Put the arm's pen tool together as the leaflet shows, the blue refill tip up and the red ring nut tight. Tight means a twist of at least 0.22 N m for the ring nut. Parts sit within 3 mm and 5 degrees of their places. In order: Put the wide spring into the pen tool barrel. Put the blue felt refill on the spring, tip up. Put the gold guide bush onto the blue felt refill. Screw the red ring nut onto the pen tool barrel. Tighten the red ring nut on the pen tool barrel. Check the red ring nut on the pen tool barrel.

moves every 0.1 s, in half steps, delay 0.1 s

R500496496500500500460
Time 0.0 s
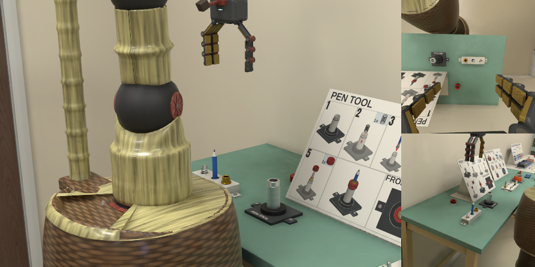C516 R512577673500600499438501578132e476465583

R498502498500490500460
R494510501500476500460
R490522503500466500500
R486532505502464500460
R483542508502464500460
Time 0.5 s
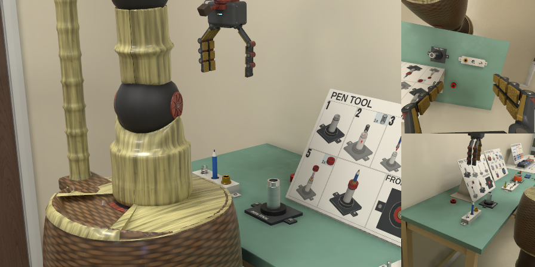C516 R511581674500600499424501565119e477465585

R479550510500464500460
R479554510500464500460
R477554510502464500460
R477552510502464500460
R477552510502466500460
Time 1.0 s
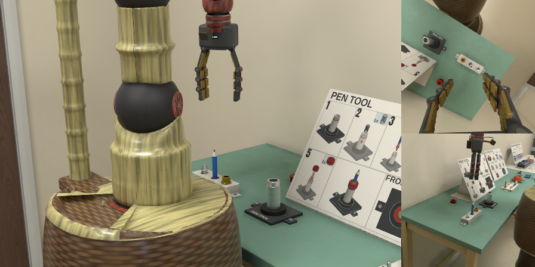C516 R505595677500600499407500536074e478468593

R479554512502464500467
R479554512502464500500
R479554510502464500500
R479554510502464500500
R479554508500464502500
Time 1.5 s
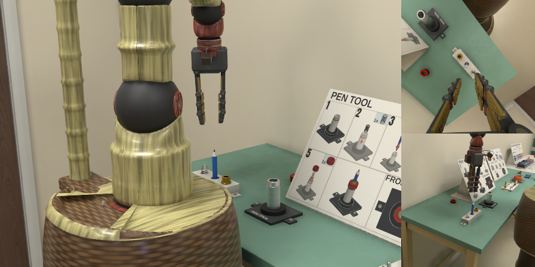C516 R499611681501600499400501502036e479473602

R479554510500464502500
R483556510502464500500
R485558507502464500500
R488552503502464500500
R492546501502464500500
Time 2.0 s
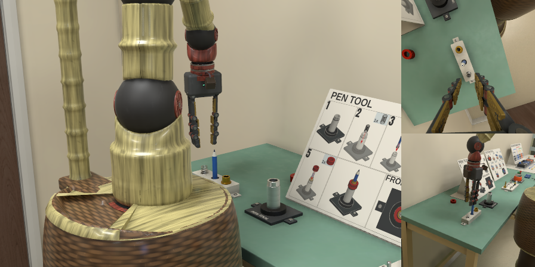C516 R494627684500600499405500469036e479479614

R496536498502464500500
R498526498502464500500
R500512498502474500500
R500502496
R500498496500498500500
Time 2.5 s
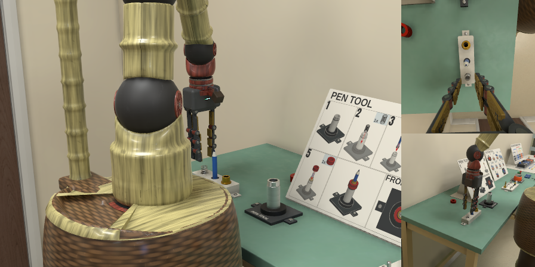C516 R494635685500600500418500443036e480484620

hold
R500496498
hold
hold
R499492494
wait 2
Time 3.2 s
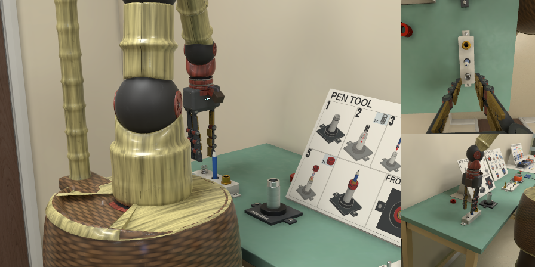C516 R494635684500600500418500443036e480484620

hold
R500510500
R502522500
R502530498
R502530500
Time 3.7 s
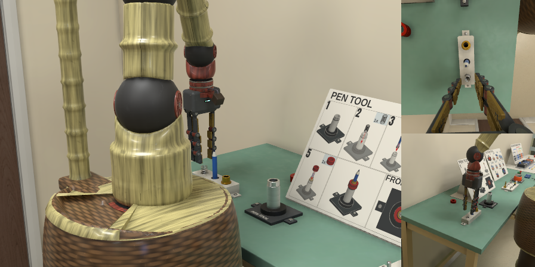C516 R494638684500600500418500443036e480485621

R500526498
R500520496
R500510496
hold
R500496498
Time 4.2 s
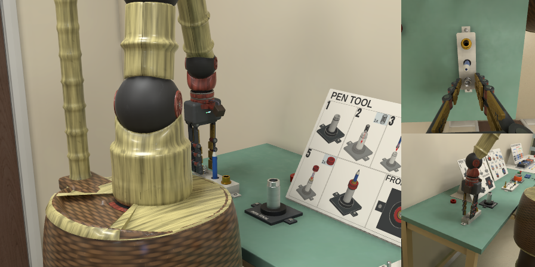C516 R494645684500600500418500443036e481489626

R500496498500500500477
hold
hold
hold
hold
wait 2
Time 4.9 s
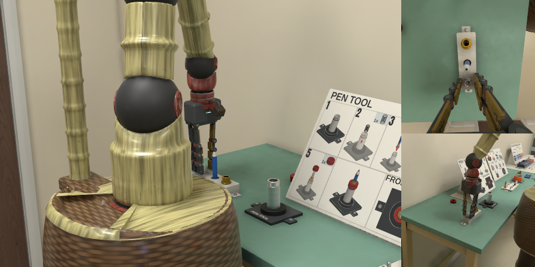C516 R494645684500600500418500443029e482489626

hold
hold
hold
R500496496500500500494
hold
hold
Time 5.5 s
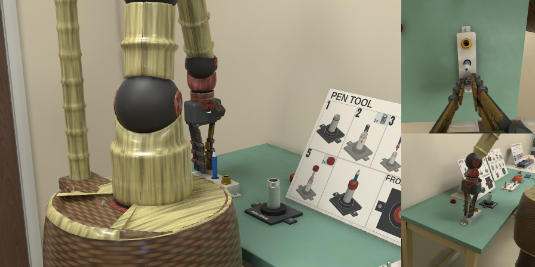C516 R494644684500600500418500443017e481489626

hold
hold
hold
R500476498
R500454498
R498426498
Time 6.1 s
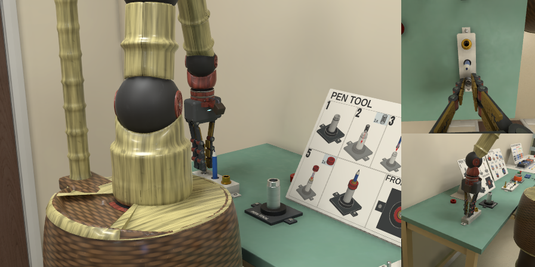C516 R494642685500600500418500443017e481488625

R500408496
R505398491
R514404479
R528424457
R542448438
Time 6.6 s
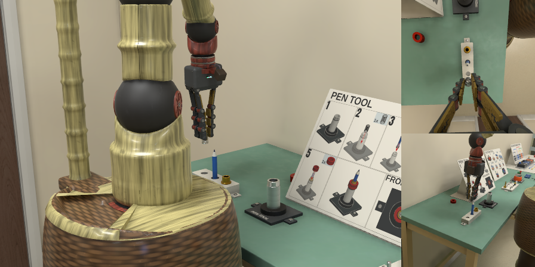C516 R496618682500600500418500443017e479477609

R553476423
R559494416
R560506412
R560508412
R558508412
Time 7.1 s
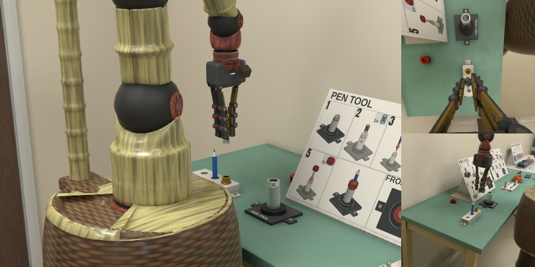C516 R511615661499600500418499443017e481471594

R558508412
R560508412
R560508412
R558508412
R555508417
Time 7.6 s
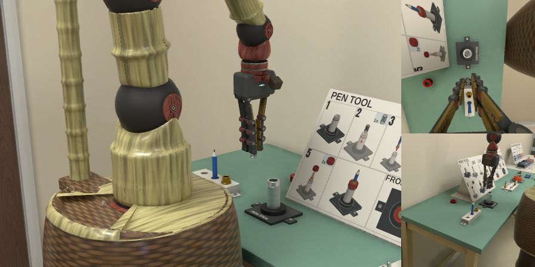C516 R526618638499600501418499443017e484470584

R544506432
R532504453
R518502474
R505500489
hold
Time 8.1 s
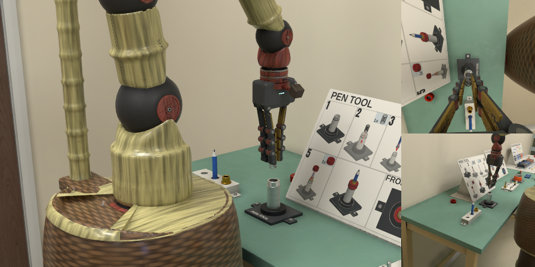C516 R535619626499600500418500443017e486470580

hold
hold
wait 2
R502498496
hold
hold
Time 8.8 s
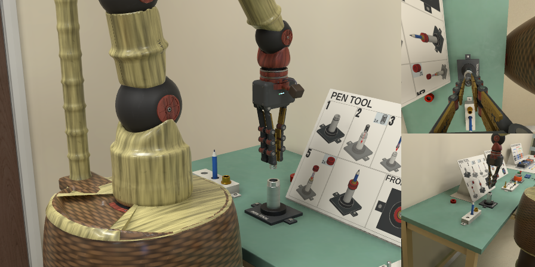C516 R535620625500600500418500443017e486470580

hold
R500512496
R499524494
R499530494
R500526496
R500520496
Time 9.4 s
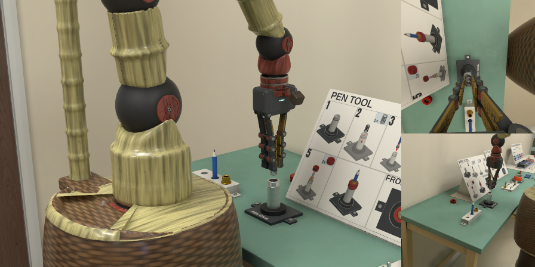C516 R535623625499600500418499443017e489471583

R498514496
R498514496
R500514496
R500508498
R500502498
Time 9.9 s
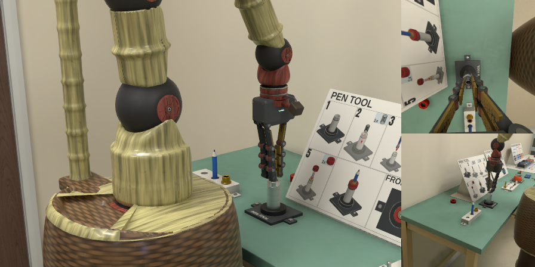C516 R535630625500600500418500443017e492473585

hold
hold
R499496494500500500515
hold
hold
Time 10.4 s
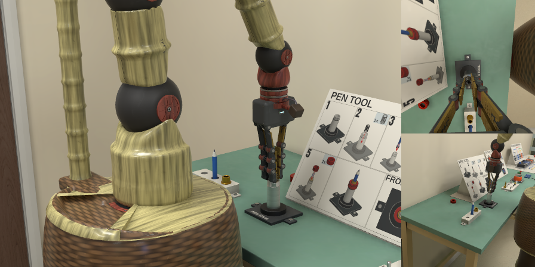C516 R535630625500600500418500443016e492474586

hold
hold
hold
hold
hold
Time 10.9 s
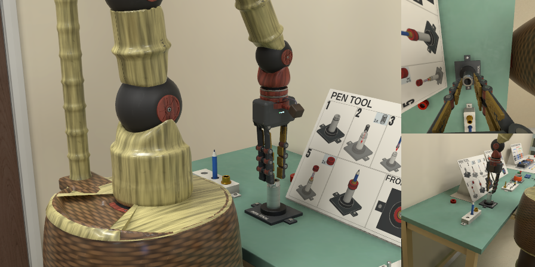C516 R535630625500600500418500443031e492474586

hold
R498478500
R493462509
R477460532
R457468556
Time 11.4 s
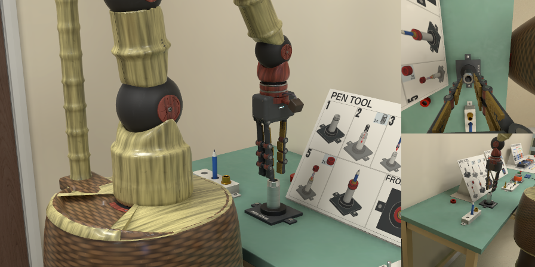C516 R535626626500600500418500443031e490472584

R447480575
R443490582
R441498584
R441498584
R439498584
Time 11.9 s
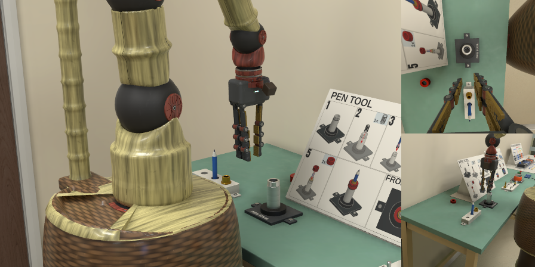C516 R521622645501600499418500443031e485472590

R439498584
R441500582
R445500579
R454500563
R468498543
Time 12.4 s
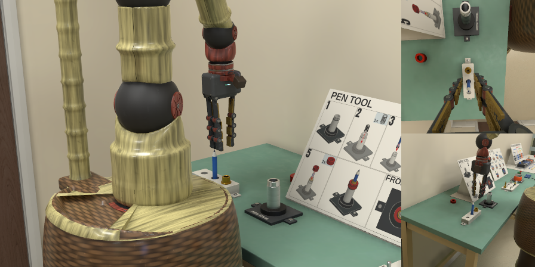C516 R506622668501600499418500443031e482475602

R484498520
hold
hold
R500496498
hold
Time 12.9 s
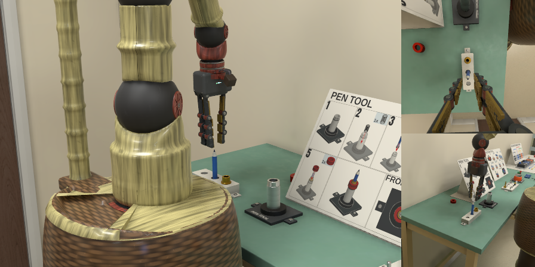C516 R501623674500600500418500443031e481476606

hold
hold
R498496498
hold
R500496498
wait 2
R500512496
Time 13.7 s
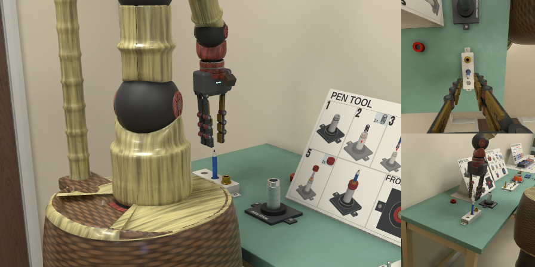C516 R501623675500600500418500443031e481476606

R500528496
R500542496
R500550498
R500550496
R500544496
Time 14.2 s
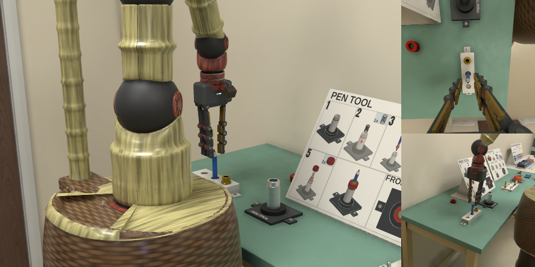C516 R501632675500600499418500443031e482480612

R500532496
R500522496
R500510498
hold
hold
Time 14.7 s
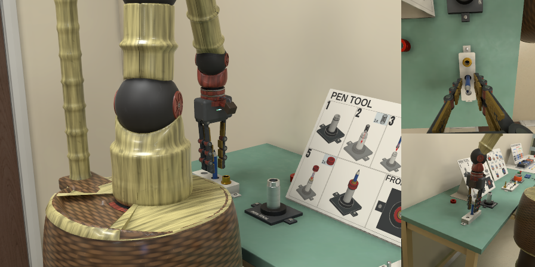C516 R501640674500600499418500443031e484484617

R500496496502500500469
hold
hold
hold
hold
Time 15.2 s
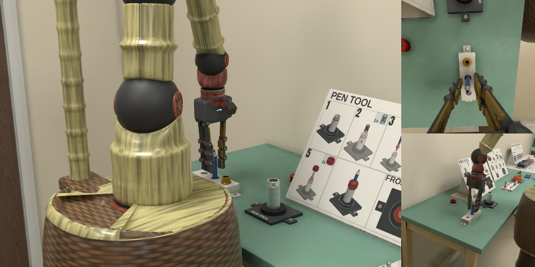C516 R501640674500600500418500443029e484484617

hold
hold
hold
hold
hold
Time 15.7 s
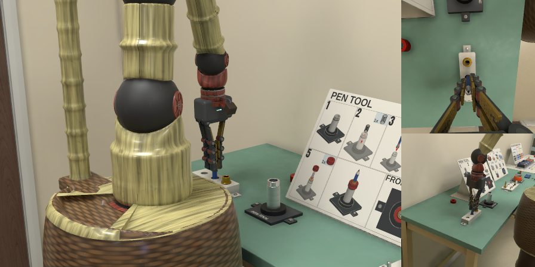C516 R501640674500600500418500443011e484484617

hold
hold
R500476498
R500454496
R505428489
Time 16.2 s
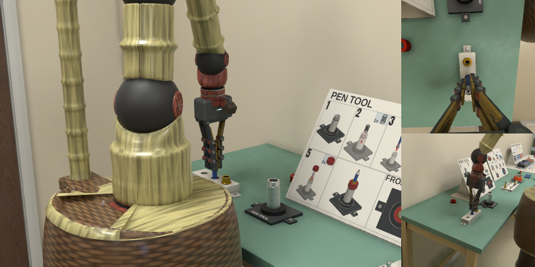C516 R501639675500600500418500443010e484483616

R512416477
R526420457
R540436436
R551458423
R557474416
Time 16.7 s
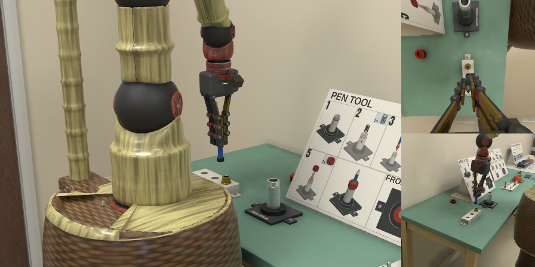C516 R506620667500600501418501443010e482474599

R558482412
R556484412
R556486412
R556486412
R556486412
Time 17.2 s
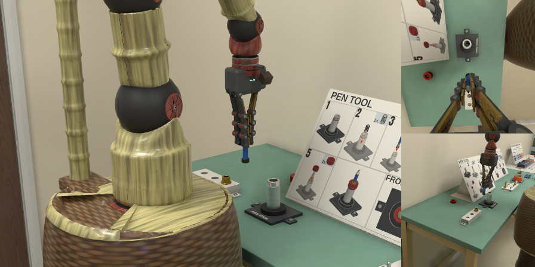C516 R522615645499600502418500443010e482470584

R555486417
R544488432
R530490451
R514496473
R505498489
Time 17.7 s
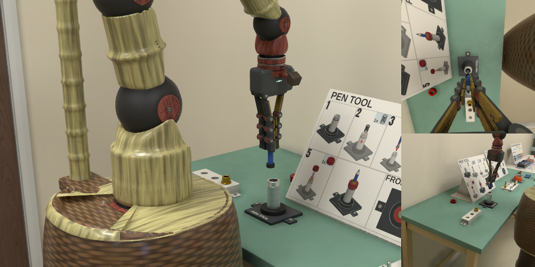C516 R534612626499600502418500443010e481468575

R500498496498500498500
hold
hold
hold
hold
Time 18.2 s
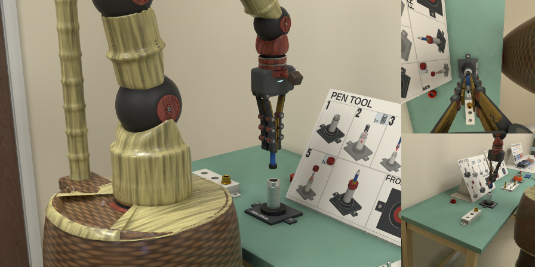C516 R535612625500600500418500443010e481468575

hold
R502498496
hold
hold
hold
R500512498
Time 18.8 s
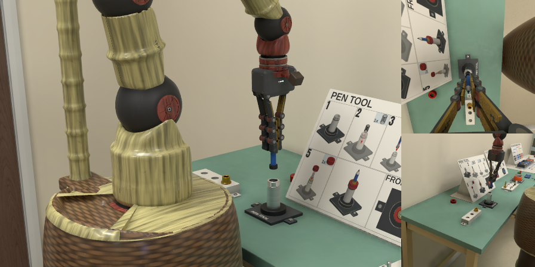C516 R535612625500600500418500443010e481468575

R500526498
R500532498
R500526498
R500520498
R498516496
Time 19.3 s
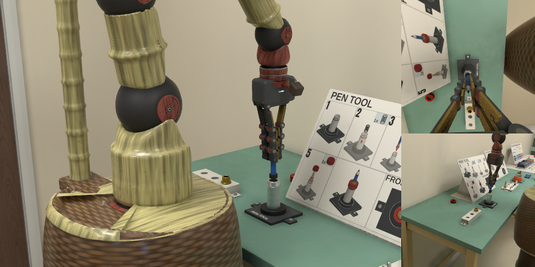C516 R535619625500600500418500443010e485470579

R500522496
R500532496
R500532496
R500526498
R500512496
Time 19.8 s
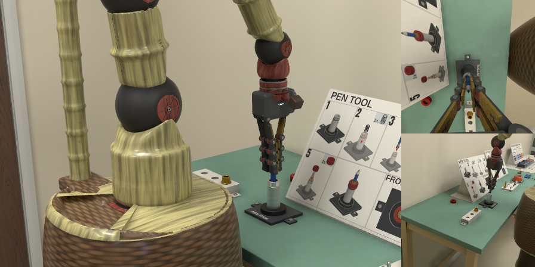C516 R535627625500600500418500443010e490472583

hold
hold
R500498498500500500522
R500498498
hold
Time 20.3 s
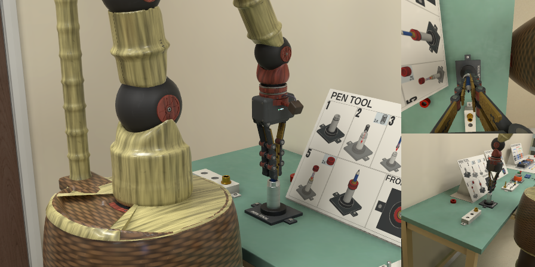C516 R535628625500600501418501443010e491473584

hold
hold
hold
hold
hold
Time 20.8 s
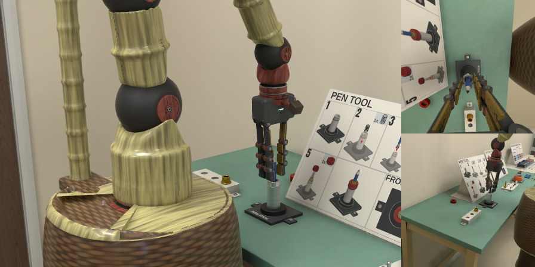C516 R535629625500600500418500443032e491473584

hold
hold
R500476498500500500506
R500452498
R498422498
R494410501
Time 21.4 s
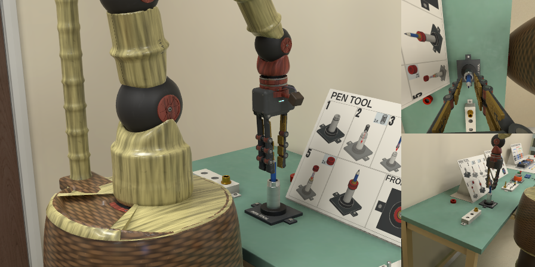C516 R535622625500600500418500443032e488471582

R485422515
R475452532
R465496553
R456532566
R450552571
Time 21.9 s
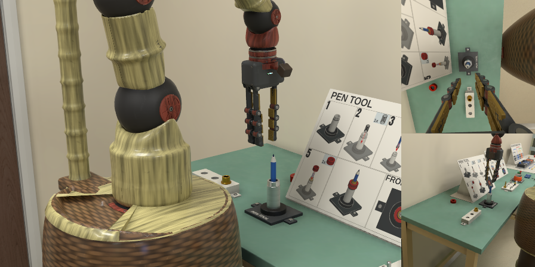C516 R529610634501600500418501443038e479468576

R448558571
R448562569502500502500
R448562567
R450562567
R454560565
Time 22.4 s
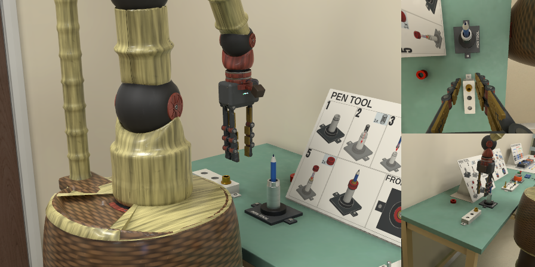C516 R516627654501600499418500443038e485474595

R463548552
R471532535
R483514516
hold
R500498498
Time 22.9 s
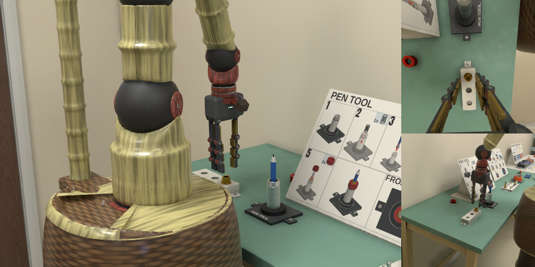C516 R508636664501600499418500443038e486480609

hold
R500502498
R500516498
R500530498
R500534498
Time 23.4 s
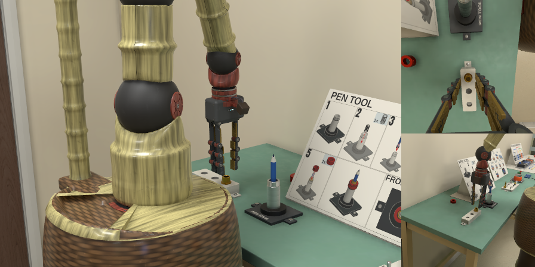C516 R508639664500600500418500443038e487481610

R500528496
R500514496
hold
hold
R498498496500500500474
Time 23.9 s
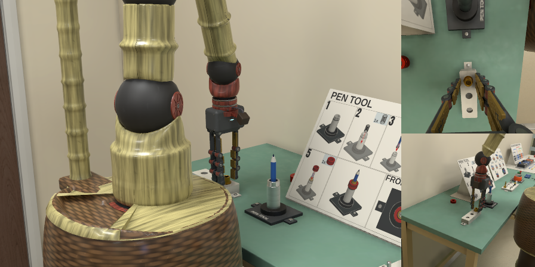C516 R508645664500600500418500443038e488485614

hold
R500498498
hold
hold
hold
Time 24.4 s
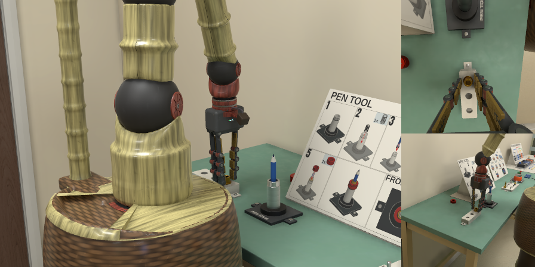C516 R508645664500600500418500443029e488485615

hold
hold
hold
hold
hold
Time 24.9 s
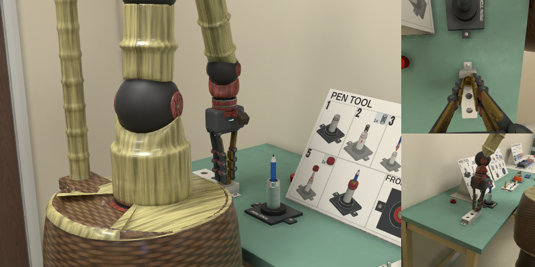C516 R508645664500600500418500443019e488485614

hold
R500478498
R500456496
R505430487
R512414479
R525414462
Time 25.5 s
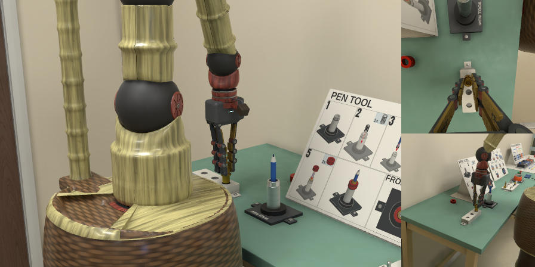C516 R509637663500600500418500443019e486480608

R535422447
R542434436
R548440431
R547444427
R547444427
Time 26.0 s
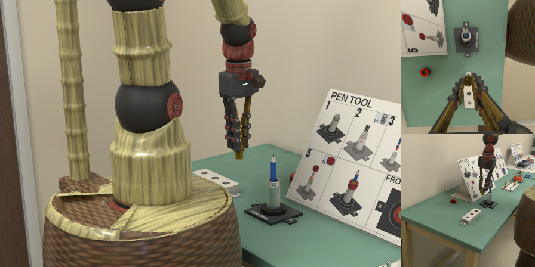C516 R518617650500600501418500443019e482471588

R549446427
R549448427
R548454431
R542466436
R528488455
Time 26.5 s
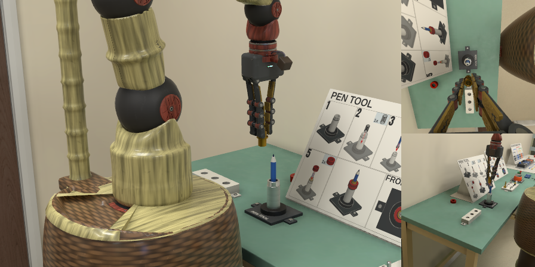C516 R531604631499600501418500443019e477467572

R516506474
R507508489
hold
hold
hold
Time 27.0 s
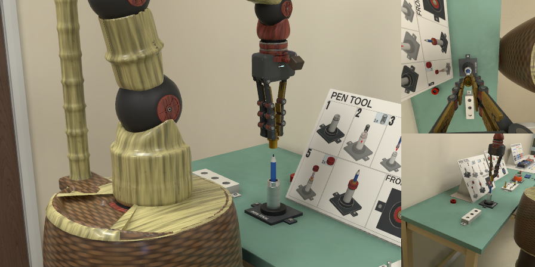C516 R535604625500600500418500443019e476466571

R500514496
R502532496
R502540498
R502538498
R500542496e530508525
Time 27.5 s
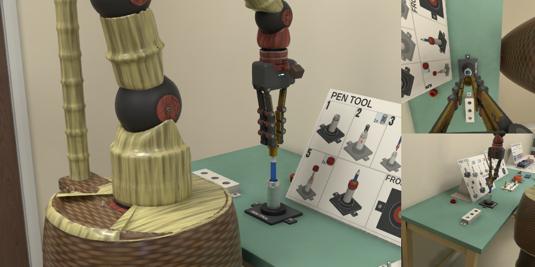C516 R535610625500600500418499443019e480468574

R497548494e535510529
R498548496e535514529
R500542498e531514527
R500530498e524512520
R498522496e519510514
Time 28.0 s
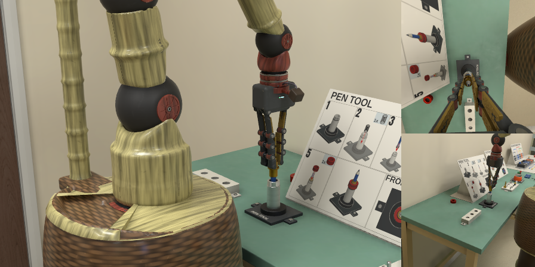C516 R535622625500600500418499443019e488471582

R498520496e519510514
R500522496e522510518
R500516496
hold
hold
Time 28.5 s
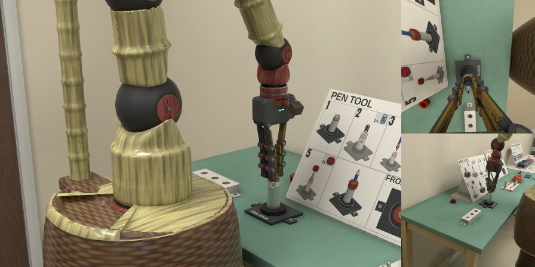C516 R535629625500600500418500443019e492473585

R500498496500500500515
hold
hold
hold
hold
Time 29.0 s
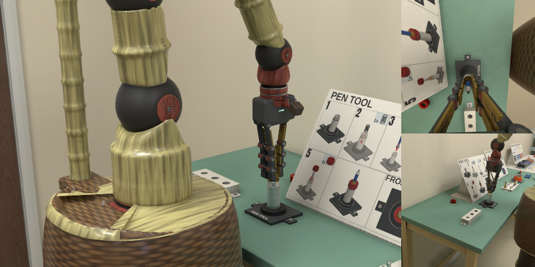C516 R535629625500600500418500443020e492473585

R500496498
hold
hold
hold
hold
R500478498502494500524
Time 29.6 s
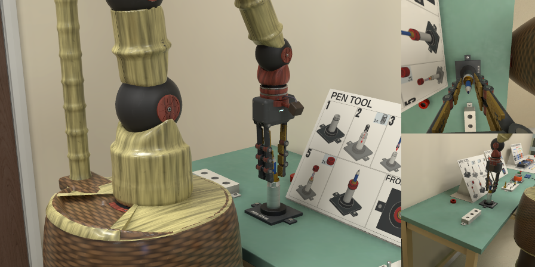C516 R535629625500600500418500443034e492473586

R500454498502486500500
R500426496500476500500
R498410498500466500500
R497408508500464500500
R496422522498464500500
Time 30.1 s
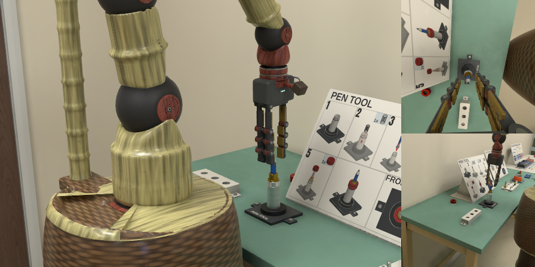C516 R535615625500600501429501430044e483468577

R494456547498464500500
R490492567500462502500
R487524580500462502500
R486542584500464502500
R484550584502464500500
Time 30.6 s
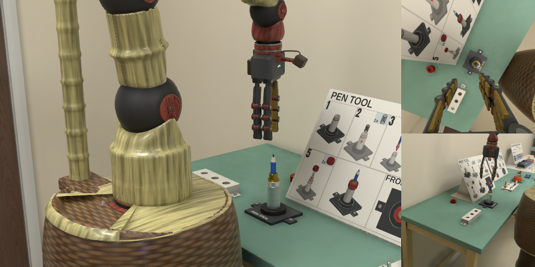C516 R533607639500600500457500410058e482468580

R485552582502464500500
R491552579502464500500
R503554580502464500500
R519558577504464502500
R537558569504464502500
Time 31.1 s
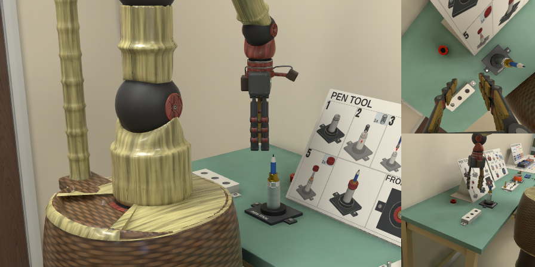C516 R531622662500600499489499401058e492476602

R554554557502464500500
R567550548502462498500
R578546537504462500500
R581540527504464500500
R568528516502464498500
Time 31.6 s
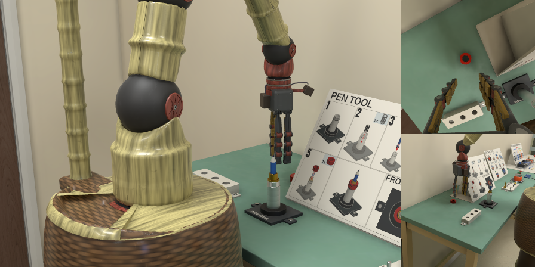C516 R546637677499600499524499403058e506490619

R547518508502466498500
R524508502502480498500
hold
hold
hold
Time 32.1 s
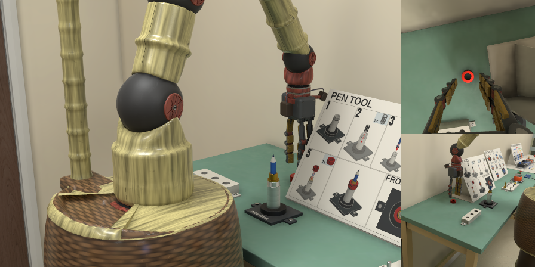C516 R556642680499600500545500411058e513495623

R502510500
R504524502
R504534500
R502532500
R500528496
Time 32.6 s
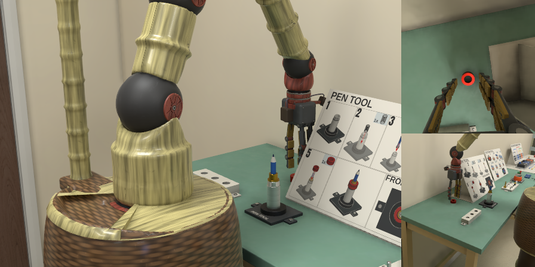C516 R557647681499600500544500410058e515499625

R498520496
R500508496
R500500498
hold
R500496498500498500470
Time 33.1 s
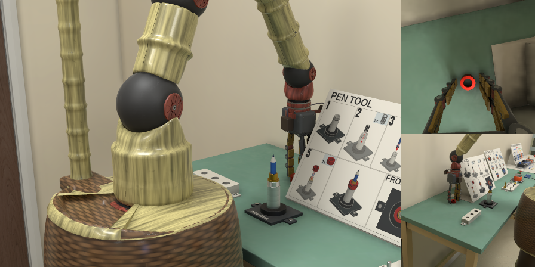C516 R557652681500600500544500410058e516501627

hold
hold
hold
hold
hold
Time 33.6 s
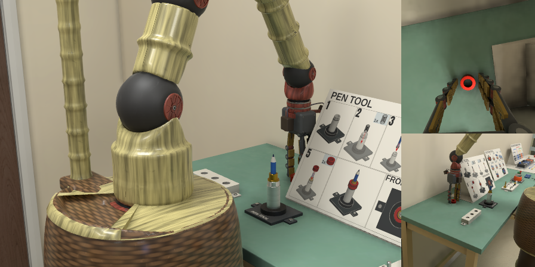C516 R557652681500600500545500411052e516502627

hold
hold
hold
hold
hold
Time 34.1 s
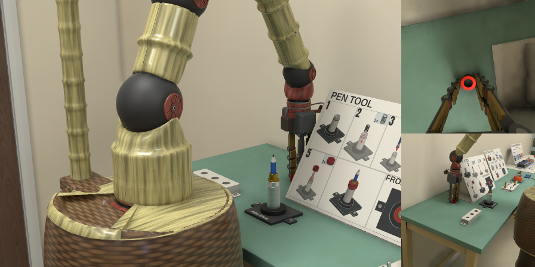C516 R557652681500600500545500411038e516502627

hold
R498478496500502500500
R496454496
R489426491502504500500
R476412482500504500500
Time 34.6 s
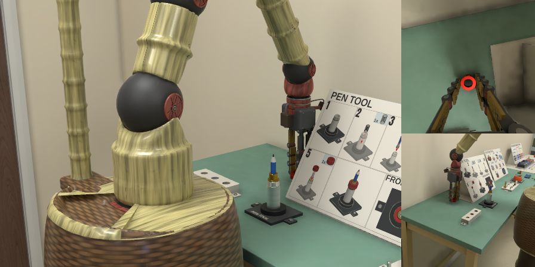C516 R557648681500600500544500410037e515499625

R457416468500504500500
R440430455498506500500
R438444439498506502500
R445450427498504502500
R456452418500504502500
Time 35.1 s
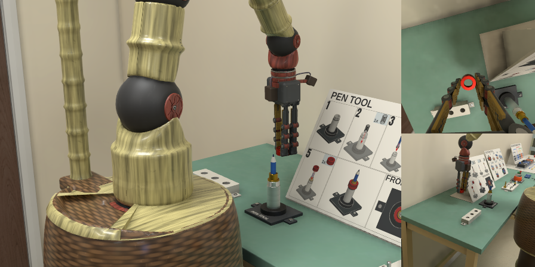C516 R545628671501600500540500408037e502483611

R468450411498506502500
R479450408498506502500
R485452405498506502500
R489452405498506500500
R491454404498504500500
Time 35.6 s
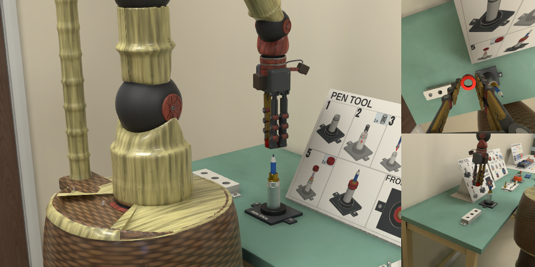C516 R537615648500600501535501407037e490472590

R491460406498504500500
R492472414496506500500
R496492440496506500500
R499508468498504500500
R501510486498502500500
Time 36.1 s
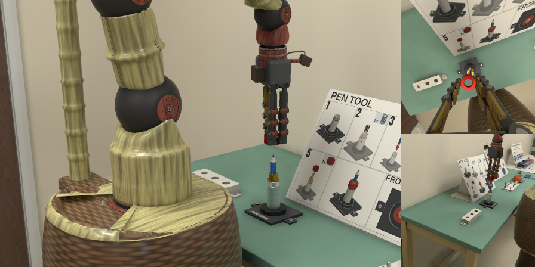C516 R535607627500600501531501405037e479467574

hold
hold
hold
hold
R500516498
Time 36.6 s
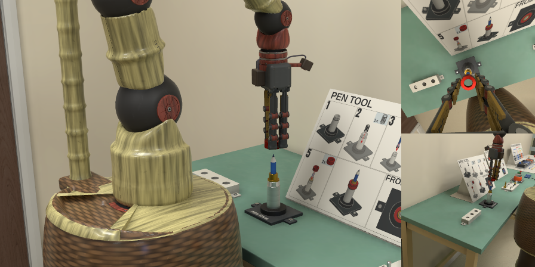C516 R535609625500600500530500405037e479467574

R500536498
R500554498
R502562498
R500558498
R500546498
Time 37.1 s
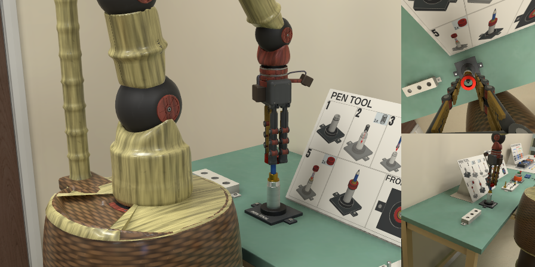C516 R535620625499600500530500405037e486470580

R498530496
R498520496
R500516496
R500514496
R500508498
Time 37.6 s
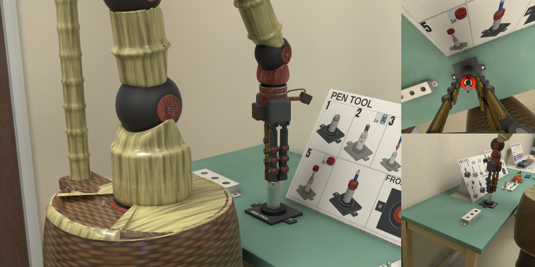C516 R535629625500600500530500405037e492473585

hold
hold
R498500496500546500500
R498500496500594500500
R498500496500612500500
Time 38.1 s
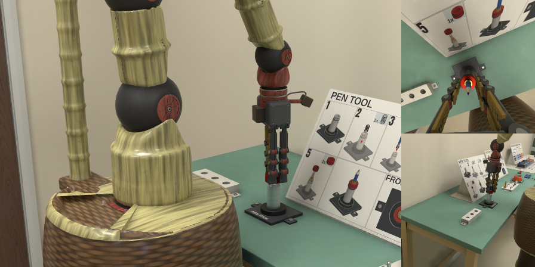C516 R535630626500600500518500402038e492474586

R500500496502612502500
R500500496502612502500
R500500496500612500500
R500500496500612500500
R500500498502614500500
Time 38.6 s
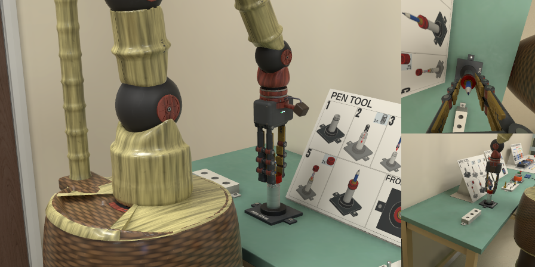C516 R535630625500600500424500435038e492474586

R500500498502614500500
R500500498502612500500
R500500498502612500500
R502500498502612500500
R502500498502614500500
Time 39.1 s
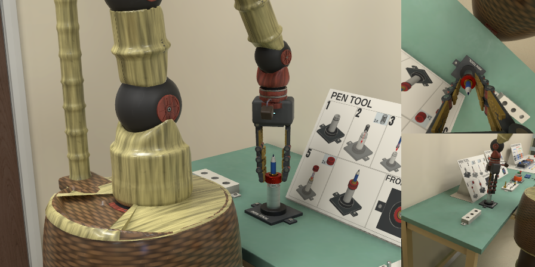C516 R535630625500600499405500533038e492474586

R502500498502614500500
R502500498502612500500
R502500498502612500500
R502500498502614500500
R502500498502614500500
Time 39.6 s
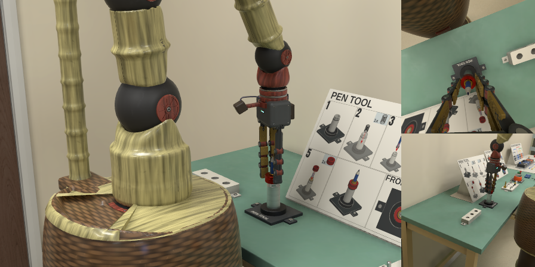C516 R535631625500600499481501598038e493474586

R502500498502612498500
R502500498502612498500
R502500498502612500500
R502500498502614500500
R502500498502614498500
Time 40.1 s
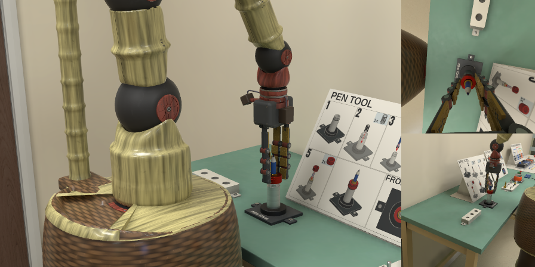C516 R535631626499600499575501566037e493474587

R502500496502612498500
R502500496502612498500
R502500496500606498510
R502500496500566498500
R500500496502524498500
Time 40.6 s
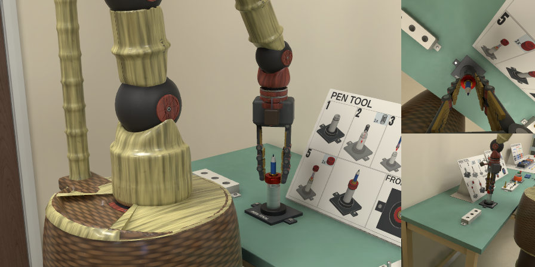C516 R535631626499600500595501470037e493474586

hold
hold
R500496498500500500500
R500496498
hold
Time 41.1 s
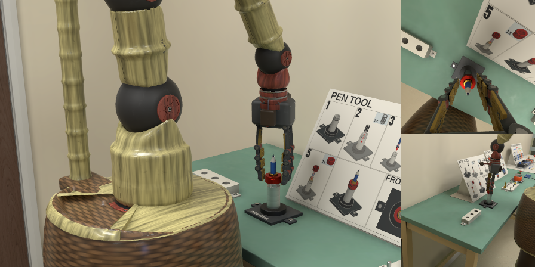C516 R535631625500600500592500460048e493474586

hold
R500498498500454500500
R500498498500408500500
R500498496500390500500
R500498496500388498500
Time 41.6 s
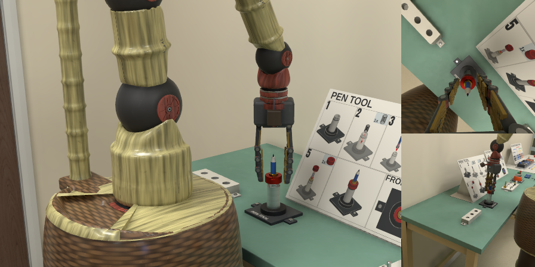C516 R535631626500600500600500502048e493474586

R500498498500388498500
R500498498500388500500e509500507
R500500498498388500500
R500500496500390500500
R500500496500390500500
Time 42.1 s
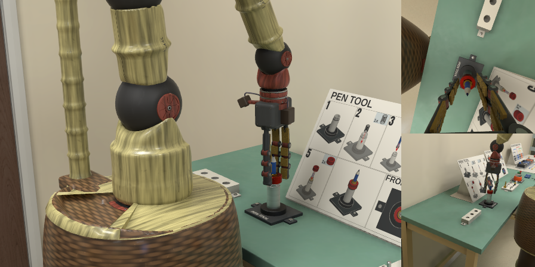C516 R535632626500600499548501588048e493474587

R500496496500388498500
R500498498500388498500
R500498498500388500500
R500498498500388500500
R500498498500390500500
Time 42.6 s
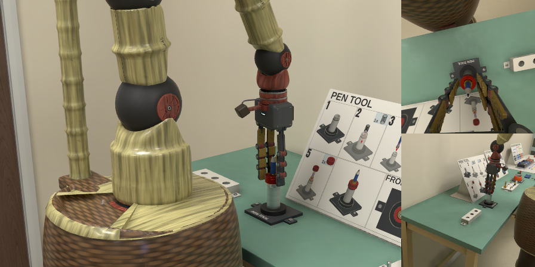C516 R535632626500600500448500585048e493474587

R500500496500390498500
R500500496500388498500
R500498498500388500500
R500498498498388500500
R500498498500388498500
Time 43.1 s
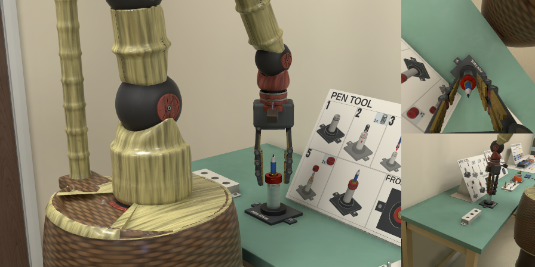C516 R535632626500600500400500498048e494475587

R500498498500390498500
R500498496500390500500
R500500496500388500500
R500500498500388500500
R500498498500396498500
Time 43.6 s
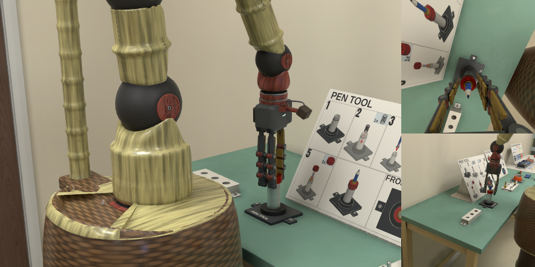C516 R535633625500600500452500412048e494475587

R500498498500436498500
R500498496500478500500
hold
R500496498500500500480
hold
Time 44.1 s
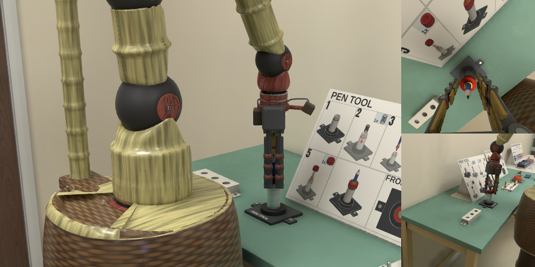C516 R535633625500600500489500401048e494475588

hold
hold
hold
hold
hold
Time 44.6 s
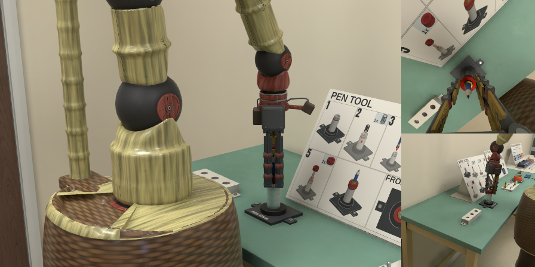C516 R535633626500600500489500401038e494475588

hold
hold
hold
R500498498502508500500
R500498498502546500500
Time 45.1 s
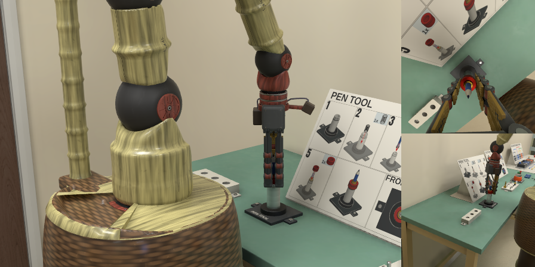C516 R535633626500600500489500401037e494475588

R500498498500588500500
R500498498502608500500
R500498498502612500500
R500498498502612500500
R500498498502612500500
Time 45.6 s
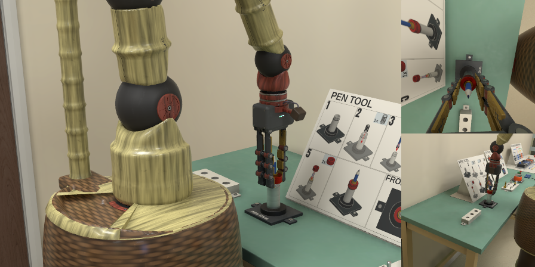C516 R535633625500600499418500443037e494475588

R500498498502612500500
R500498498502612500500
R500498498502612500500
R500498498502612500500
R502498498502610500500
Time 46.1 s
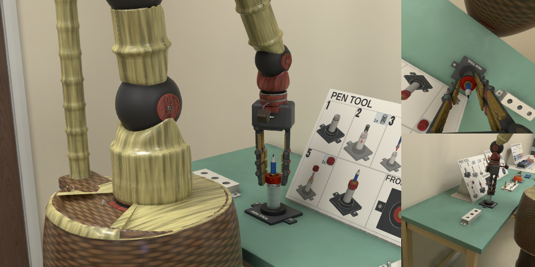C516 R535633625500600499410500543037e494475588

R502498498502610500500
R502498498502612500500
R502498498502612500500
R502498498502612498500
R502498498502612498500
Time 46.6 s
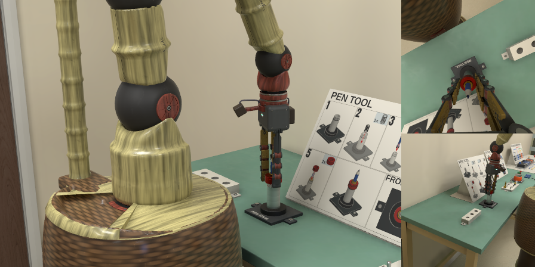C516 R535633625499600499491501600037e494475588

R502498498502612500500
R502498498502612500500
R502498498502612500500
R502498498502612498500
R502498498502612498500
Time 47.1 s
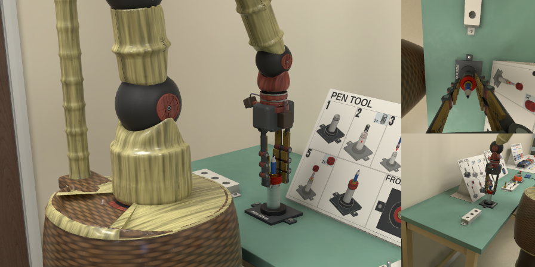C516 R535633626499600500582501557037e494475588

R502498498502612500500
R502498496500610500500
R502498496500602500511
R502498496500566500500
hold
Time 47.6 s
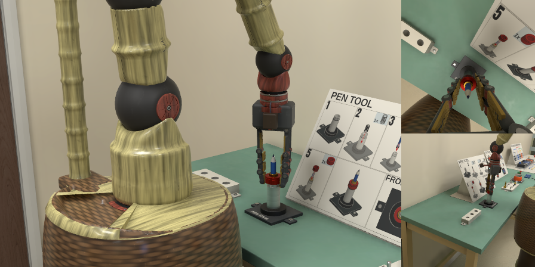C516 R535633626499600500593501464037e494475588

hold
hold
hold
hold
R498496498500500498500
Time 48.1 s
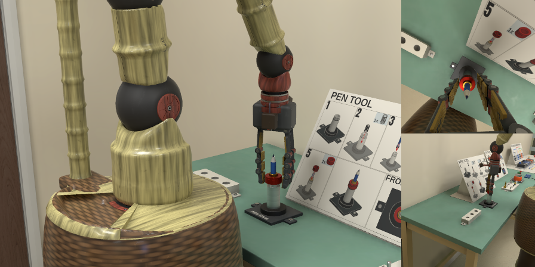C516 R535633625499600500592501460049e494475588

hold
hold
hold
R500498498500454500500
R500498498500408500500
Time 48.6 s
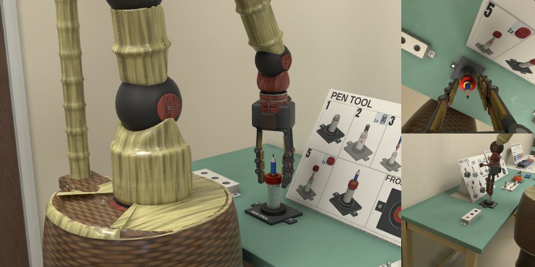C516 R535633626500600500593500463048e494475588

R500498496500390500500
R500496496500388500500
R500496498500388500500
R500498498500388500500
R500498496500388500500
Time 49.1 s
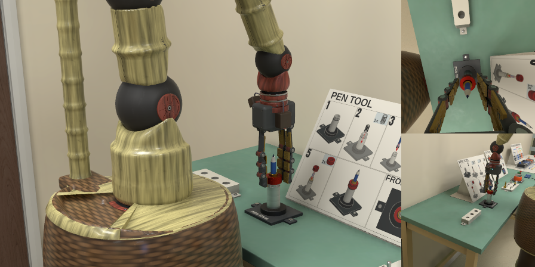C516 R535633626500600500579500561048e494475588

R500498496500388500500
R500496498500390498500
R500496498500390498500
R500496498498388500500
R500498496498388500500
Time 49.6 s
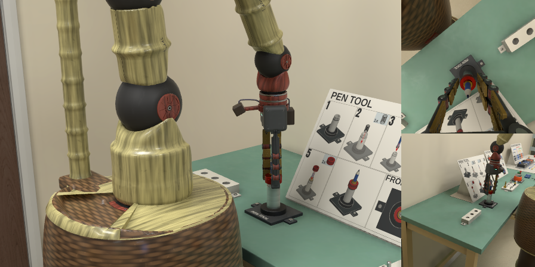C516 R535633626500600500487500599048e494475587

R500498498500388500500
R500498496500390500500
R500496496500390500500
R500498498500388500500
R500498498500388498500
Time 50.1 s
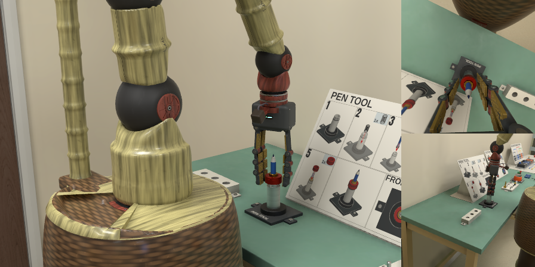C516 R535633625500600500408500539048e494475588

R500498498500388498500
R500496498500388500500
R500496498500390500500
R500498498500390500500
R500498496500388500500
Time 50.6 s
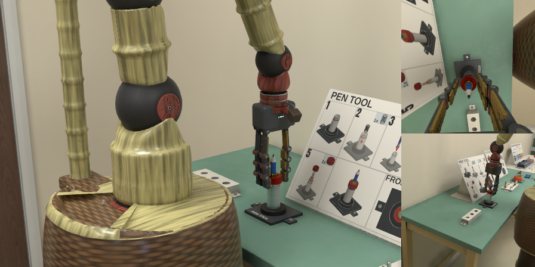C516 R535633626500600500420500440048e494475588

R500496496500388498500
R500496498500396498500
R498498498500436500500
R500498498500478500500
hold
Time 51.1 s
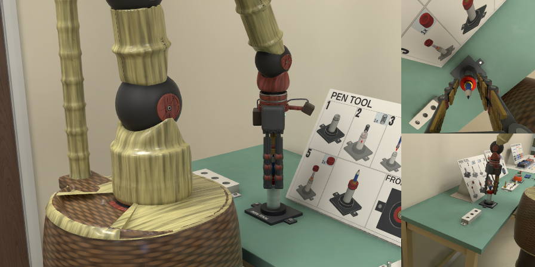C516 R535633626500600500489500401048e494475588

R500496496500500500480
hold
hold
R500498498
hold
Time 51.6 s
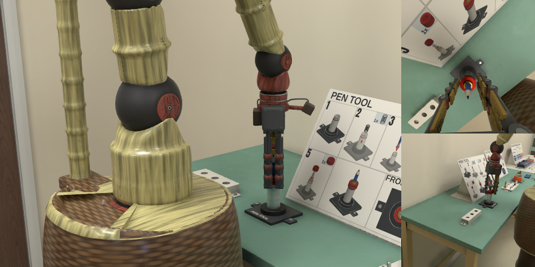C516 R535633625500600500489500401044e494475588

hold
hold
hold
hold
hold
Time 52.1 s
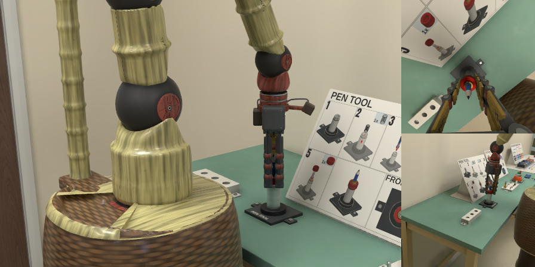C516 R535633626500600500489500401037e494475588

R500498496500508500500
R500498496502546500500
R500498496502588500500
R500498498502608500500
R500498498502612500500
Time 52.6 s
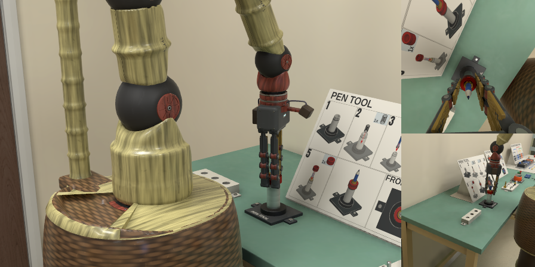C516 R535633626500600500457500410037e494475588

R500498498502612500500
R500498498502612500500
R500498498502612500500
R500498498502610500500
R500498500502610500500
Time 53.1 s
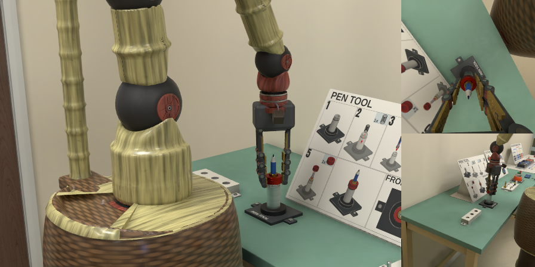C516 R535633625500600499400500503037e494475588

R500498500502612500500
R500498500502612500500
R502498500502612498500
R502498500502612498500
R502498500502612498500
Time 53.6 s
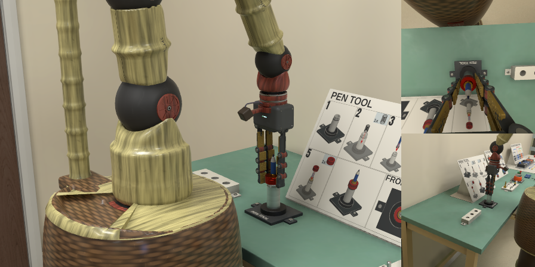C516 R535633625500600499452501588037e494475588

R502498500502612498500
R502498498502612498500
R504498498502612498500
R504498498502612500500
R504498498502612500500
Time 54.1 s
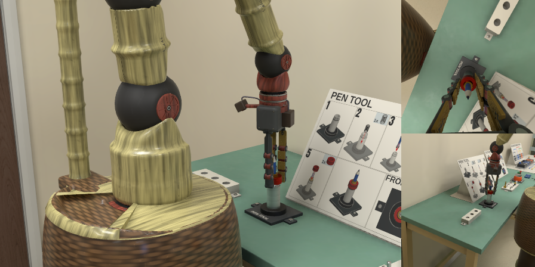C516 R535633626499600499552501586037e494475588

R504498498502610498500
R502498498500610498500
R502498496500612498500
R502498496502612498500
R502498496500604500511
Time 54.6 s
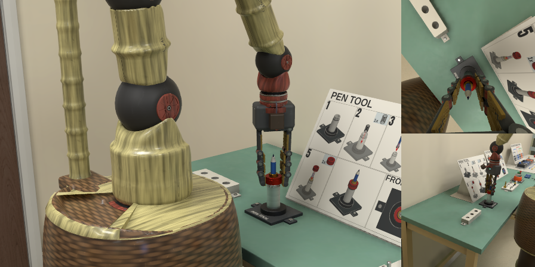C516 R535633626499600500600501498037e494475588

R502498496500566498500
R502498496500524498500
hold
hold
hold
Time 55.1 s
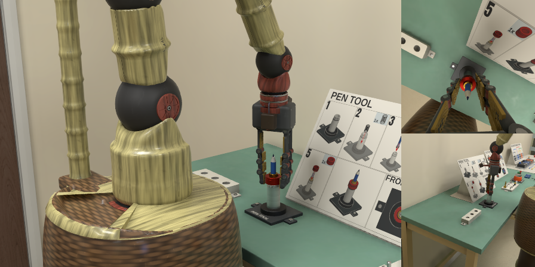C516 R535633626500600500591500459043e494476588

hold
hold
hold
hold
R500496496500454500500
R500496496500408500500
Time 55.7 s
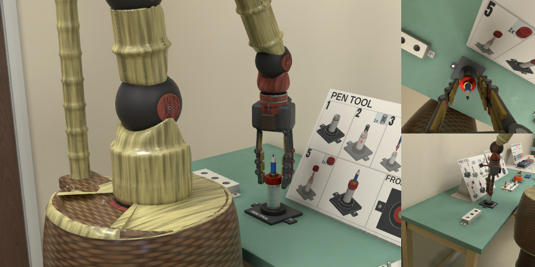C516 R535633626500600500592500460048e494476588

R500496498500390500500
R500498498500388500500
R500498498500388500500
R500498498500388500500
R500496498500388500500
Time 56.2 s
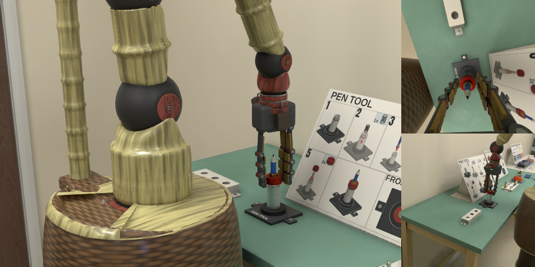C516 R535633626500600500585500552048e494475588

R500496496500388500500
R500496496500390500500
R500498496500390500500
R500498498500388498500
R500498498500388498500
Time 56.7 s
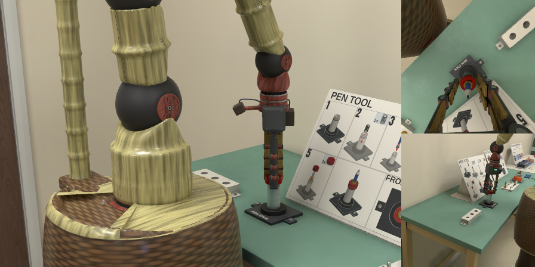C516 R535633625500600500498500600048e494475588

R500496498500388500500
R500496496500388500500
R500498498500390500500
R500498498500390498500
R500498498500388498500
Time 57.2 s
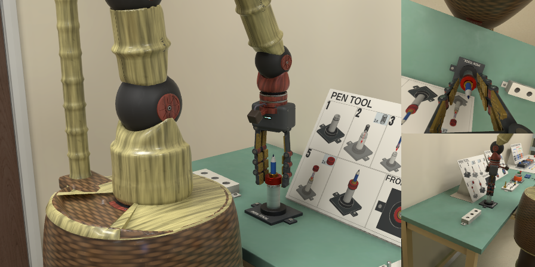C516 R535633626500600500412500548048e494475587

R500496496500388500500
R500496496498388500500
R500498498500388498500
R500498498500390498500
R500496498500390500500
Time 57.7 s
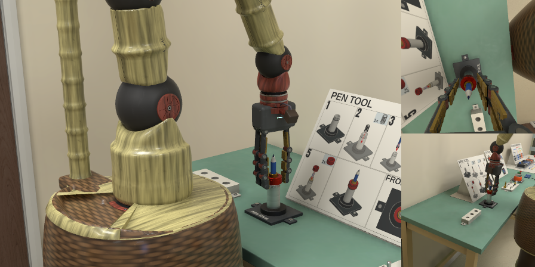C516 R535633626500600500415500448048e494475587

R500496498500388500500
R500498496500396500500
R500498496500436500500
R500498498500476500500
hold
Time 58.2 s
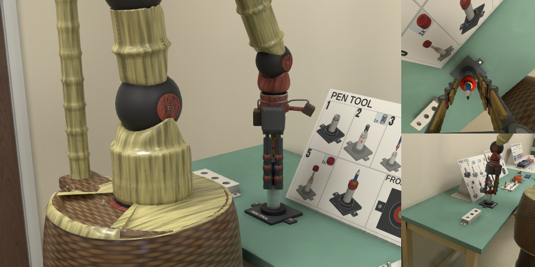C516 R535633625500600500488500401048e494475587

R500496498500502500480
hold
hold
hold
hold
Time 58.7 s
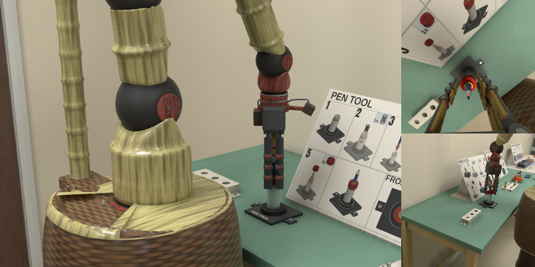C516 R535633626500600500489500401045e494475588

R500498498
hold
hold
hold
hold
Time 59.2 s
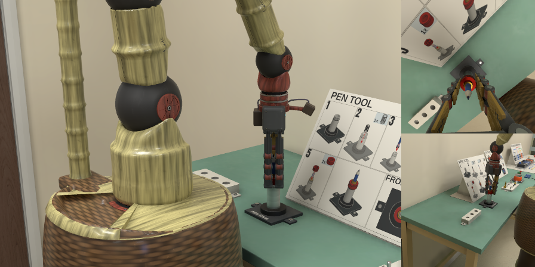C516 R535633625499600500489500401038e494476588

R500498498502506498500
R500498498502546500500
R500498498502588500500
R500498498502608500500
R500498498502612500500
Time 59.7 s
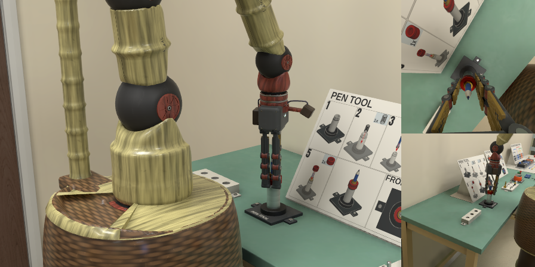C516 R535633625500600500457500410037e494475588

R500498498502612500500
R500498498502612500500
R500498500502612500500
R500498500502612500500
R502498500502612500500
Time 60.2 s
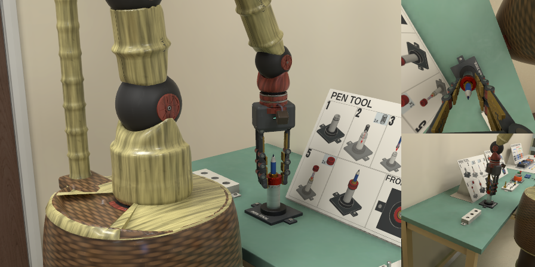C516 R535633625500600499400500492037e494475588

R502498500502612500500
R502498500502612500500
R502498500502612500500
R502498498502612500500
R502498498502612500500
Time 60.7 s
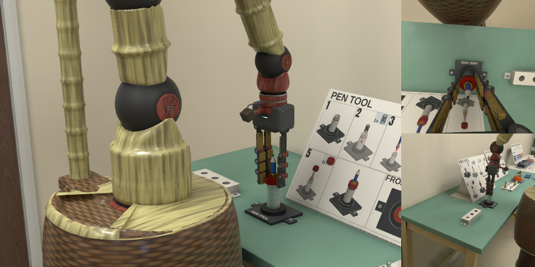C516 R535633625500600499443500582037e494476588

R502498498502612498500
R502498498502610498500
R502498498502610500500
R502498498502612500500
R502498498502612500500
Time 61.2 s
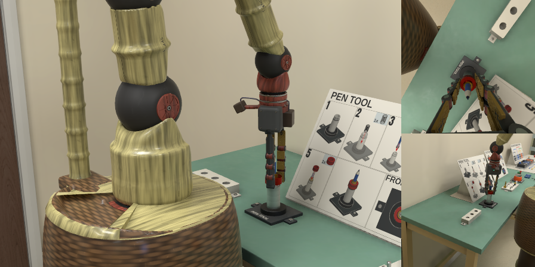C516 R535633626499600499542501591037e494476588

R502498496502612500500
R502498496502612500500
R502498496502612500500
R502498496502612500500
R502498496500604500511
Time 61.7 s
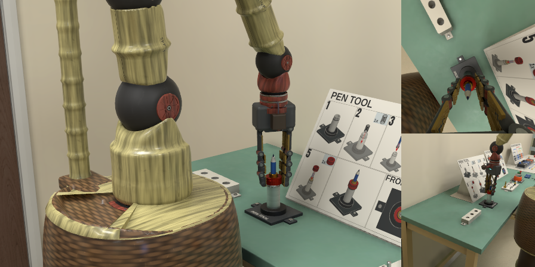C516 R535634626499600500600501509037e494476588

R502498496500566500500
hold
R500498496
hold
hold
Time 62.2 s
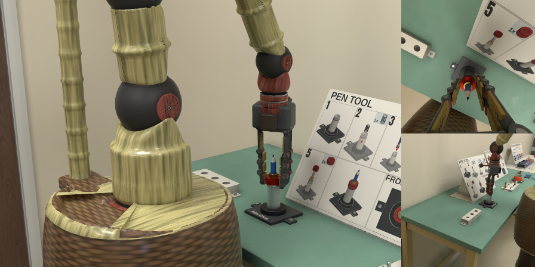C516 R535634626499600500591500460038e495476588

hold
hold
hold
hold
R500498498500458498500
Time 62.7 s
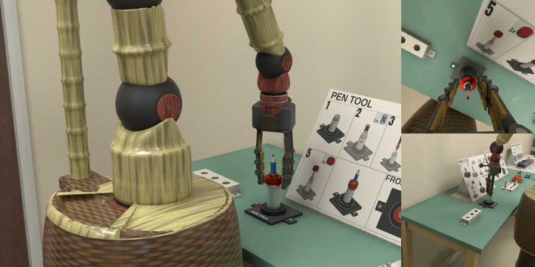C516 R535634626499600500592500460049e495476588

R500496498500414498500
R500496496500398500500
R500496496500396500500
R500498498500396500500
R500498498500396500500
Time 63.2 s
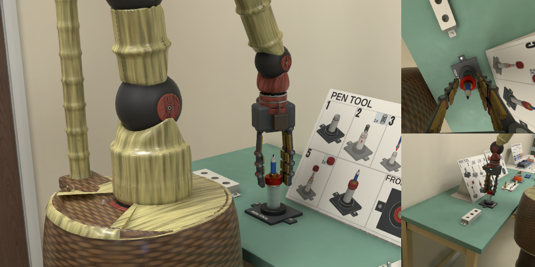C516 R535634625500600500593500538048e494475588

R500498498500396500500
R500496496500396500500
R500496496500398500500
R500498498500398500500
R500498498500396498500
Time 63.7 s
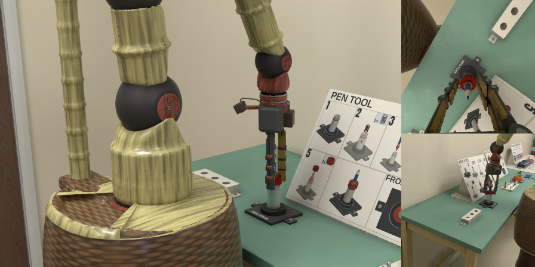C516 R535634625500600500521500598048e494475588

R500498498500396498500
R500496496500396500500
R500496496498396500500
R502496498500398500500
R500498498500398500500
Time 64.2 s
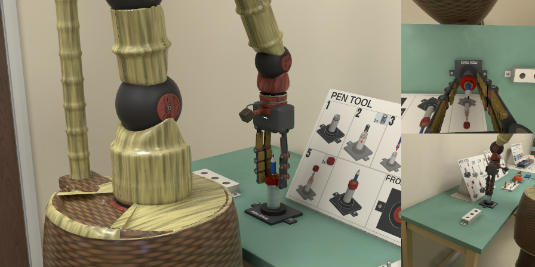C516 R535634625500600500431500572048e494475588

R500498498500396498500
R500498498500396498500
R500496498500396500500
R500496496500396500500
R500498496500396498500
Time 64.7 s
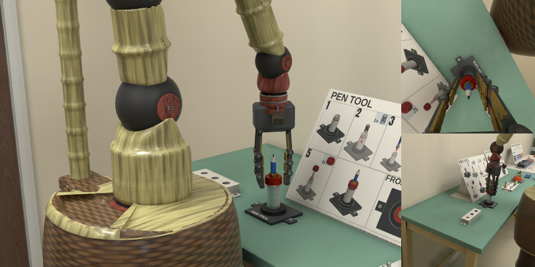C516 R535634626500600500401500484048e494475588

R500498496500398498500
R500496498500398500500
R500496498500396500500
R500498498500396500500
R500498498500404498500
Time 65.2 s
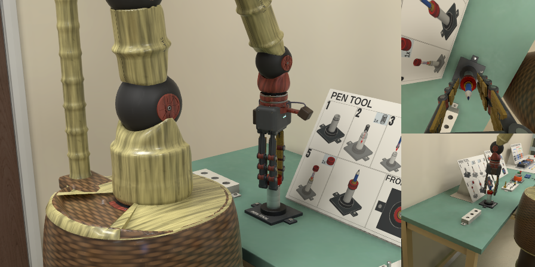C516 R535634625500600500458500409048e494475588

R500498498500440498500
R498496496500478500500
hold
R500498498500502500480
hold
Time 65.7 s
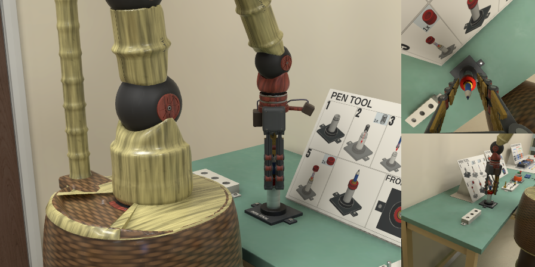C516 R535634625500600500493500400048e494475588

hold
hold
R500496496
hold
hold
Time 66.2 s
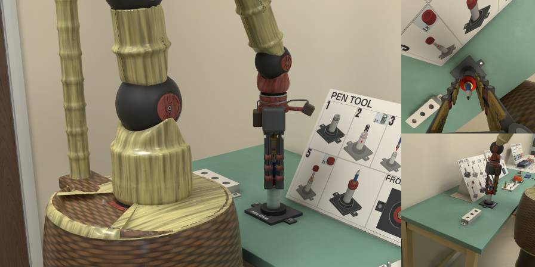C516 R535634626500600500493500400038e494476588

hold
hold
hold
R500496496500506500500
R500496496500544500500
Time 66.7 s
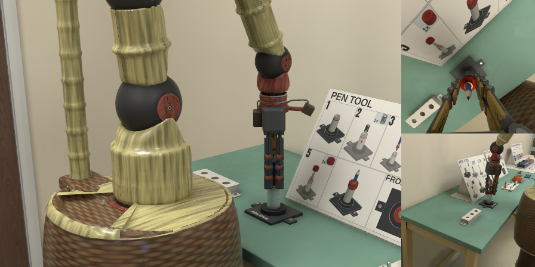C516 R535634626500600500492500400037e494476588

R500496496502584500500
R500496498502602500500
R500496498502606500500
R500496498502606500500
R500496498502606500500
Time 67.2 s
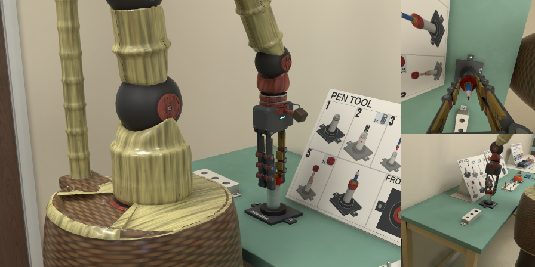C516 R535634625500600499422500437037e494476588

R500496498502606500500
R500496498502606500500
R500496498502606500500
R500496498502606500500
R500496498502606500500
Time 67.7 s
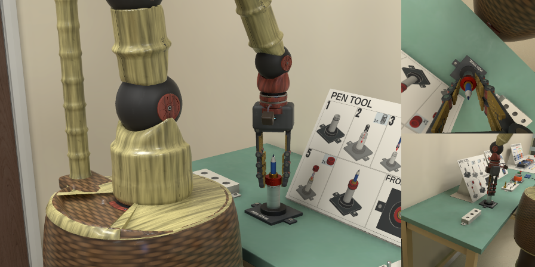C516 R535634625500600499405500530037e494476588

R500496498502606500500
R502496498502606498500
R502496498502606498500
R502496498502606500500
R502496498502606500500
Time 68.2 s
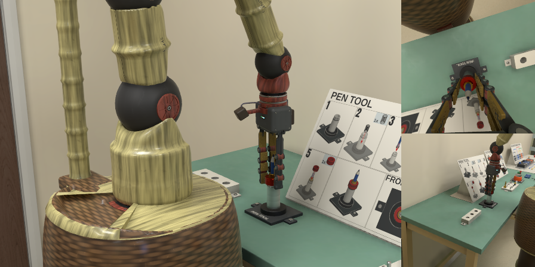C516 R535634625500600499473501596037e494476588

R502496498502606500500
R502496498502606498500
R502496498502606498500
R502496498502606500500
R502496498502606500500
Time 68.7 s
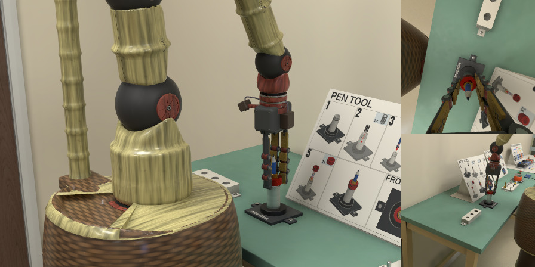C516 R535634626499600499566501575037e495476588

R502496498502604498500
R502496498502596498500
R502496498502584498500
R502496498500570498500
R502496496500560498500
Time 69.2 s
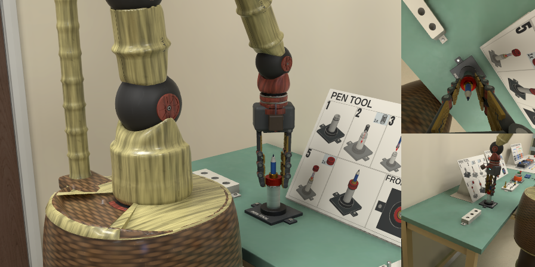C516 R535634626499600500600501497037e495476588

R502496496500552498500
R502496496500544500500
R502496498500526500500
hold
R502496496502504498500
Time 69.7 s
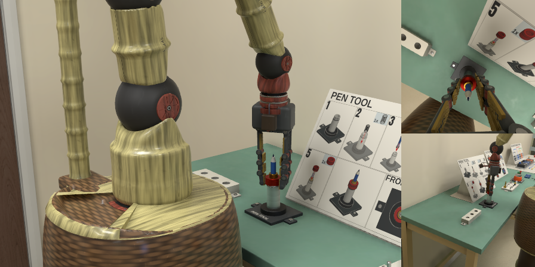C516 R535634626499600499593500463037e495476588

hold
Re511498507
hold
hold
R502496496500502500515
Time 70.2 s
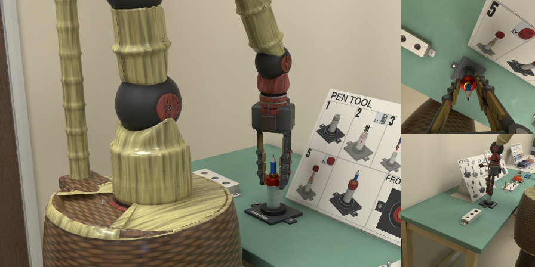C516 R535634626500600500593500462037e495475588

hold
hold
hold
hold
hold
R498496498500500500528
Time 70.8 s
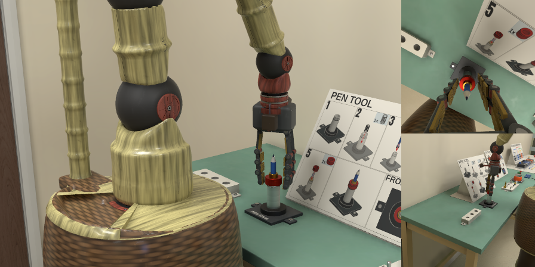C516 R535634625500600500592500461052e495475588

R498482498
R498464496
R500440496
R500420496
R500410498
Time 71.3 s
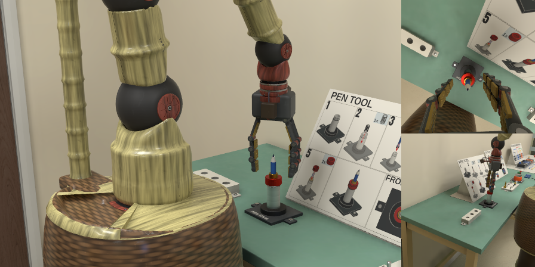C516 R535627626500600500592500461080e490472584

R500408498
R500410498
R500414498
R502432498
R502452498
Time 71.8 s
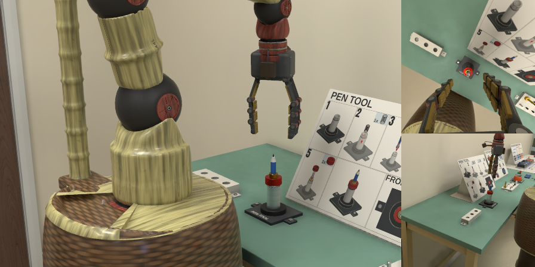C516 R535602625500600501592500461080e476466571

R500474498
hold
R500498498
hold
R500500496500496500472
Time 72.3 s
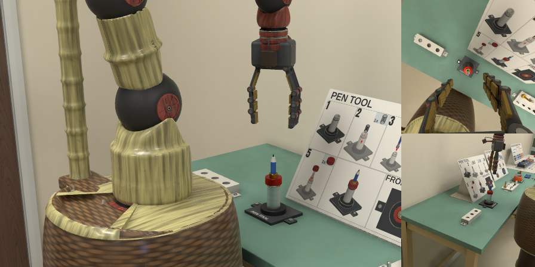C516 R535597626500600500592500461080e473465569

R500510496500484500500
R500526496500470500500
R500548498500464500500
R500566498500464500500
R500576498500464498500
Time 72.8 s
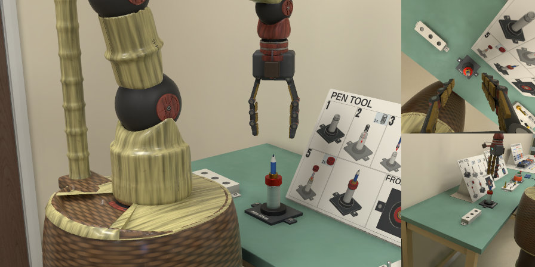C516 R535606626499600500599501483069e477466572

R500580496500464498500
R498578496502464500500
R500572496502462500500
R500556496502462498500
R500542496502464498500
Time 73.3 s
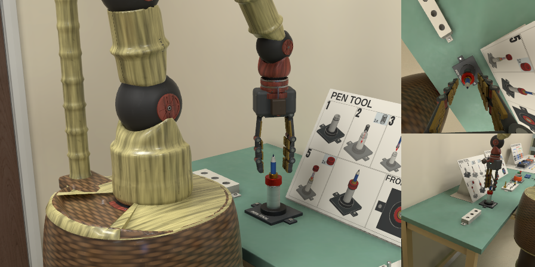C516 R535627625499600499598501518052e489472583

R500532496502464498500
R498526496500466500500
R500512498500478500500
hold
hold
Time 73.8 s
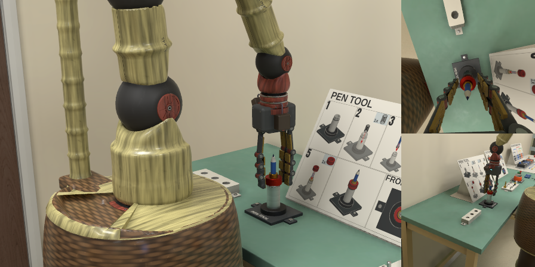C516 R535634626500600499590500543052e495475588

R498496496500502500474
R500498498
R500498498
hold
hold
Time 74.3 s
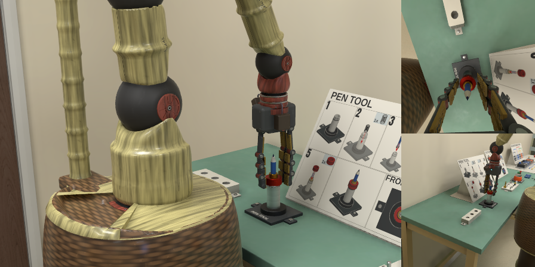C516 R535634626500600499590501543046e495475588

hold
hold
hold
hold
hold
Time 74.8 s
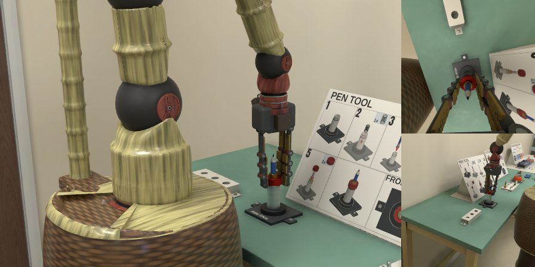C516 R535634625500600499590501543037e495475588

hold
hold
R500496498502508500500
R500496498502518500500
R500496498502524500500
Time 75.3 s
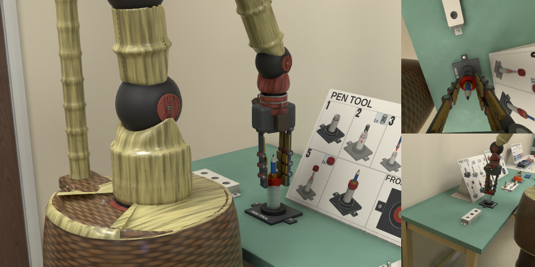C516 R535634625500600500592501540037e495475588

R500496498500524500500
hold
hold
hold
R502496498502506500515
hold
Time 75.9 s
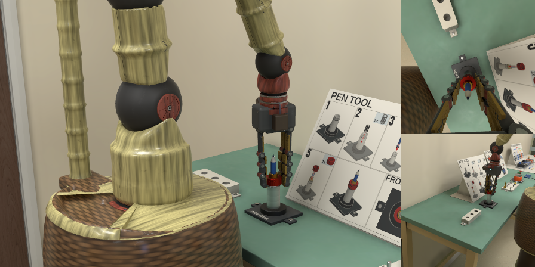C516 R535634625500600499595501531037e495475588

hold
hold
hold
R498498496
hold
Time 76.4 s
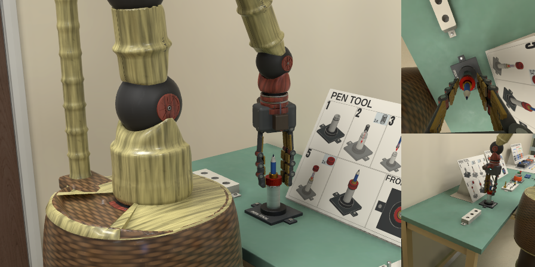C516 R535634626500600500596500529052e495475588

hold
R500490496500500500528
R500474496
R500450498
R500428498
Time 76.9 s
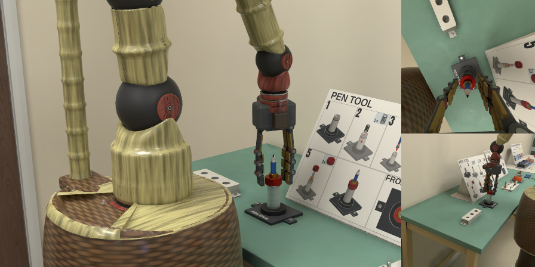C516 R535632625500600500596500528052e493474587

R500414498
R500408498
R500408498
R500410498
R500424498
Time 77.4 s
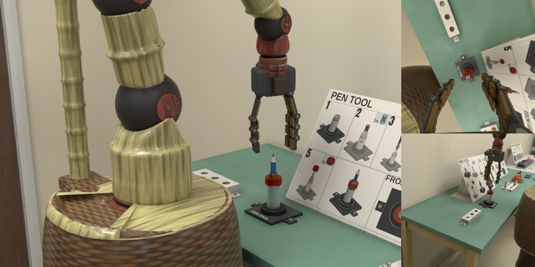C516 R535610625500600501596500528078e480467574

R500442498
R502464498
R502484498
hold
hold
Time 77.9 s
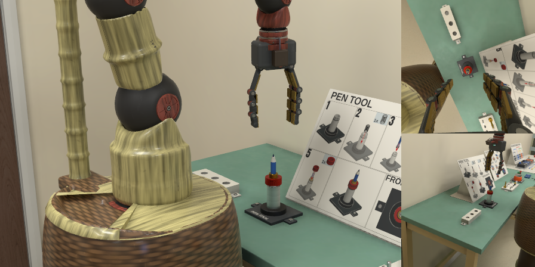C516 R535597625500600500596500528080e474465569

hold
hold
hold
hold
hold
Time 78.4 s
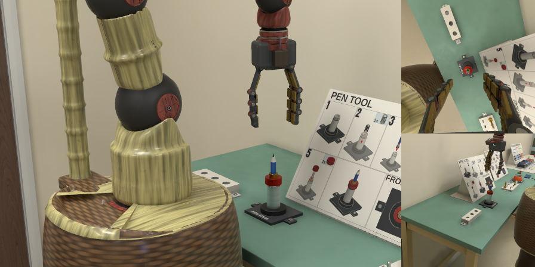C516 R535597625500600500596500528080e474465569

hold
hold
hold
hold
hold
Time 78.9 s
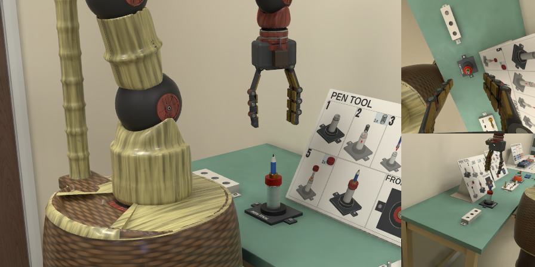C516 R535597626500600500596500528080e474465569

done
